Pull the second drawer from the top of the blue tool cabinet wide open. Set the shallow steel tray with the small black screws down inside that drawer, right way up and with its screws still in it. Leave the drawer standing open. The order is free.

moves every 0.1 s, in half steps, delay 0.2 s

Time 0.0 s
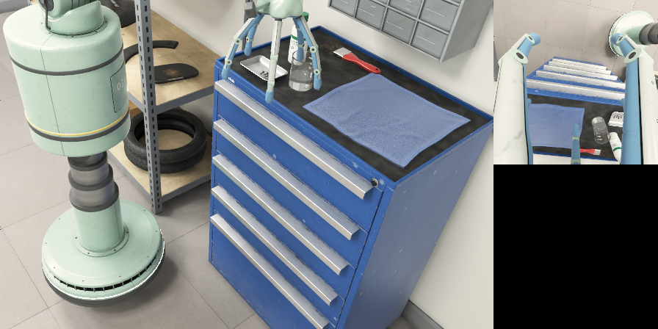C540 R523628481500600500508500600182t500400692i595469692m559581692r441581692l405469692e479553505

hold
Ri504499499l496499499
Ri515495493l485495493
Ri527491486l473491486
Ri530490483l470490483
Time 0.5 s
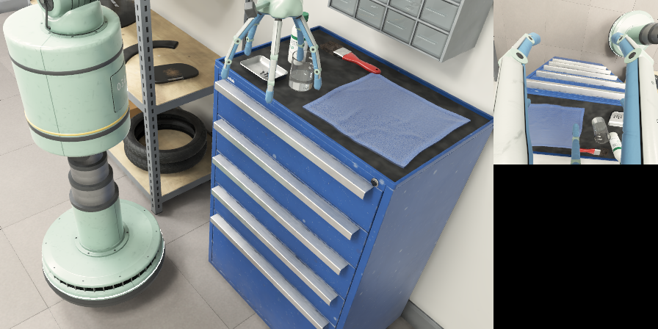C540 R523628481500600500508500600182t500400692i597468691m559581692r441581692l403468691e478553505

Ri526492483l474492483
Ri517494487l483494487
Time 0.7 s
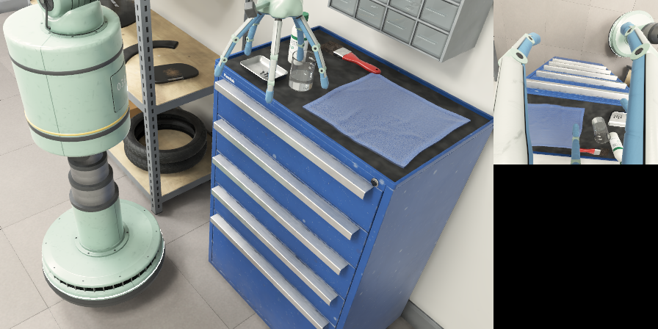C540 R523628481500600500508500600182t500400691i616462682m559581692r441581692l384462682e478553505

hold
hold
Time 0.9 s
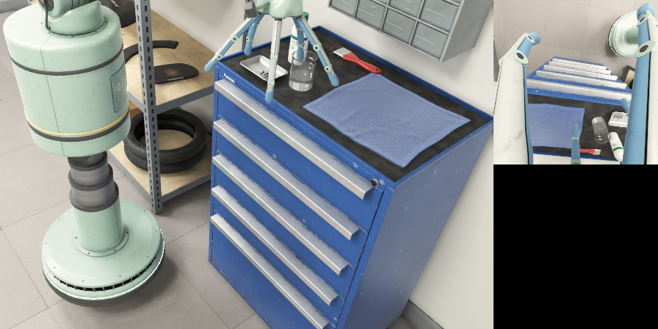C540 R523628481500600500508500600182t500400691i632457671m559581692r441581692l368457671e478553505

R499502502
R497516508508504496500t500506500m497495500r503495500
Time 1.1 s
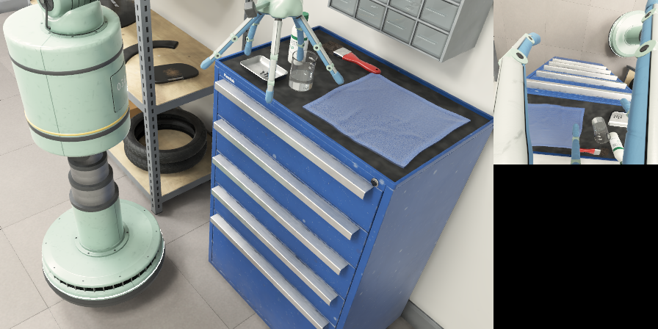C540 R523628481500600500508500600182t500400692i637455667m559581692r441581692l363455667e478553505

R494534515516508492500t500512500m493491500r507491500
R489552522523512489500t500511500m493491500r507491500
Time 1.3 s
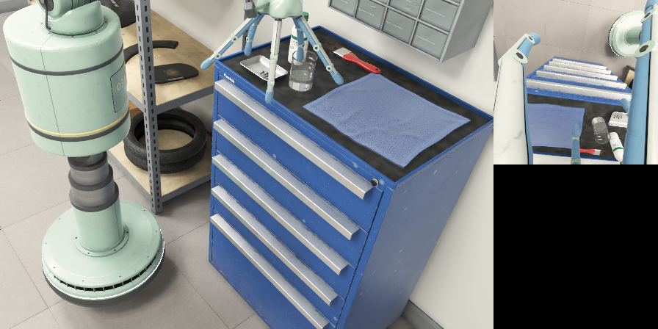C540 R523629481500600500508500600182t500400692i637455667m559581692r441581692l363455667e478552505

R488564531528514486500t500509500m494491500r506491500
R488566533529514484500t500506500m494491500r506491500
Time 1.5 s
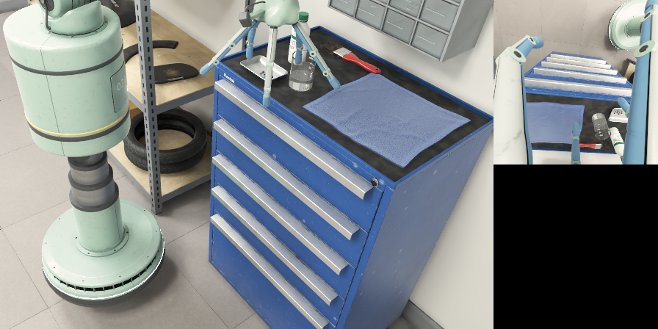C540 R522633484504600508512492599169t500409692i637455667m553573692r447573692l363455667e476551504

R485566534529514484500t500505500m494491500r506491500
R485568534531514485500t500506500m494491500r506491500
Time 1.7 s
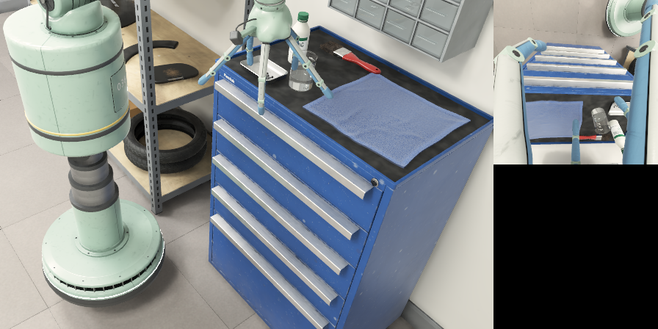C540 R522640488510598518517481597157t500414692i637455667m550568692r450568692l363455667e472551501

R486568532532516484500t500507500m494491500r506491500
R486566532530516482500t500508500m494491500r506491500
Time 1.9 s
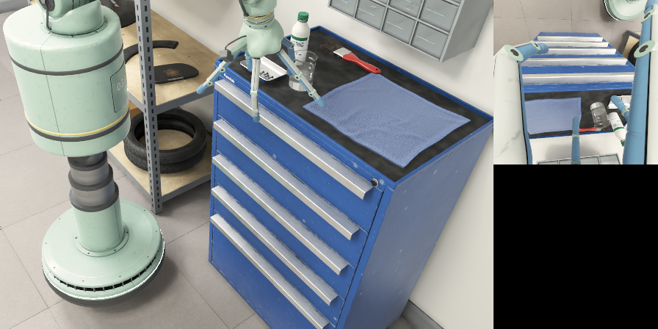C540 R521647492516595528520469593145t500418692i637455667m545563692r455563692l363455667e468553498

R487568535529514484500t500508500m493491500r507491500
R487568535528514486500t500508500m493491500r507491500
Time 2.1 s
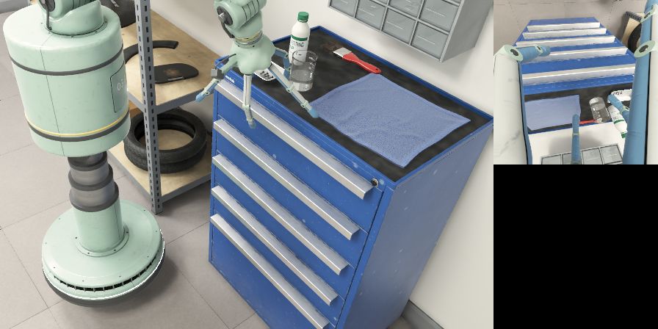C540 R520654496524589538523457587133t500423692i637455667m541557692r459557692l363455667e464557493

R486570532529516484500t500508500m493491500r507491500
R485570534531516485500t500509500m493491500r507491500
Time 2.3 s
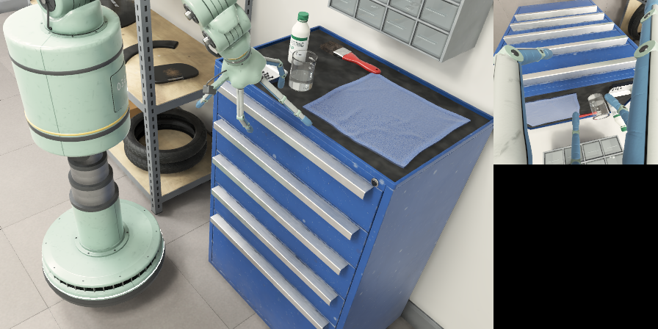C540 R519661500531583545525447581120t500428692i637455667m537551692r463551692l363455667e460562488

R485572534531516485500t500509500m493490500r507490500
R486572537529514484500t500510500m493490500r507490500
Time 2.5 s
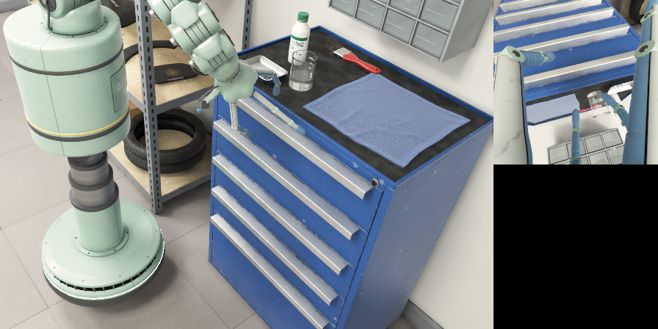C540 R518668504539576552526437573107t500433692i637455667m533545692r467546692l363455667e456570484

R487570535529514484500t500509500m493490492r507490492
R487572535529514487500t500510500m493490483r507490483
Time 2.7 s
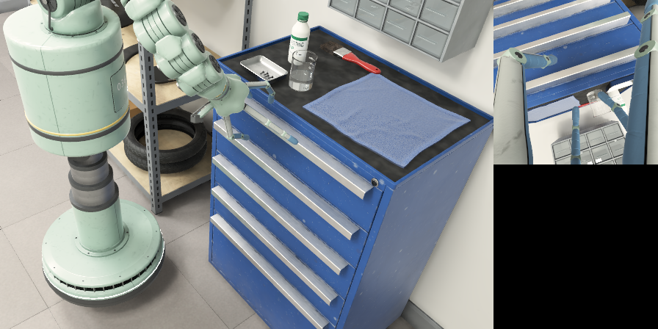C540 R517675509546567558526427563093t500440692i637455667m529539692r471539692l363455667e452580479

R487572535529516487500t500512500m493491476r507491476e484608491
R486572537528516486500t500512496m498497489r502497489e492610494
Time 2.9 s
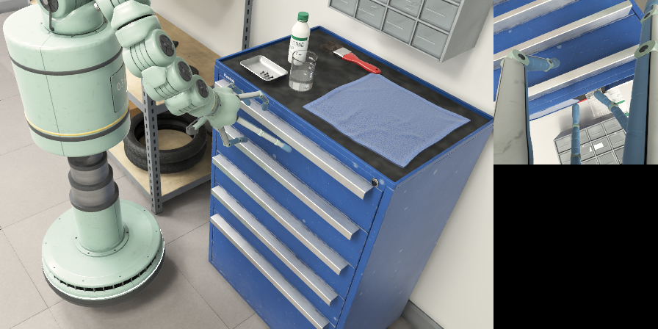C540 R516682513553557562524419554076t500446692i637455667m523532687r477532687l363455667e449591477

R486572537529516484500t500512487m498497491r502497491e498618499
R487572538529514484500t500511481e508624503
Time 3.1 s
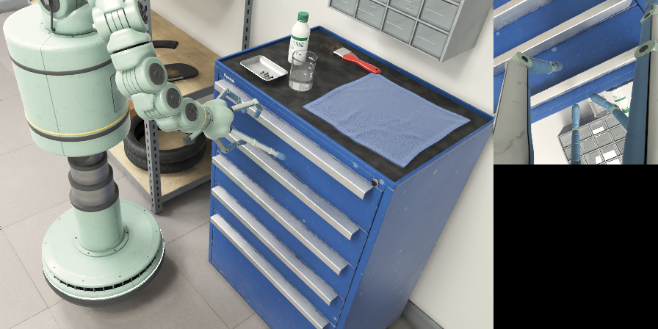C540 R515690517559547565523413543060t500454692i637455667m518525671r482525671l363455667e447603476

R488572536529514487500t500511480m500500499r500500499e512626507
R491564533527514487500t500513494i499500500m497495496r503495496l501500500e509620524
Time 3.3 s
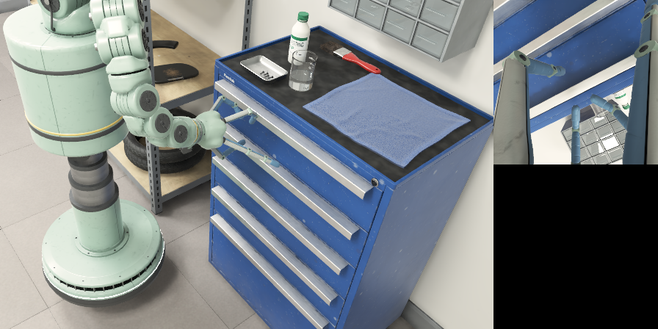C540 R514696521566537566519407532053t500463683i637455667m518525668r482525668l363455667e447615476

R491554528523512489500t500497504i501500498m500500499r500500499l499500499
R492542521516510492500t500498499
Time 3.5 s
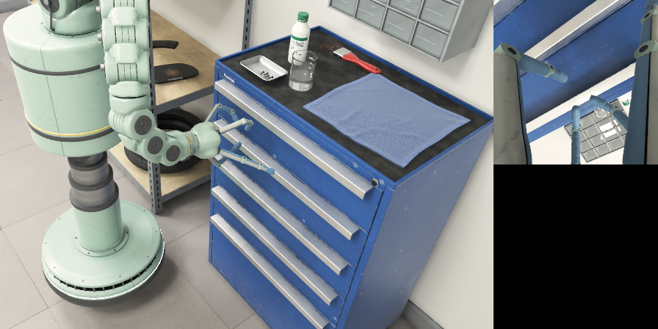C540 R513703525570526566516404521048t500470670i637455667m518525667r482525667l363455667e448629477

R493530512512508494500t500498492i503499497l497499497
R497514510i503499498l495498495
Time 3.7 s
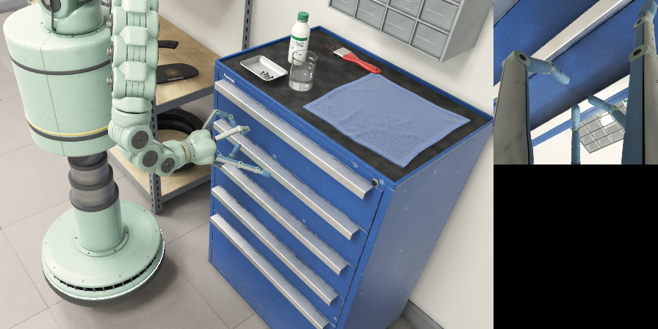C540 R512708528574518565513402513044t500470674i632457671m516522665r484522665l367457670e449640480

Re505514524
Ri505498495l495498495
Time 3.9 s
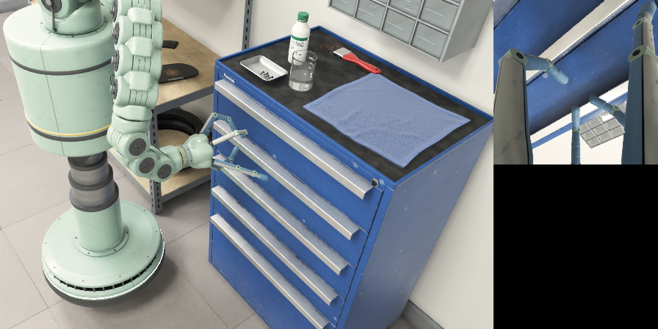C540 R512711529576514564511401509046t500471667i631457672m517524665r483524665l366457670e449647483

Ri505498495l496499496
R498502499l496499496
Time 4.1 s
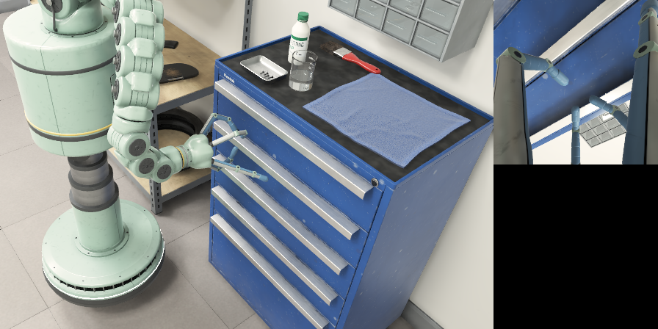C540 R512711529576514564511401509046t500471665i634456670m517524666r483524665l364456668e450648484

R498510499e503512512
R500524500
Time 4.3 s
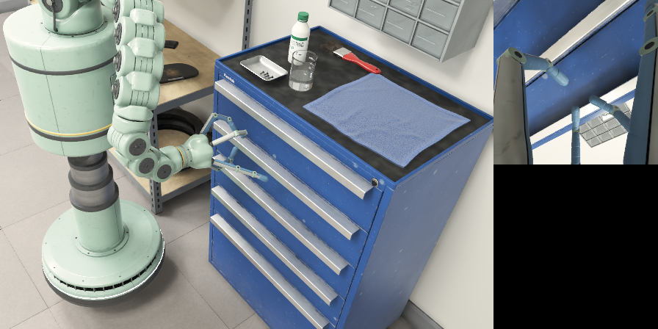C540 R512711529576514564511401509046t500471665i637455667m517524666r483524665l365456668e450648484

R500538503e504540505
R501548498e501552498
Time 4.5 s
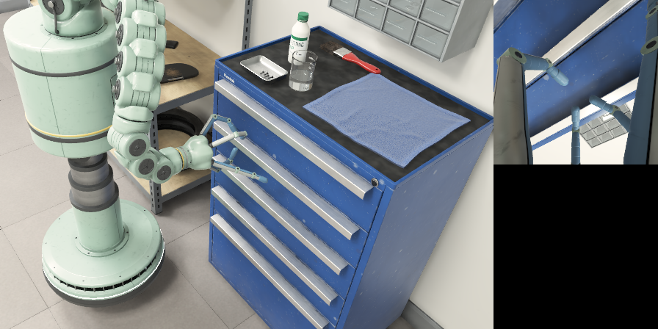C540 R512712529576515564511401509046t500471665i638455666m517524666r483524666l364456668e450649485

R500554500e500556500
R501546498e500548500
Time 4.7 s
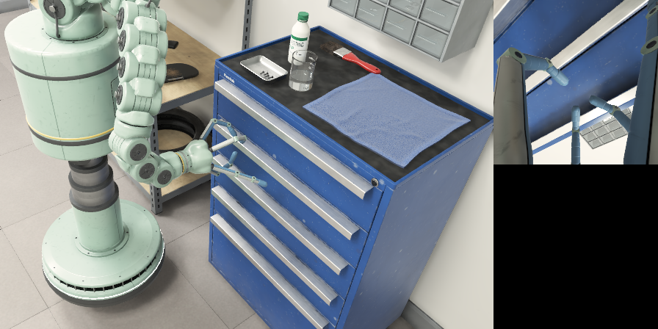C540 R512717529576514564511401509046t500471665i638455665m517524666r483524666l364456668e450653486

R500544497e500544500
R500546500e500546500
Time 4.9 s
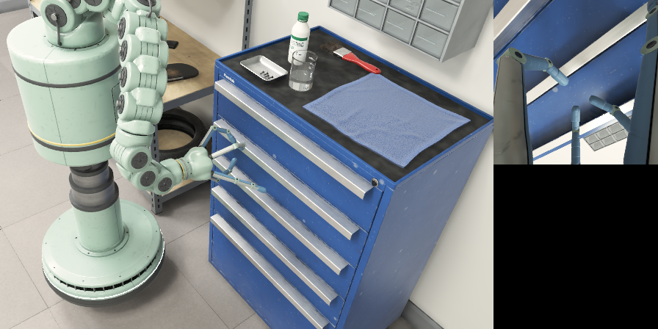C540 R512723529576514564511401509046t500471665i638455665m517524666r483524666l364456668e451660486

R500544500e500544500
R501532498e500532497
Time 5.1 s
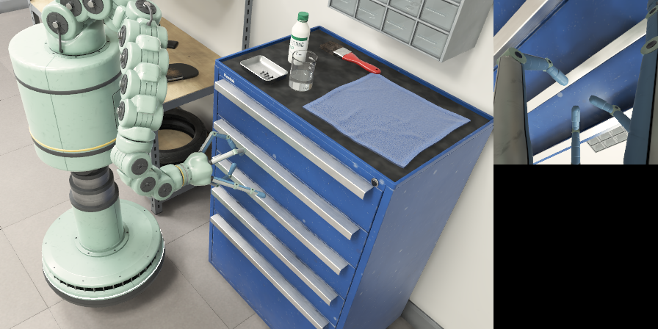C540 R512727529576514564511401509046t500471665i638455665m517524666r483524666l364456668e450664486

R500516500
hold
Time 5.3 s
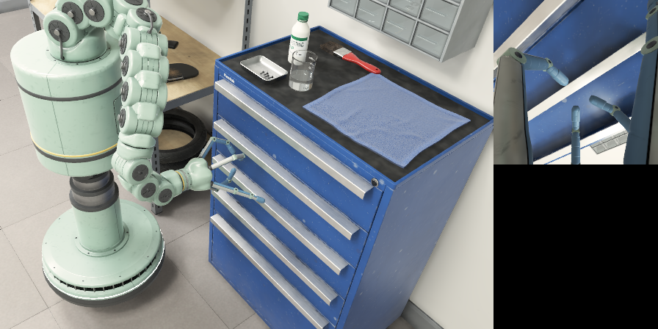C540 R512732529576514564511401509046t500471665i638455665m517524666r483524666l364456668e450669486

hold
hold
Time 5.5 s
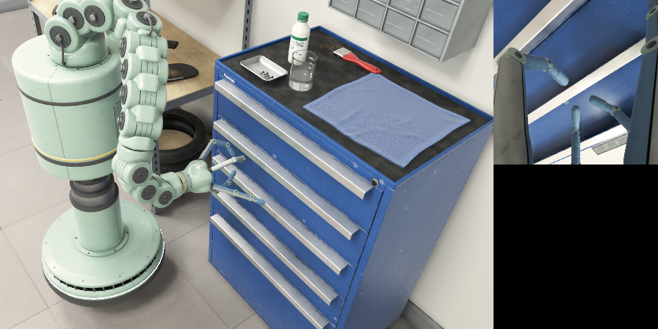C540 R512733529576514564511401509046t500471665i638455665m517524666r483524666l364456668e450671486

R500502500
hold
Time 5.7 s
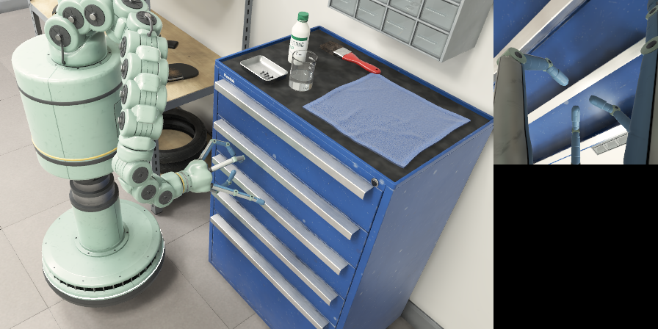C540 R512733529576514564511401509046t500471665i638455665m517524666r483524666l364456668e450671486

R508496509
R521488523
R534486535
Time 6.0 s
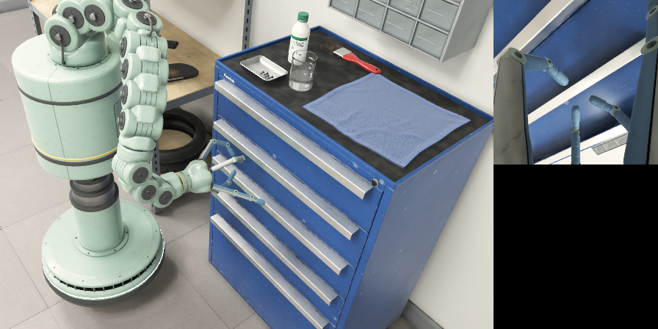C540 R512733529576514564511401509046t500471665i638455665m517524666r483524666l364456668e450671486

R542486541501500498500
R543492539
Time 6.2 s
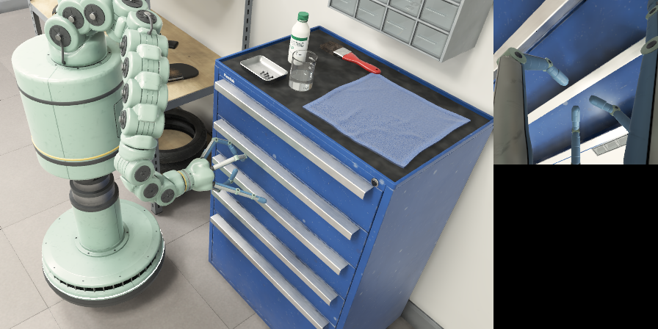C540 R514732531576514563511401509046t500471665i638455665m517524666r483524666l364456668e452670487

R538498533
R529500524
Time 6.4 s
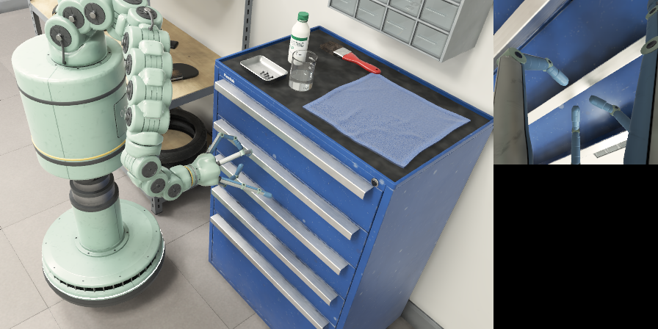C540 R519730535576514564511401509046t500471665i638455665m517524666r483524666l364456668e455668489

R520500517
R511500508
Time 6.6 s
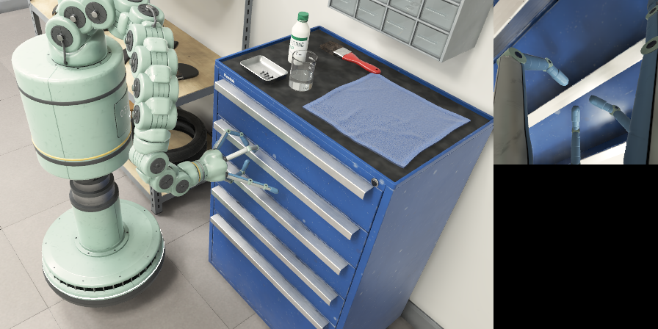C540 R523730539576513564510401509046t500471665i638455665m517524666r483524666l364456668e459668492

Re505500514
hold
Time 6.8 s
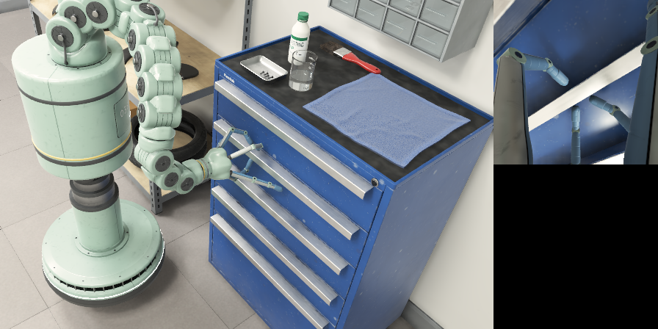C540 R525730541576513564510401509046t500471665i638455665m517524666r483524666l364456668e460668494

hold
R501496498m499499500r501499500l498499497
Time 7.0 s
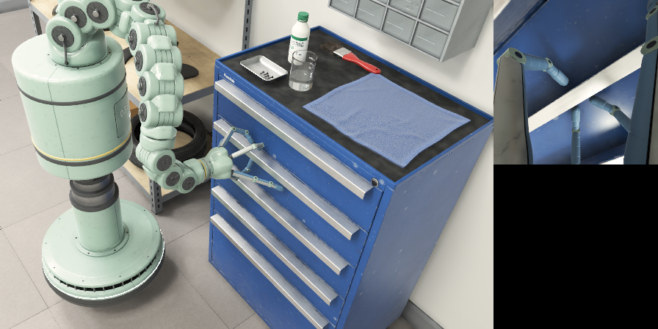C540 R526730541576513564510401509046t500471665i638455665m517524666r483524666l364456668e461668495

R502492501t500505500m496495500r504495500
R500490500t500510500m493490500r507490500l497499497
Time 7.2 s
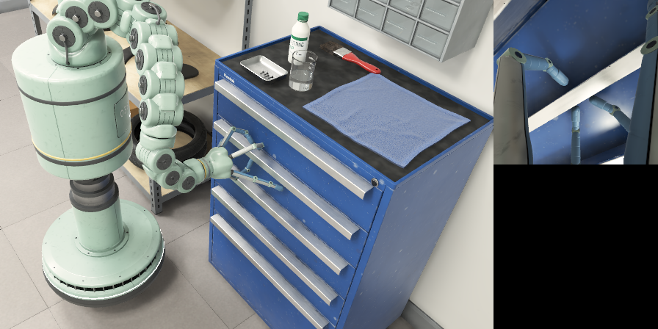C540 R526730541576514564511401509046t500471665i638455665m517524666r483524666l364456668e461668496

R500492500m493490500r507490500
R498494499t500504500m497496500r503496500
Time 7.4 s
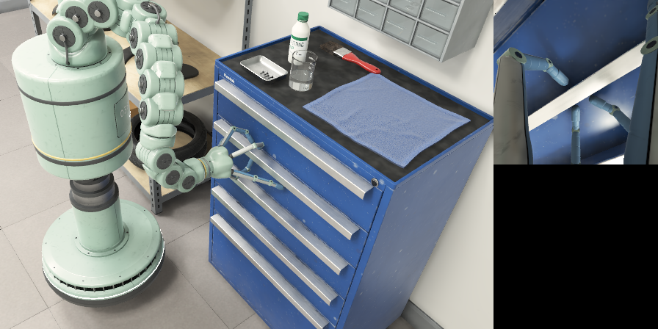C540 R526729541576514564510401509043t500472665i638455665m516522666r484522666l367457670e461667496

R497496498t500502500m498497500r502497500
R494496495
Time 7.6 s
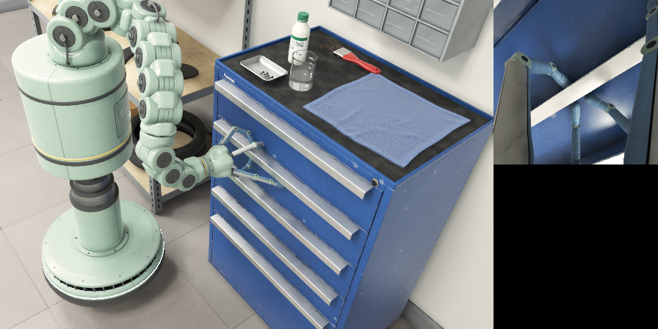C540 R526728541576514564510401509026t500480665i638455665m511515666r489515666l366456670e461666495

R492498494t500503500
R487500491t500500499
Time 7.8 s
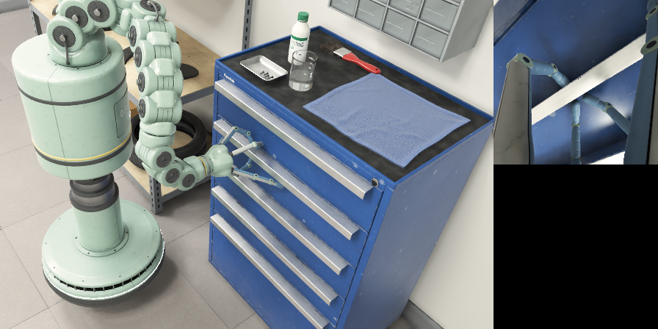C540 R526728541576514563510401509023t500481665i638455665m510514666r490514666l365456669e460666495

R483502485t500505497i497501503m498497498r502497498l498499498
R475502479t500510493i491503508m496494496r504494496l503501502
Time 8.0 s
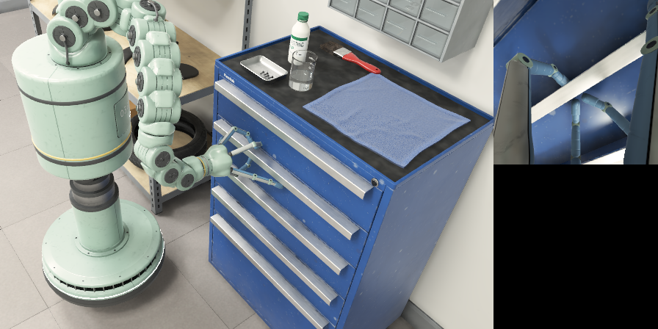C540 R525727541576513564510401509021t500480667i638455665m509513666r491513666l365456669e460666495

R467502471499500502500t500506497i500500499m500501500r500501500l495499495
R454500458498500503500t500507495i503499497l495498495
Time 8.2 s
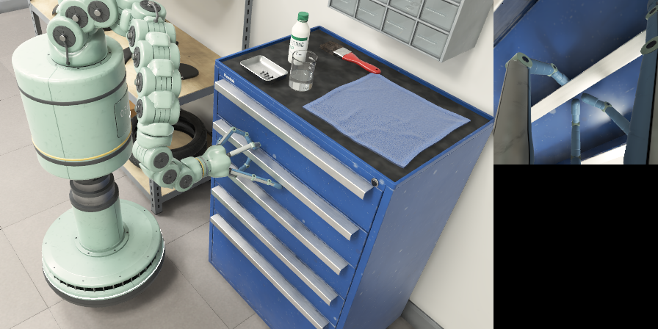C540 R524727540576513564510401508021t500479668i638455666m509512665r491512665l365456669e459666494

R444498451t500506495l496499497
R434498444498500503500t500506494l497499497
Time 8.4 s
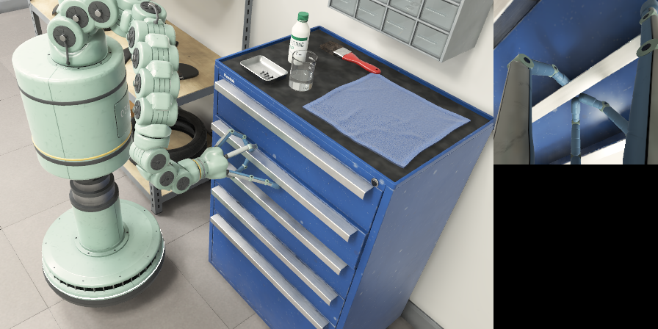C540 R521728538576513564510401508015t500481669i632457671m506509663r494509663l370458673e457667493

R426498436498500503500t500506495l495498495
R419500431496500505500t500507494l496499496
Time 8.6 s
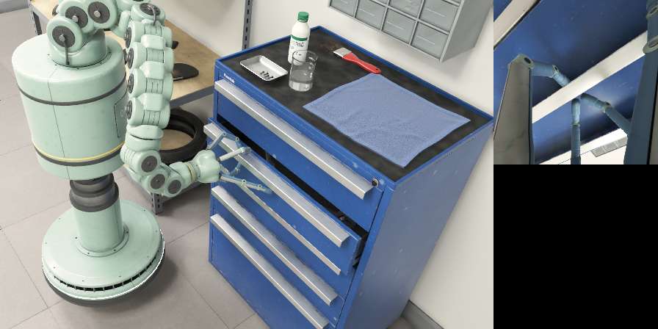C540 R516728533576514564511401509019t500482668i638455666m509512665r491512665l366456670e453666490

R416500428t500507494
R418498430498500503500t500507494
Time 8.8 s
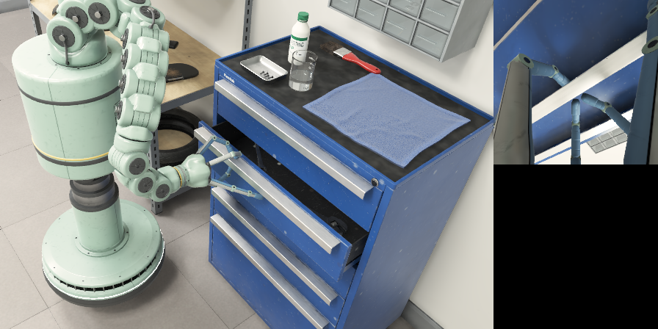C540 R508728527576515564512401510020t500482667i638455665m509512665r491512665l364456668e447666488

R420498429498500503500t500507494
R419498431t500507495
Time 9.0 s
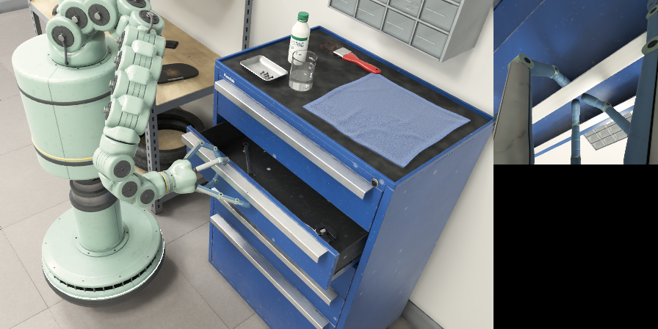C540 R500728519575517563513401511019t500483666i638455665m509512665r491512665l362455666e441666484

R419498431498500503500
R418498430
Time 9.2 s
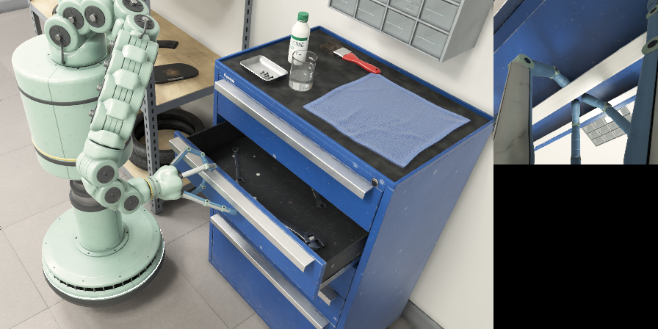C540 R491728512575518563514402512019t500484665i638455665m509512665r491512665l362455666e434665478

R419498428496500502500
R419498428496500502500e396476411
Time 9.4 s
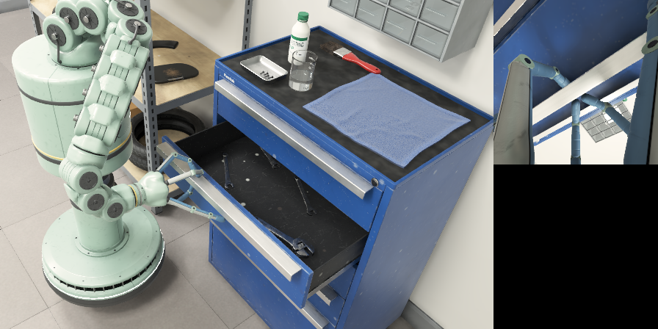C540 R483728505575519563515402512018t500485665i638455665m509512665r491512665l362455666e427666473

R421498432496500505500t500504497
R418496430t500499501
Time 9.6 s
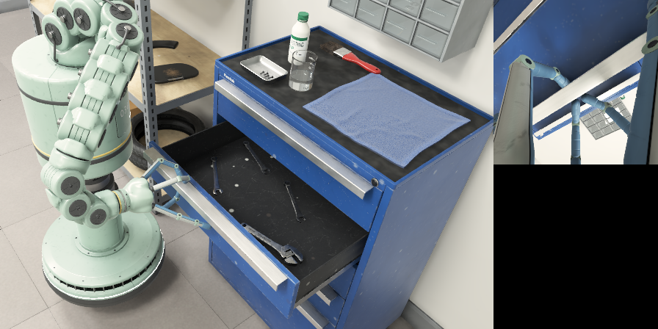C540 R474729498575520563515402513017t500486664i638455665m509512665r491512665l362455666e419666467

R428500440495500504500t500499499
R450502456t500497501e428490457
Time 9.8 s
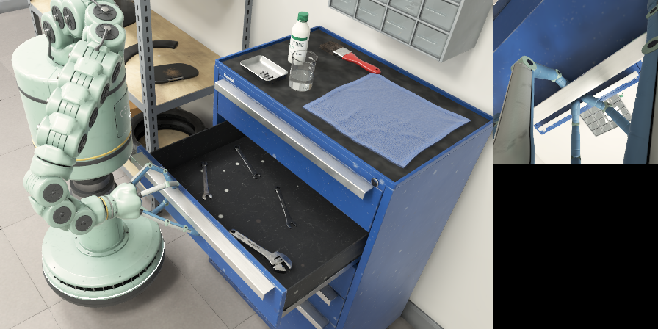C540 R468728492575521563516402513016t500488665i638455665m509512665r491512665l362455666e410664460

R467502471499500502500t500497502e399480441
R469496475t500498502e413478456
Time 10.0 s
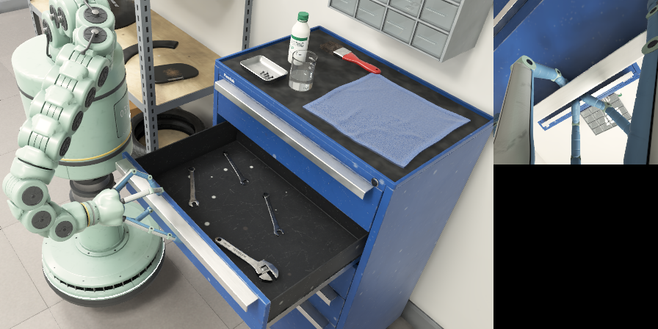C540 R459728485575523563517403515016t500488663i638455665m509512665r491512665l362455666e404665458

R471496481e438482477
Re464490491
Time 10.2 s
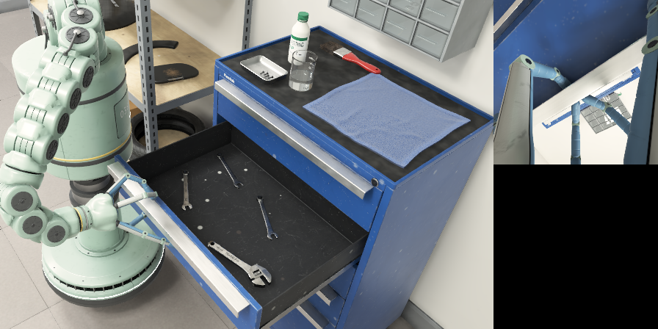C540 R457729483575522563517402514017t500486664i638455665m509512665r491512665l362455666e397664453

hold
hold
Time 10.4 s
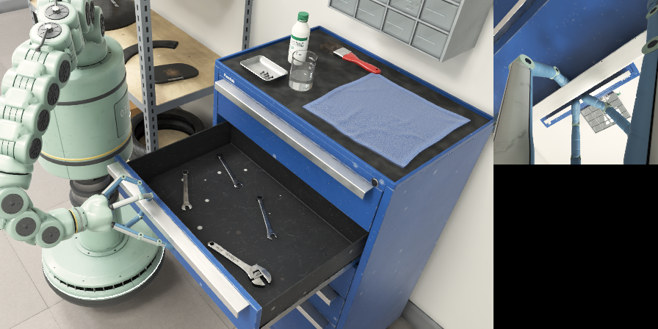C540 R454728481574523563517403515019t500484667i638455665m509512665r491512665l362455666e391663450

Rt500502497
Rt500499497m501502500r499502500
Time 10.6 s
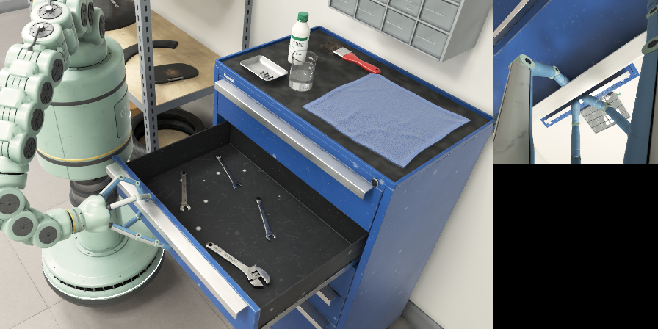C540 R454728481574523563518403515019t500483667i638455665m509512665r491512665l362455666e389663450

R498502499t500493498m505507500r495507500
R498504499t500486497m508511500r492511500
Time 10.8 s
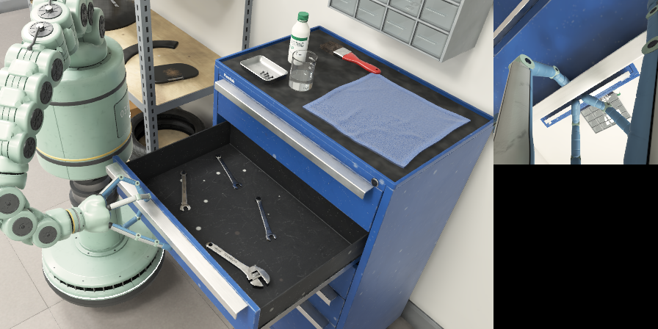C540 R454728481574523563518403515019t500483667i638455665m509512665r491512665l362455666e389663450

R501508498t500482505m510513510r490513510e494502501
R503510500t500479517m510513521r490513521e492506501
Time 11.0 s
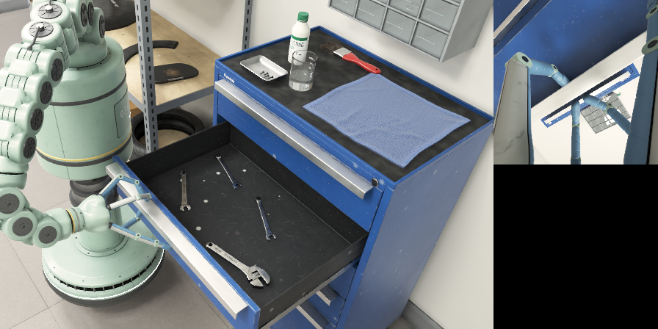C540 R454729481574523563518403515029t500478666i638455665m512517665r488517665l362455666e389663450

R502510501t500483525m506508521r494508521
R502508501t500487518m509513515r491513515
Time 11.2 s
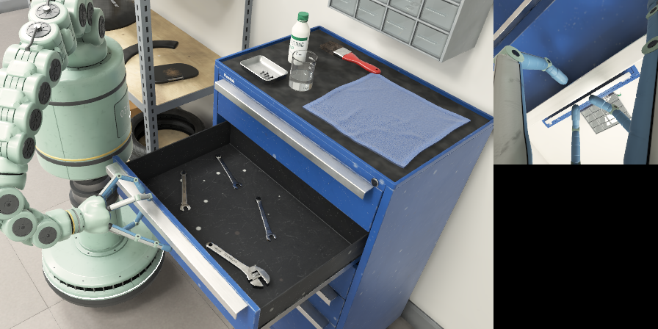C540 R454730481574524563518403515053t500466669i638455665m519526672r481526672l362455666e388663450

R497506498t500489508m510514507r490514507
R490504493t500484501m512517503r488517503
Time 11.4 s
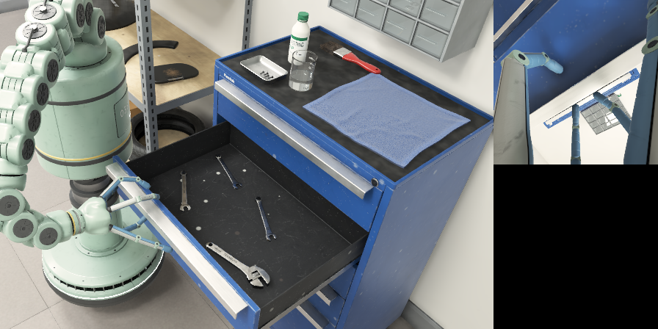C540 R454731481574524563518403515072t500453688i638455665m524532687r476532687l362455666e388665450

R479500482499500502500t500485499m510514500r490514500
R465496470496500505500t500491500
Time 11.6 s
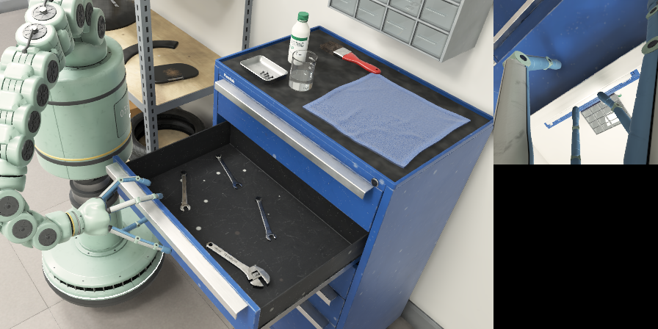C540 R453731480574524563518403515094t500446692i638455665m531543692r469543692l362455666e388665450

R457484464494500508500m503504500
R457468464490500510500
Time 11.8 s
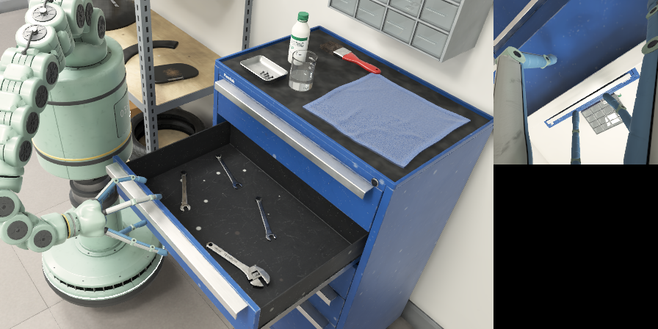C540 R450731478574525562519403516115t500436691i638455665m537551691r463551691l362455666e386666450

R472444474488500513500
R490424490487500515500
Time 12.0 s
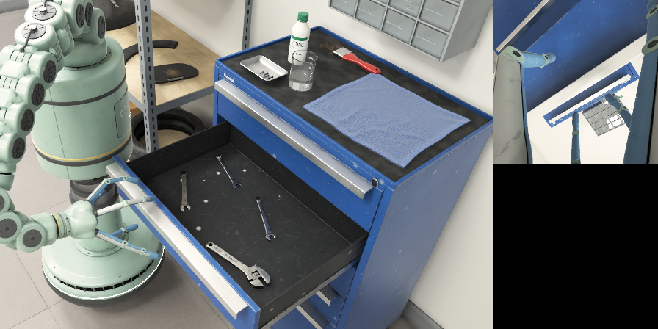C540 R445729474573529562522404519120t500434691i638455665m539554691r461554691l362455666e384663449

R502416501487498515500
R507412510487498518500
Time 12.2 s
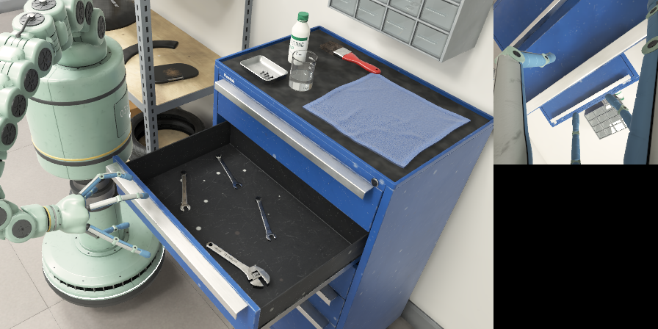C540 R443723471572536559528407523120t500434691i638455665m539554692r461554691l362455666e382653448

R514410518487498518500
R525412531484498518500
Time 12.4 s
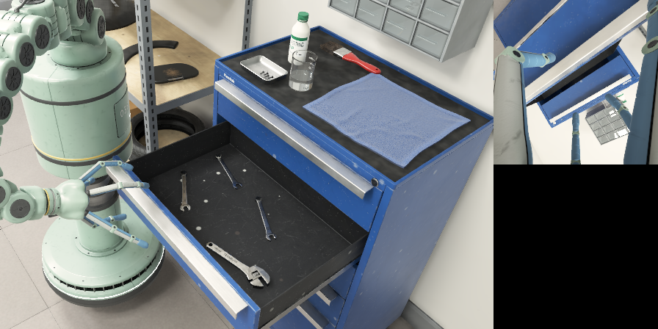C540 R443714472569543557533410528120t500434691i638455665m539554692r461554691l362455666e383638448

R532420541484498518500
R540424557484498518500
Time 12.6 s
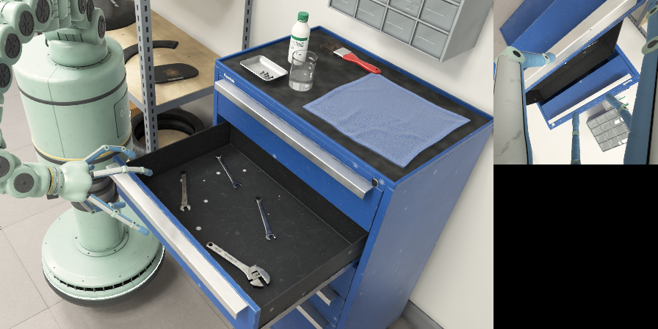C540 R445705474566551555539414533120t500434691i638455665m539554692r461554691l362455666e386622451

R548428567485498521500
R553434573485498521500
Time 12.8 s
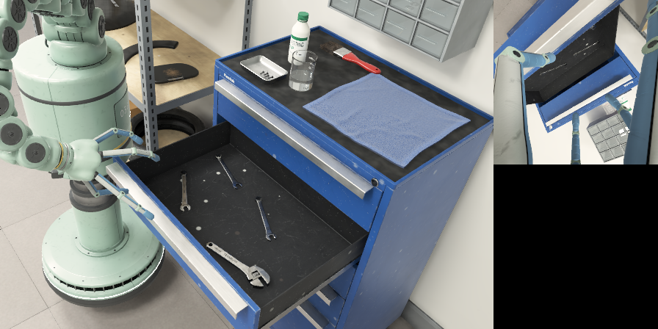C540 R448697479562559551545419538120t500434691i638455665m539554692r461554691l362455666e390607457

R555442577484498518500
R555448580485500517500e579408605
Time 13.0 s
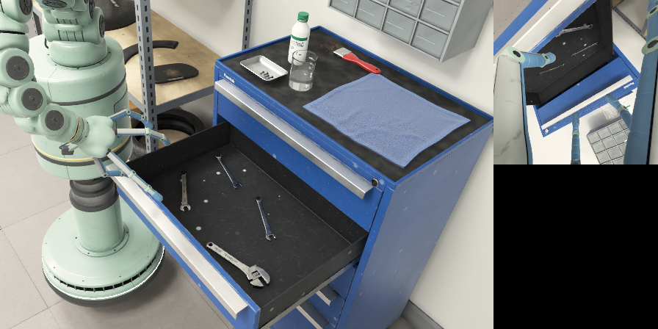C540 R453690486557567547551426543120t500434691i638455665m539554692r461554691l362455666e397593465

R557450584487500518500e583416613
R557452584487498518500e580426621
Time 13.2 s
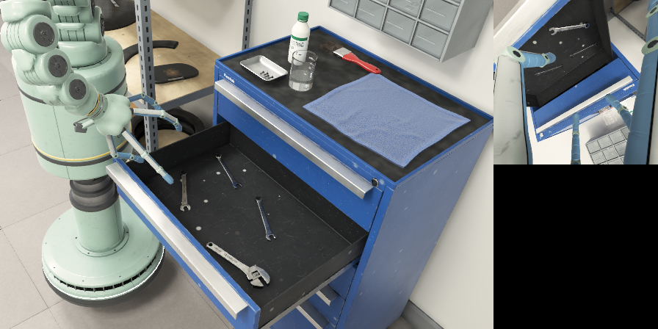C540 R459685495552573543556432548120t500434691i638455665m539554692r461554691l362455666e405582476

R559454585485498517500e577434628
R560454584485498517500e575442637
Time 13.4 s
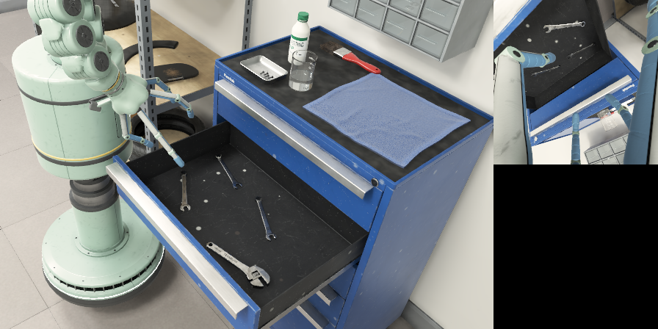C540 R465680503547579539561439551120t500434691i638455665m539554692r461554691l362455666e414572488

R561456587488500516500e571452644
R562460585488500516500
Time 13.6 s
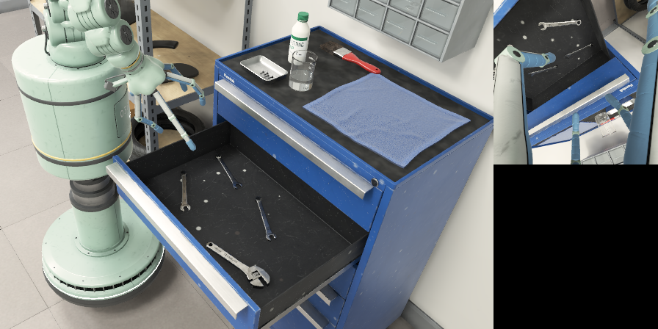C540 R471676512541585534564447555120t500434691i638455665m539554692r461554691l362455666e422565502

R564464585487498515500
R567468584485498517500
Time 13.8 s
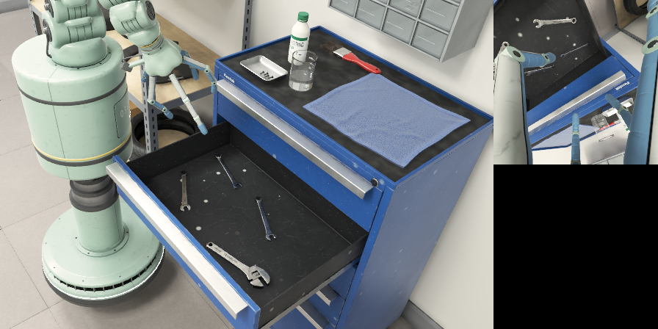C540 R477671521536589529568454557120t500434691i638455665m539554692r461554691l362455666e430559518

R568474587487500518500
R572480588488500516500e548520624
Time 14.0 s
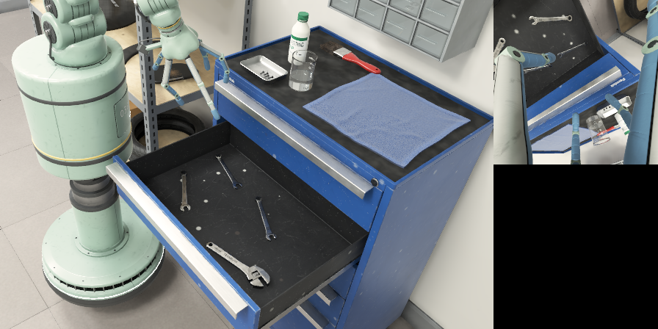C540 R483668529530592524570462560120t500434691i638455665m539554692r461554691l362455666e437557534

R573484583488500513500e545530608
R574490584489500515500e545534588
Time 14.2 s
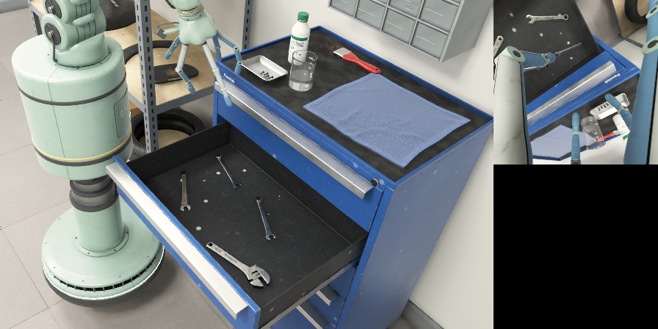C540 R491665538523595519573470562120t500434691i638455665m539554692r461554691l362455666e443557550

R576494583489500515500e549536565
R578500580491500513500e552534541
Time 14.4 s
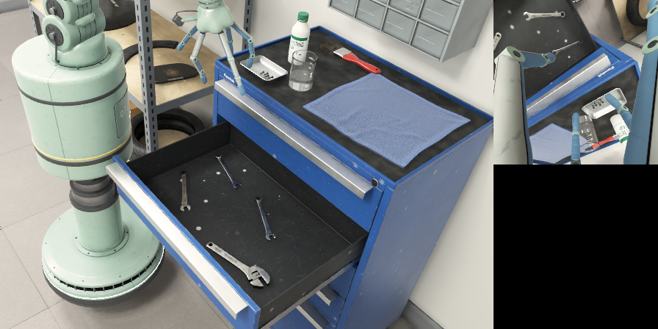C540 R498664547517598514574478563120t500434691i638455665m539554692r461554691l362455666e448561563

R574506579491500513500e559524514
R571508569492500511500e563516492
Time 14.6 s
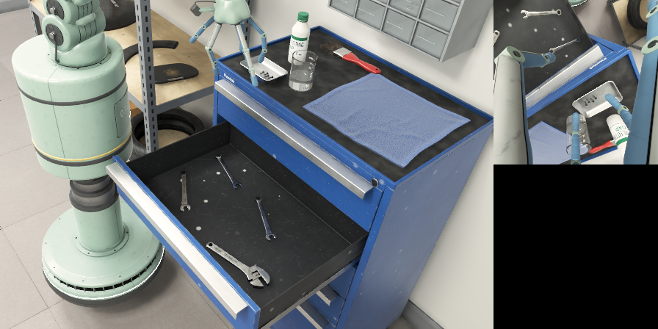C540 R505663556511599509575486564120t500434691i638455665m539554692r461554691l362455666e453565571

R565508560494500508500
R558504545496502505500
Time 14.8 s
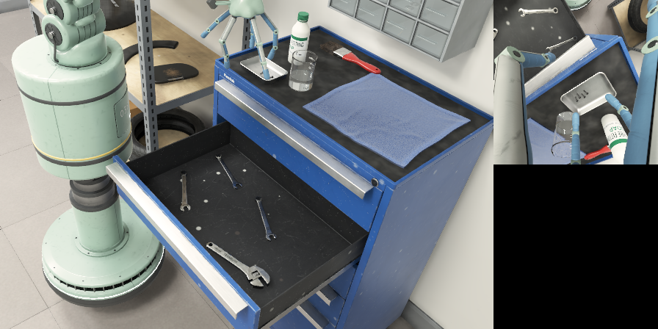C540 R512664564505600504576494565120t500434691i638455665m539554692r461554691l362455666e459568574

R545502530498502503500e549518474
R531502515
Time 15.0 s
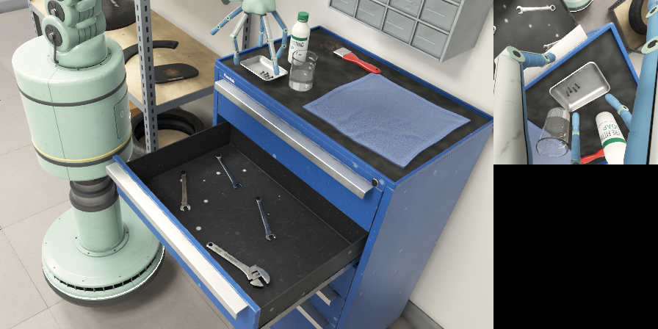C540 R519665571502600500576498565120t500434691i638455665m539554692r461554691l362455666e466571572

hold
R504498498503500500500
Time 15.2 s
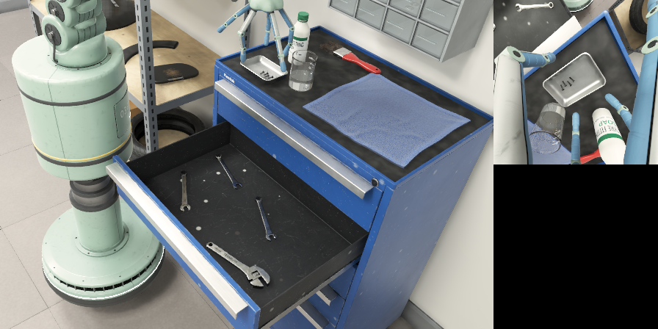C540 R522666574500600499576501565120t500434691i638455665m539554692r461554691l362455666e472573570

hold
hold
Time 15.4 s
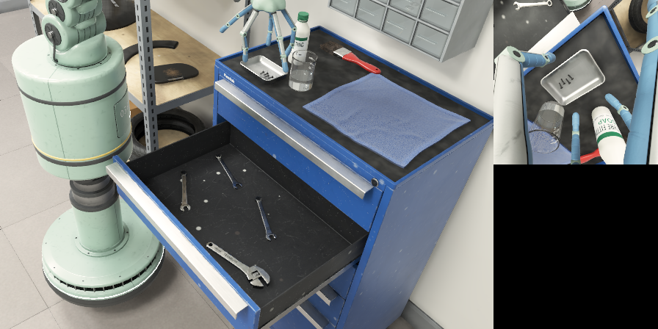C540 R523666574500600500576500565120t500434691i638455665m539554692r461554691l362455666e473574569

R502520501
R504538505
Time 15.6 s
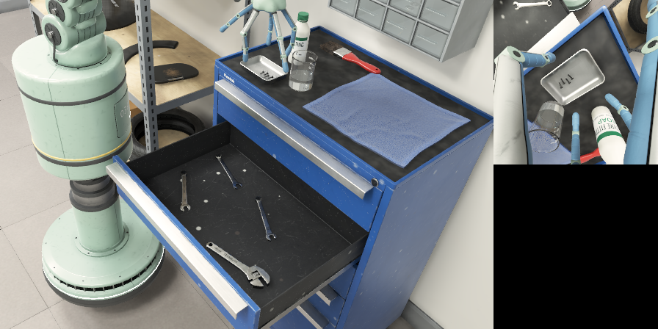C540 R523666574500600500576500565120t500434691i638455665m539554692r461554691l362455666e474574568

R505548506
R504544505
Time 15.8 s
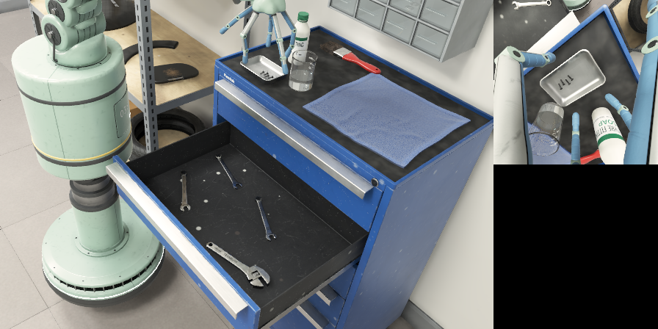C540 R523669574500600500576500565120t500434691i638455665m539554692r461554691l362455666e474574569

R502536501
R500524500
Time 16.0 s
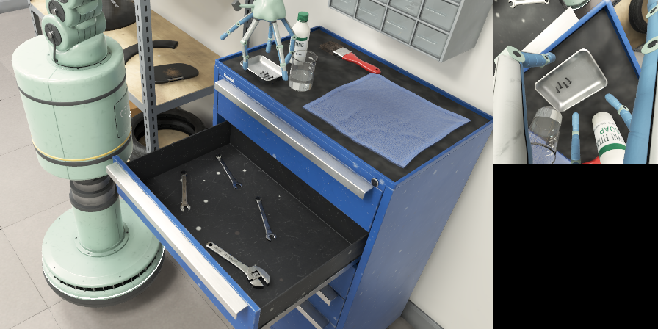C540 R524674575500600500576500565120t500434691i638455665m539554692r461554691l362455666e475577569

R498512499
R500504500498502499500
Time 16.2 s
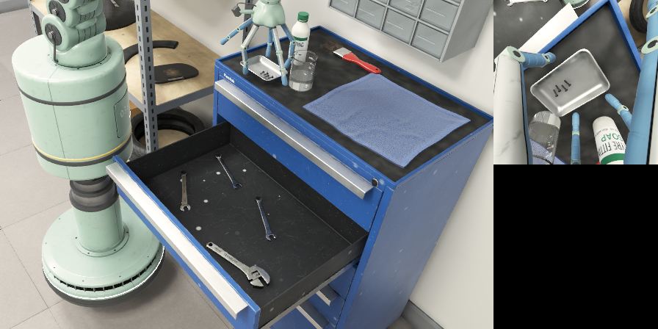C540 R524677575500600500576500565120t500434691i638455665m539554692r461554691l362455666e476580570

hold
hold
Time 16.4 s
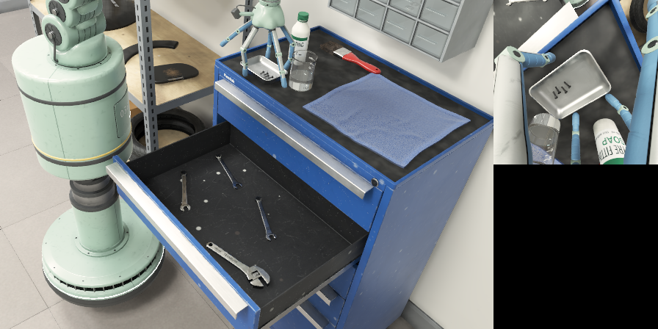C540 R524678575500600500576500565120t500434691i638455665m539554692r461554691l362455666e476580570

Rt500505500m499498500r502497500
Rt500511500m495494500r505493500
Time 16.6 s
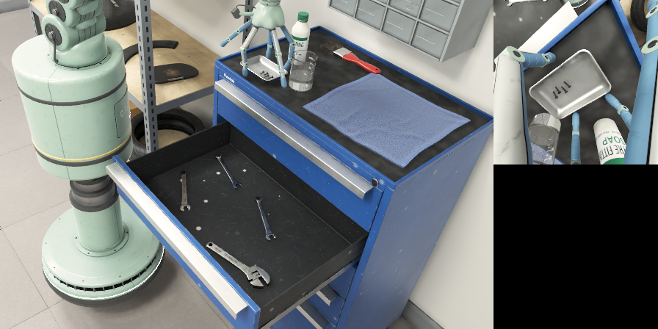C540 R524678575500600500577500564120t500434691i638455665m539554692r461554691l362455666e476580570

Rt500513500m493491500r508490501
Rt500508500m493491500r507490501
Rm493490500r507490500
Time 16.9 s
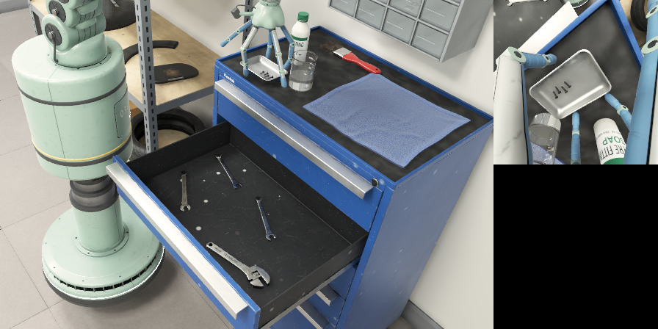C540 R524678575500600500577500564113t500439692i638455665m538552692r463551691l362455666e476580570

Rt500498500m493491500r500500499
Rt500509499i498501502m497496499r503496499l502501502
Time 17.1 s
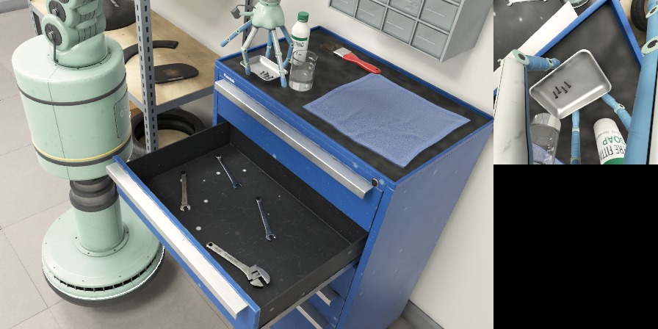C540 R524678575500600500577500564097t500447692i638455665m533545692r468544692l362455666e476580570

Rt500521497i491503508m496493499r507490499l509503508
R500498500t500528495m492488497r512484497
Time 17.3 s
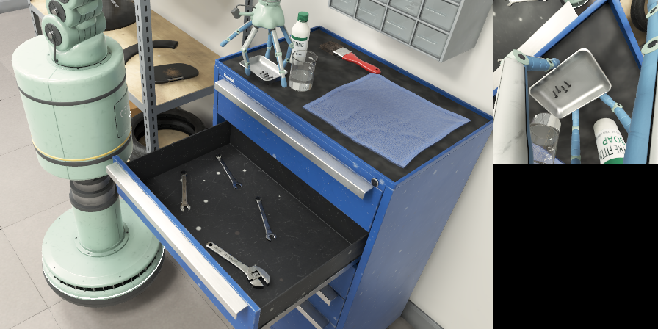C540 R524678575500600500577500564093t500444692i638455665m530541692r470542692l362455666e476580570

R500486500t500525495i491503507m491486497r512483497l509503507
R498472499t500527495i491503507m489483497r513481496l509503507
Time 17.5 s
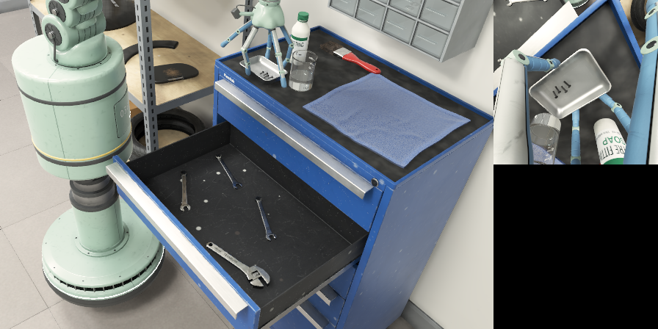C540 R524678575500600500577500564092t500447691i635456668m530541692r469542691l365456668e476580570

R494462491i491503507m489484497r513481496l509503507
R485458479i490503506m489484497r513481496l510503506
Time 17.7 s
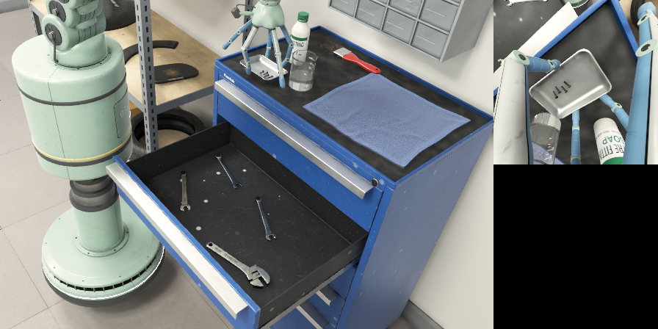C540 R524677575500600500577500564090t500448691i629458673m530541691r470541691l371458674e476580570

R465468450i490503506m490484497r512481496l510503506
R445482423i490503506m490484497r512481496l510503506
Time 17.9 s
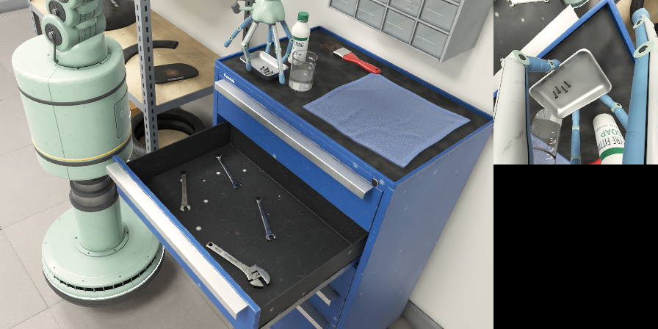C540 R524673574501600500576500564090t500448691i623460678m529541691r470541691l377460678e474577570

R436492408i490503505m490484497r512481496l510503505
R435496405i490503505m490484497r512481496l509503505
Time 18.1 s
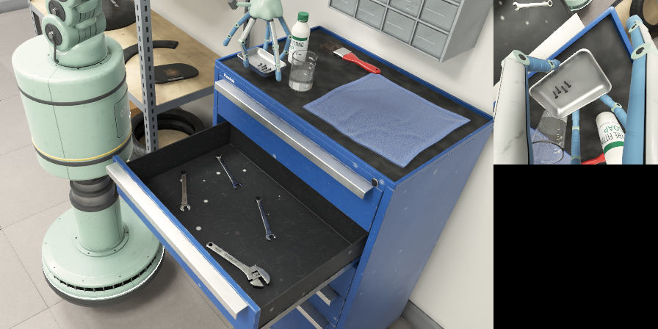C540 R521669570501600500576499564090t500448691i616462682m529541691r470541691l384462682e471573570

R435500405m490484497r511480496l507502503
R438502405i496501502m490484497r511480496l504501502
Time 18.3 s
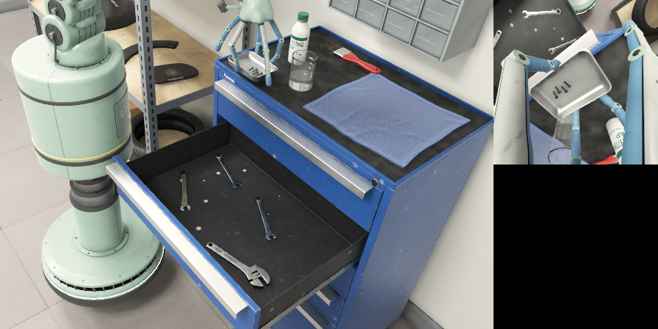C540 R514668560501600501577499564090t500448691i610464686m529541691r470541691l390464686e466570570

R444510404m490484497r511480496l503501501e484490461
R448520402m490484497r511480496e493500455
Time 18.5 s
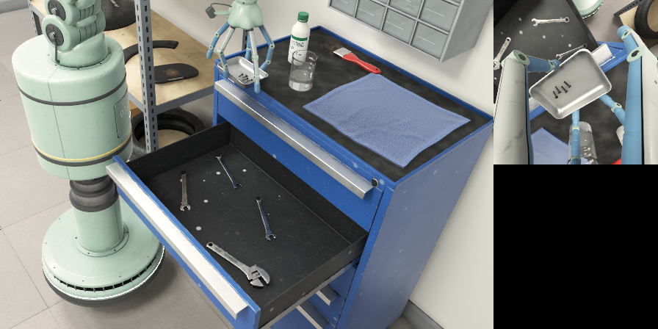C540 R507668550501600501577498564090t500448691i605466688m529541691r470541691l395466688e462567567

R461536402m490484497r511480496
R472552403m490484497r510480496
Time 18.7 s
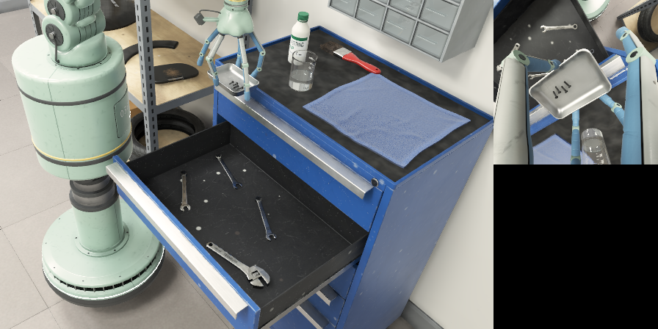C540 R501669540501600501577499564090t500448691i604466689m529540691r470541691l397466689e460565562

R488566412m490484497r510480496
R502578420m491484497r510479496
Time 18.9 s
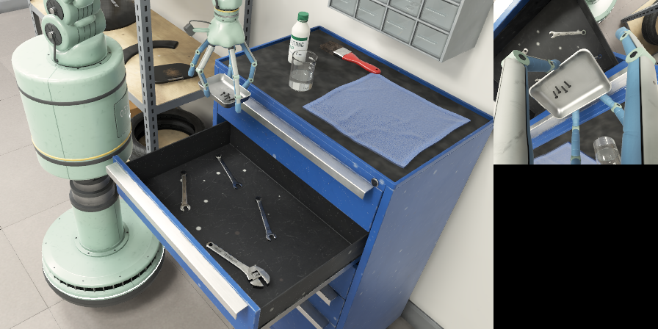C540 R496673530501600501577499564090t500448691i603466689m529540691r470541691l398467689e460566556

R514588431m491484497r510479496
R522592439m491484497r509479496
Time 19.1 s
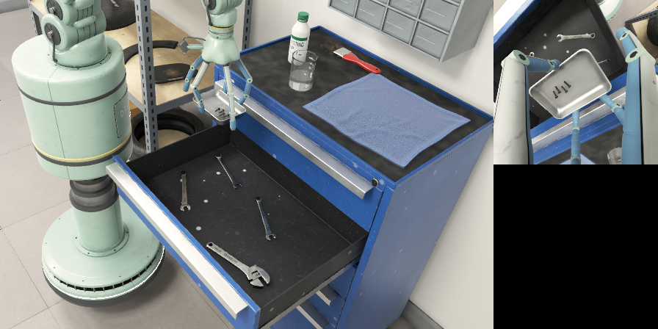C540 R494680521500600501577499564090t500448691i603466689m529540691r470541691l398467689e463568547

R527596446m491484497r509479496
R528600451m491484498r509479497
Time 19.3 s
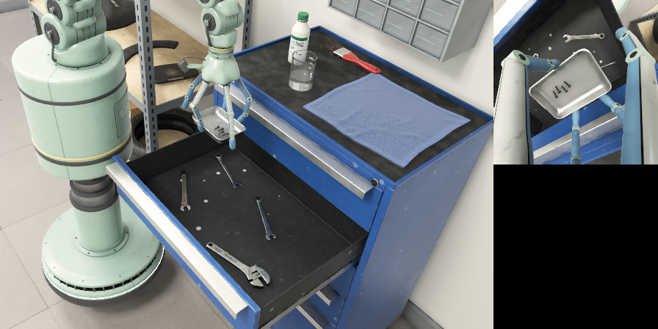C540 R495689513500600501577500564089t500448691i603466689m529540691r470541691l398467689e468574539

R525604459m491484498r509479497
R522606464m491483497r508479496
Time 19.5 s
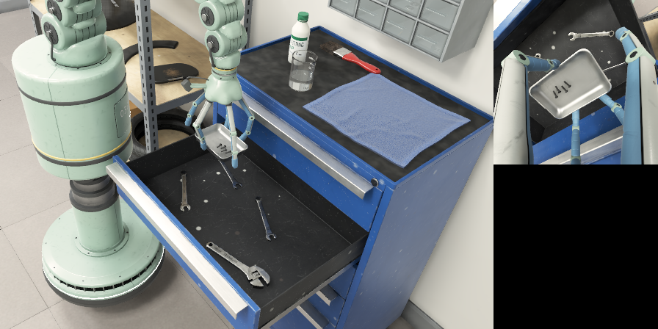C540 R498699507499600501577500564089t500448691i603466689m529540691r470541691l398467689e473581531

R517610473m492483497r508479496
R514612481m492483497r508478496
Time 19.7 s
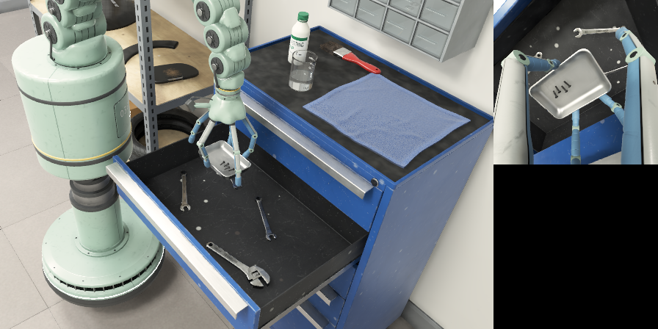C540 R500710503499600501576500564089t500448691i603466689m529540691r470541691l398467689e477590525

R507614490m492483497r508478496e515600469
R508610493m492483497r507478496
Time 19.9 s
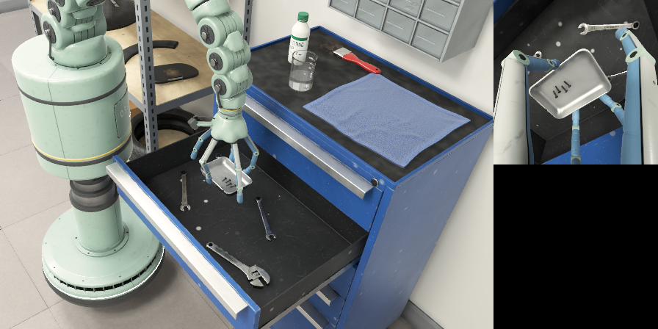C540 R502721499499600500576500565089t500448691i603466689m529540691r470541691l398467689e480599519

R504596498m492483497r507478496
R503578502m492483497r507478496
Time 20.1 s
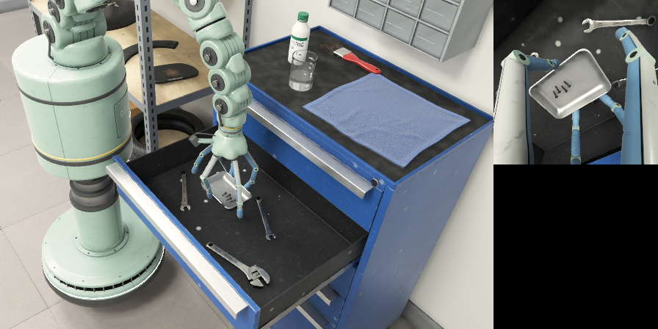C540 R502733498499600500577501564089t500448691i603466689m529540691r470541691l398467689e482610515

R506554502m492483497r507478496
R503538502m492483497r507478496
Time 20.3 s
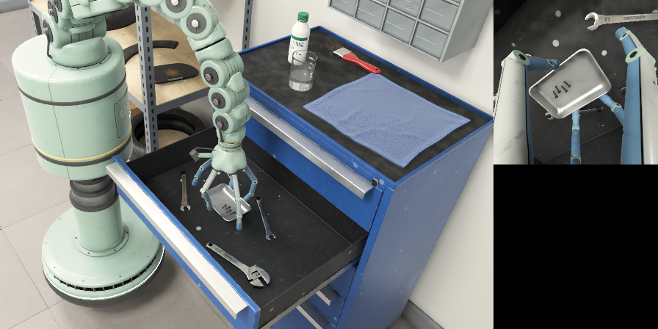C540 R502744498499600500577501564089t500448691i603466689m529540691r470541691l398467689e483619512

R500520500m492483497r506477496
Rm493483497r506477496
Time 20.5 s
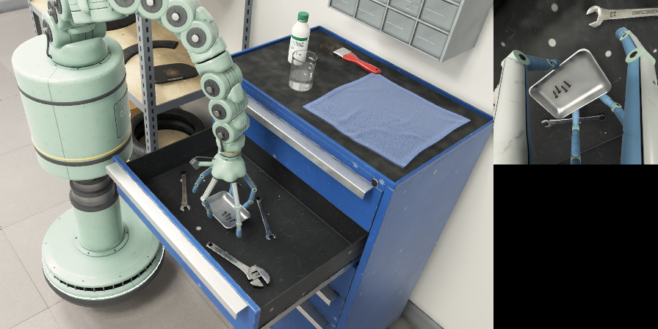C540 R503750498500600500576500564089t500448691i603466689m529540691r470541691l398467689e483625510

Rm493483497r506477496
Rm493483497r506477496
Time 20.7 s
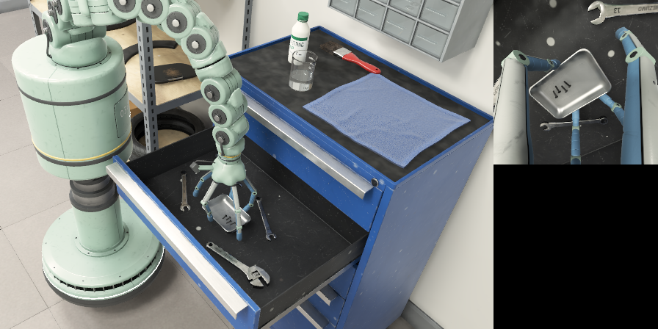C540 R503753498500600500577500564089t500448691i603466689m529540691r470541691l398467689e483627509

Rm493483497r505477496
R500504500m493483497r505477496
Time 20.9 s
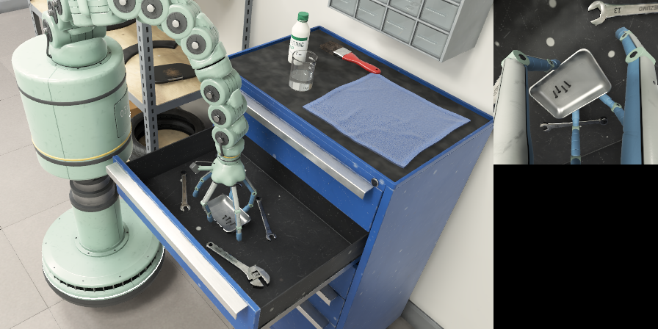C540 R503753498500600500577500564089t500448691i603466689m529540691r470541691l398467689e483627509

R500506500m493483497r505476496
R500508500m493483497r505476496
R500508500m494483497r505476496
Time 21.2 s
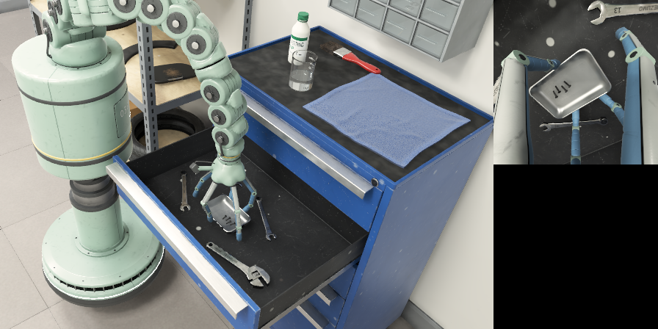C540 R503753498500600500577500564089t500448691i603466689m529540691r470541691l398467689e483627509

R500508500m494483497r505476496
R500506500m494483497r504476496
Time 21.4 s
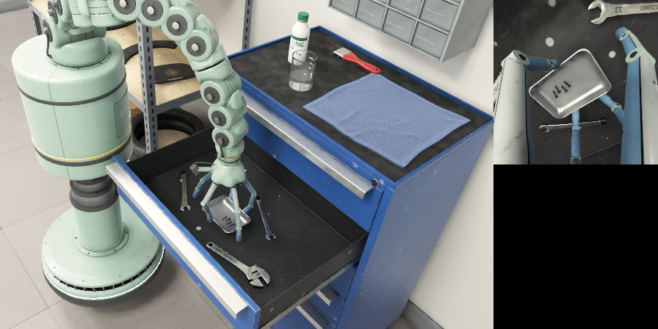C540 R503754498500600500576500564089t500448691i603466689m529540691r470541691l398467689e483628509

R500506500m494483497r504476496
R500506500m495483497r504476496
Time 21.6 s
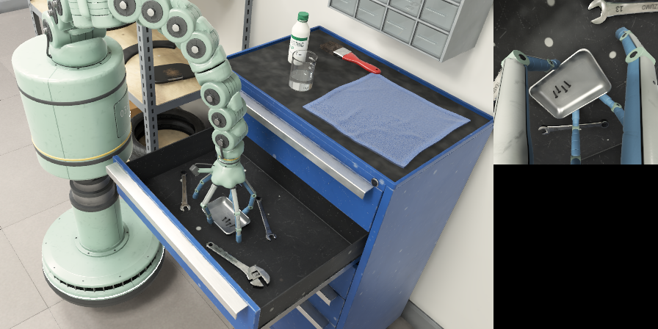C540 R503755498500600500577500564089t500448691i603466689m529540691r470541691l398467689e483629509

R500498500m495483498r504476496
Rm495483498r503477497
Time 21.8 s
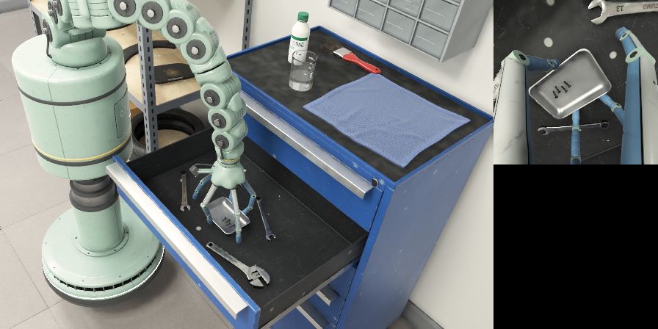C540 R503755498500600500577500564089t500448691i603466689m529540691r471540691l398467689e483629509

Rm496484498r503477497
Rm496483498r502477497
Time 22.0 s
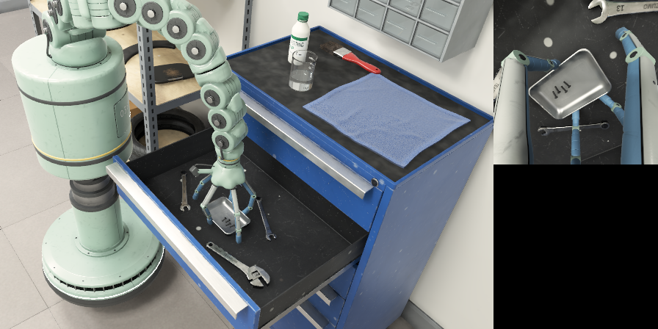C540 R503755498500600500577500564088t500447691i603466689m529540691r471540691l398467689e483629509

Rm496483498r502476497
Rm497483498r502476497
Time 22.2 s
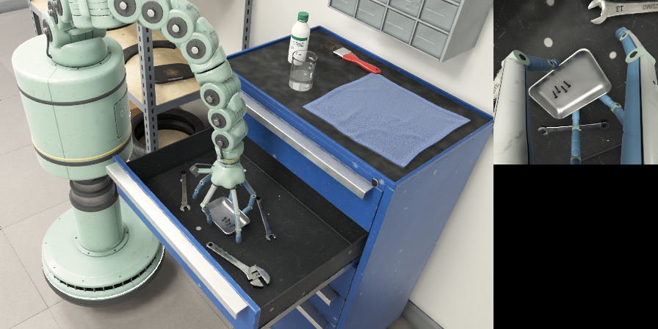C540 R503755498500600500577500564089t500447691i603466689m529540691r471540691l398467689e483629509

R501500498t500514498m498492499r502489499
Rt500499500m500499500r500499500
R500500500m501501500r499501500
Rt500499500
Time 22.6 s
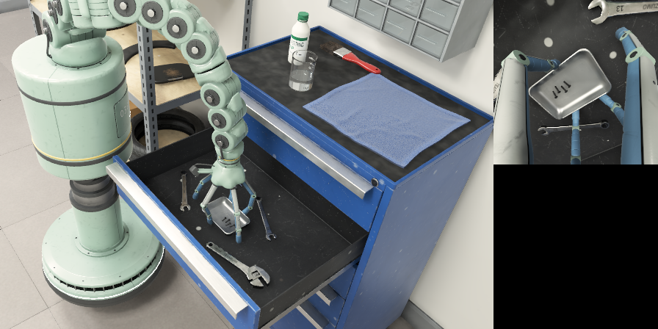C540 R503755498500600500577500564089t500447691i603466689m529540691r471540691l398467689e483629509

Rt500499500m502502500r499502500
Rt500498500m502502500r498502500
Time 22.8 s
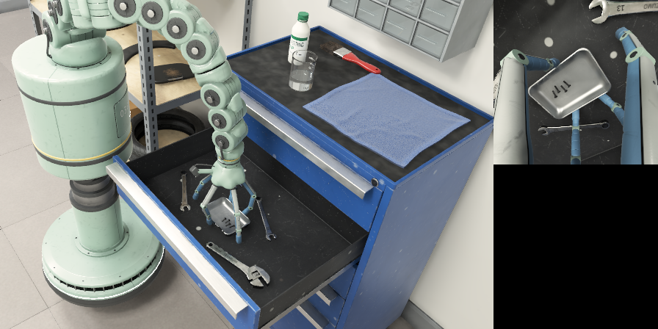C540 R503755498500600500577500564092t500444692i603466689m529540691r470541691l398467689e483629509

Rt500492500i515495492m506508500r494508500l485495492
Rt500489500i520494489m508511500r492511500l480494489
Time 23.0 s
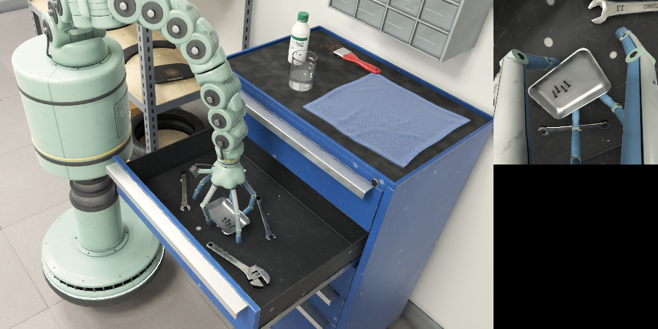C540 R503755498500600500577500564093t500444692i603466689m530541691r470542691l398467689e483629509

Rt500492500i520494488l480494488
Rt500497500i518494487l483494488
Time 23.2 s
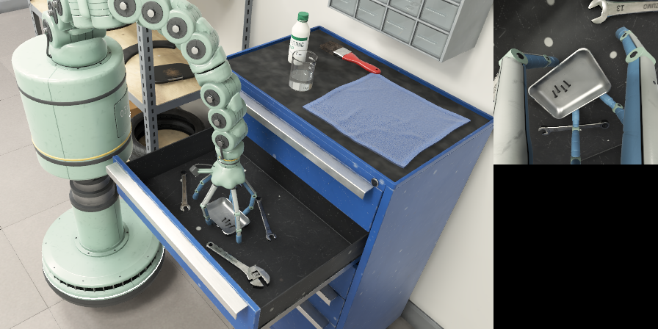C540 R503755498500600500577500564100t500441692i606466688m532544691r468544691l395466688e483629509

R500492500i515495488l486495489
R500476500i511496491l489496491
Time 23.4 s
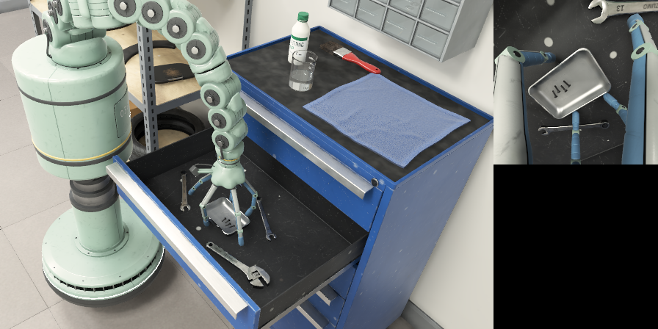C540 R503755498500600500577500564117t500434692i622460679m538552691r462552691l379461679e483629509

R500454500i506498495l493498494
R499436502l496499497
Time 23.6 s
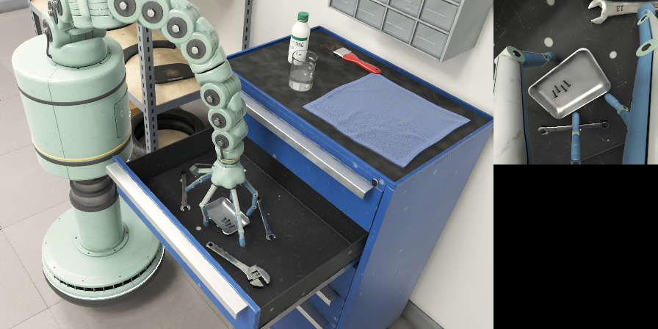C540 R503755498500600500577500564119t500433692i632457671m538553691r461553691l370458672e483629509

R500416500
R498400499l499500499
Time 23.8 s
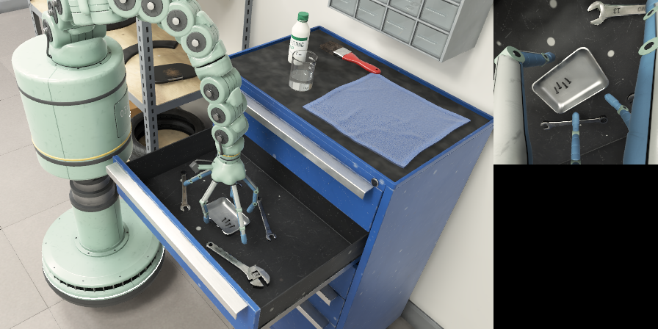C540 R503750498501600500577500564119t500434692i638455666m538553691r461553691l364456667e483625511

R498390496
R497388498
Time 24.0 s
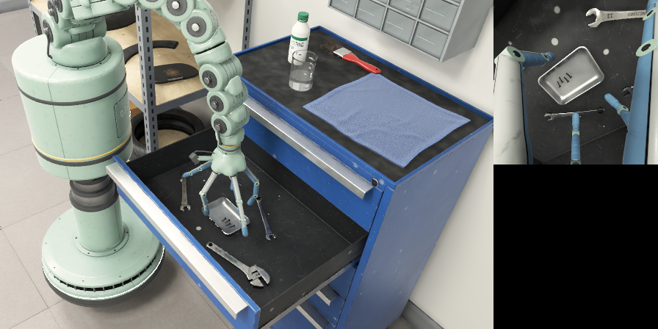C540 R503742498501600500577500564119t500434692i638455666m538553691r461553691l362455666e482617513

R497392498
R498400496
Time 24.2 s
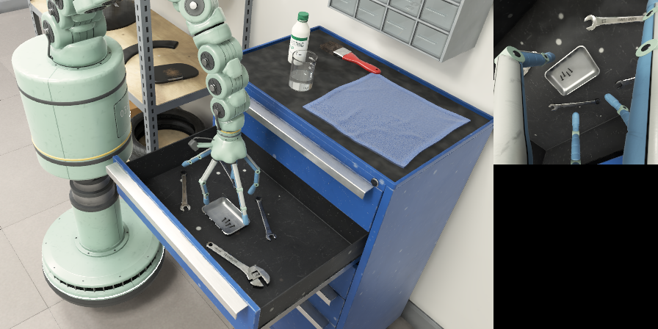C540 R503730497501600499577499564119t500434692i638455666m538553691r461553691l362455666e481607516

R495418496
R497438498
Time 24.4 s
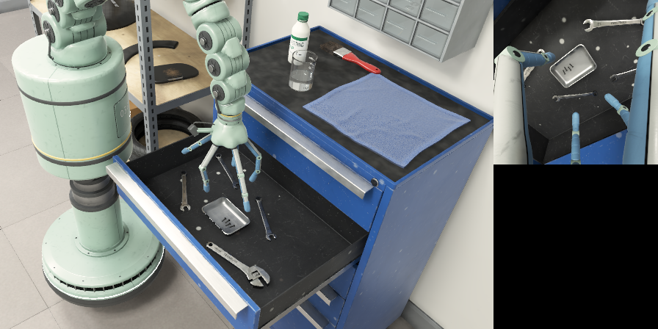C540 R503718497502600499577499564119t500434692i638455666m538553691r461553691l362455665e479597519

R497462498
hold
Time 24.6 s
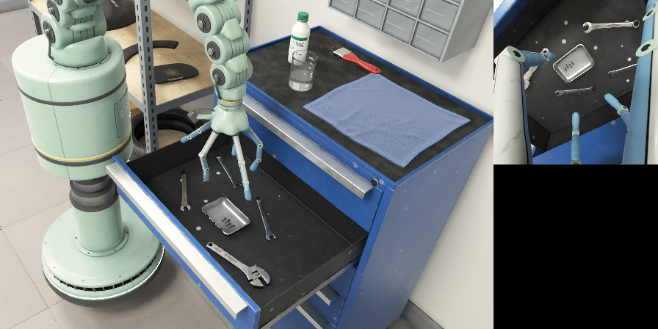C540 R503709497501600499576499564119t500434692i638455666m538553691r461553691l362455665e476590521

hold
hold
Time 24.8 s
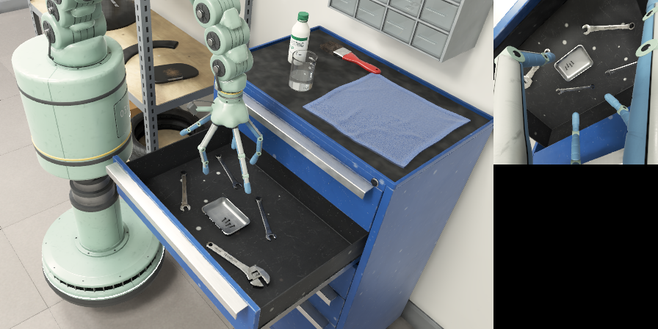C540 R502704497501600500577500564119t500434692i638455666m538553691r461553691l362455665e475587522

hold
R500498500
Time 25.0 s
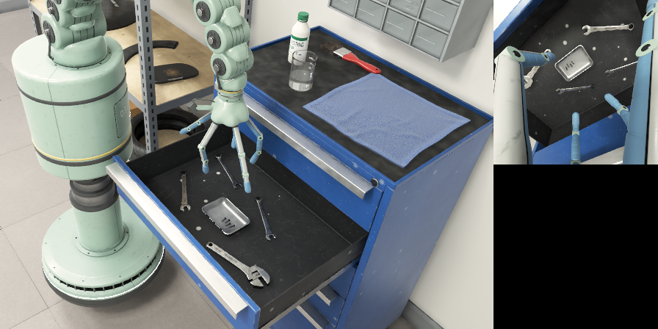C540 R502704497500600500577500564119t500434692i638455666m538553691r461553691l362455665e475587521

hold
hold
hold
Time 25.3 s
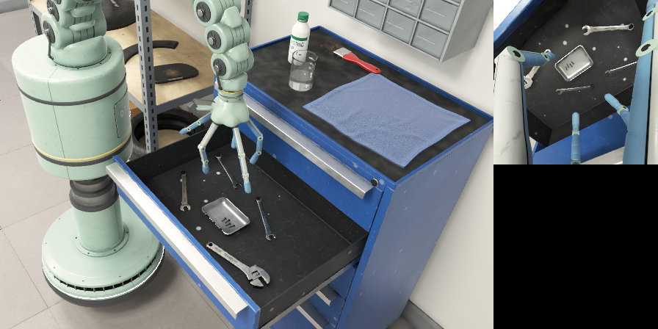C540 R502704497500600500577500564119t500434692i638455666m538553691r461553691l362455665e475587521

hold
hold
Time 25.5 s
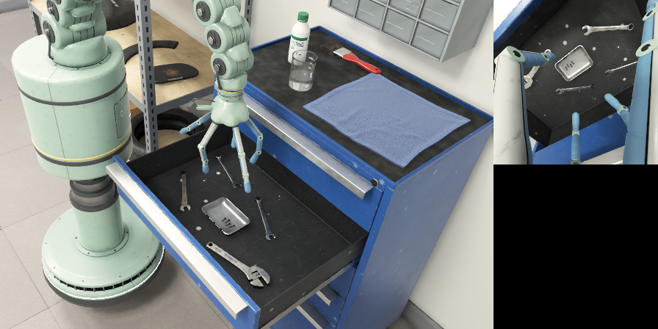C540 R502704497500600500577500564119t500434692i638455666m538553691r461553691l362455665e475587521

hold
hold
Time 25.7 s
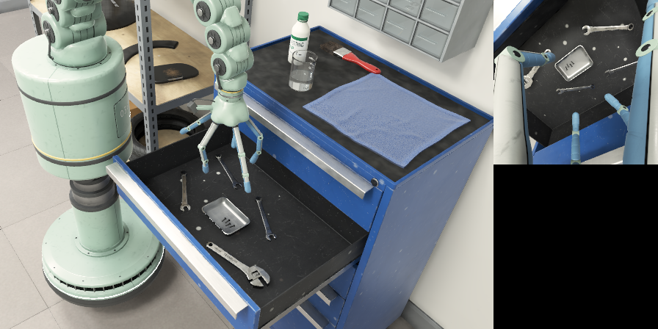C540 R502704497500600500577500564119t500434692i638455666m538553691r461553691l362455665e475587521

hold
hold
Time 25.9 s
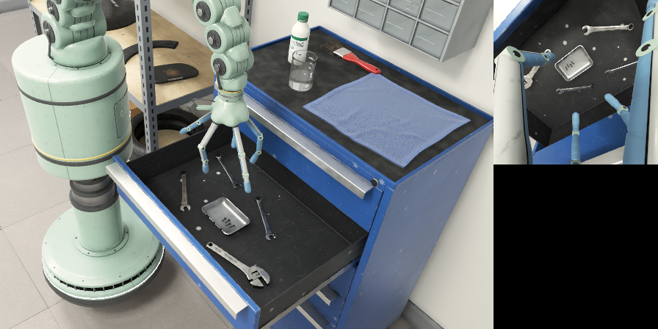C540 R502704497500600500577500564119t500434692i638455666m538553691r461553691l362455665e475587521

hold
hold
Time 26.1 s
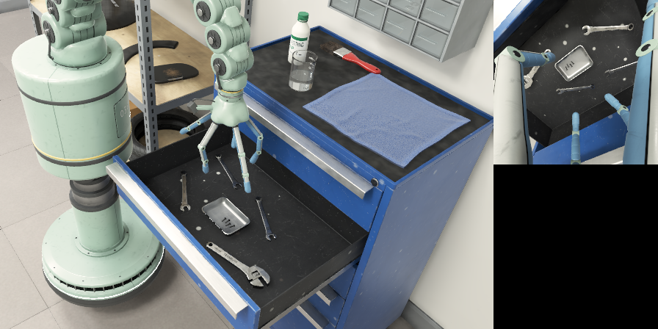C540 R502704497500600500577500564119t500434692i638455666m538553691r461553691l362455665e475587521

done
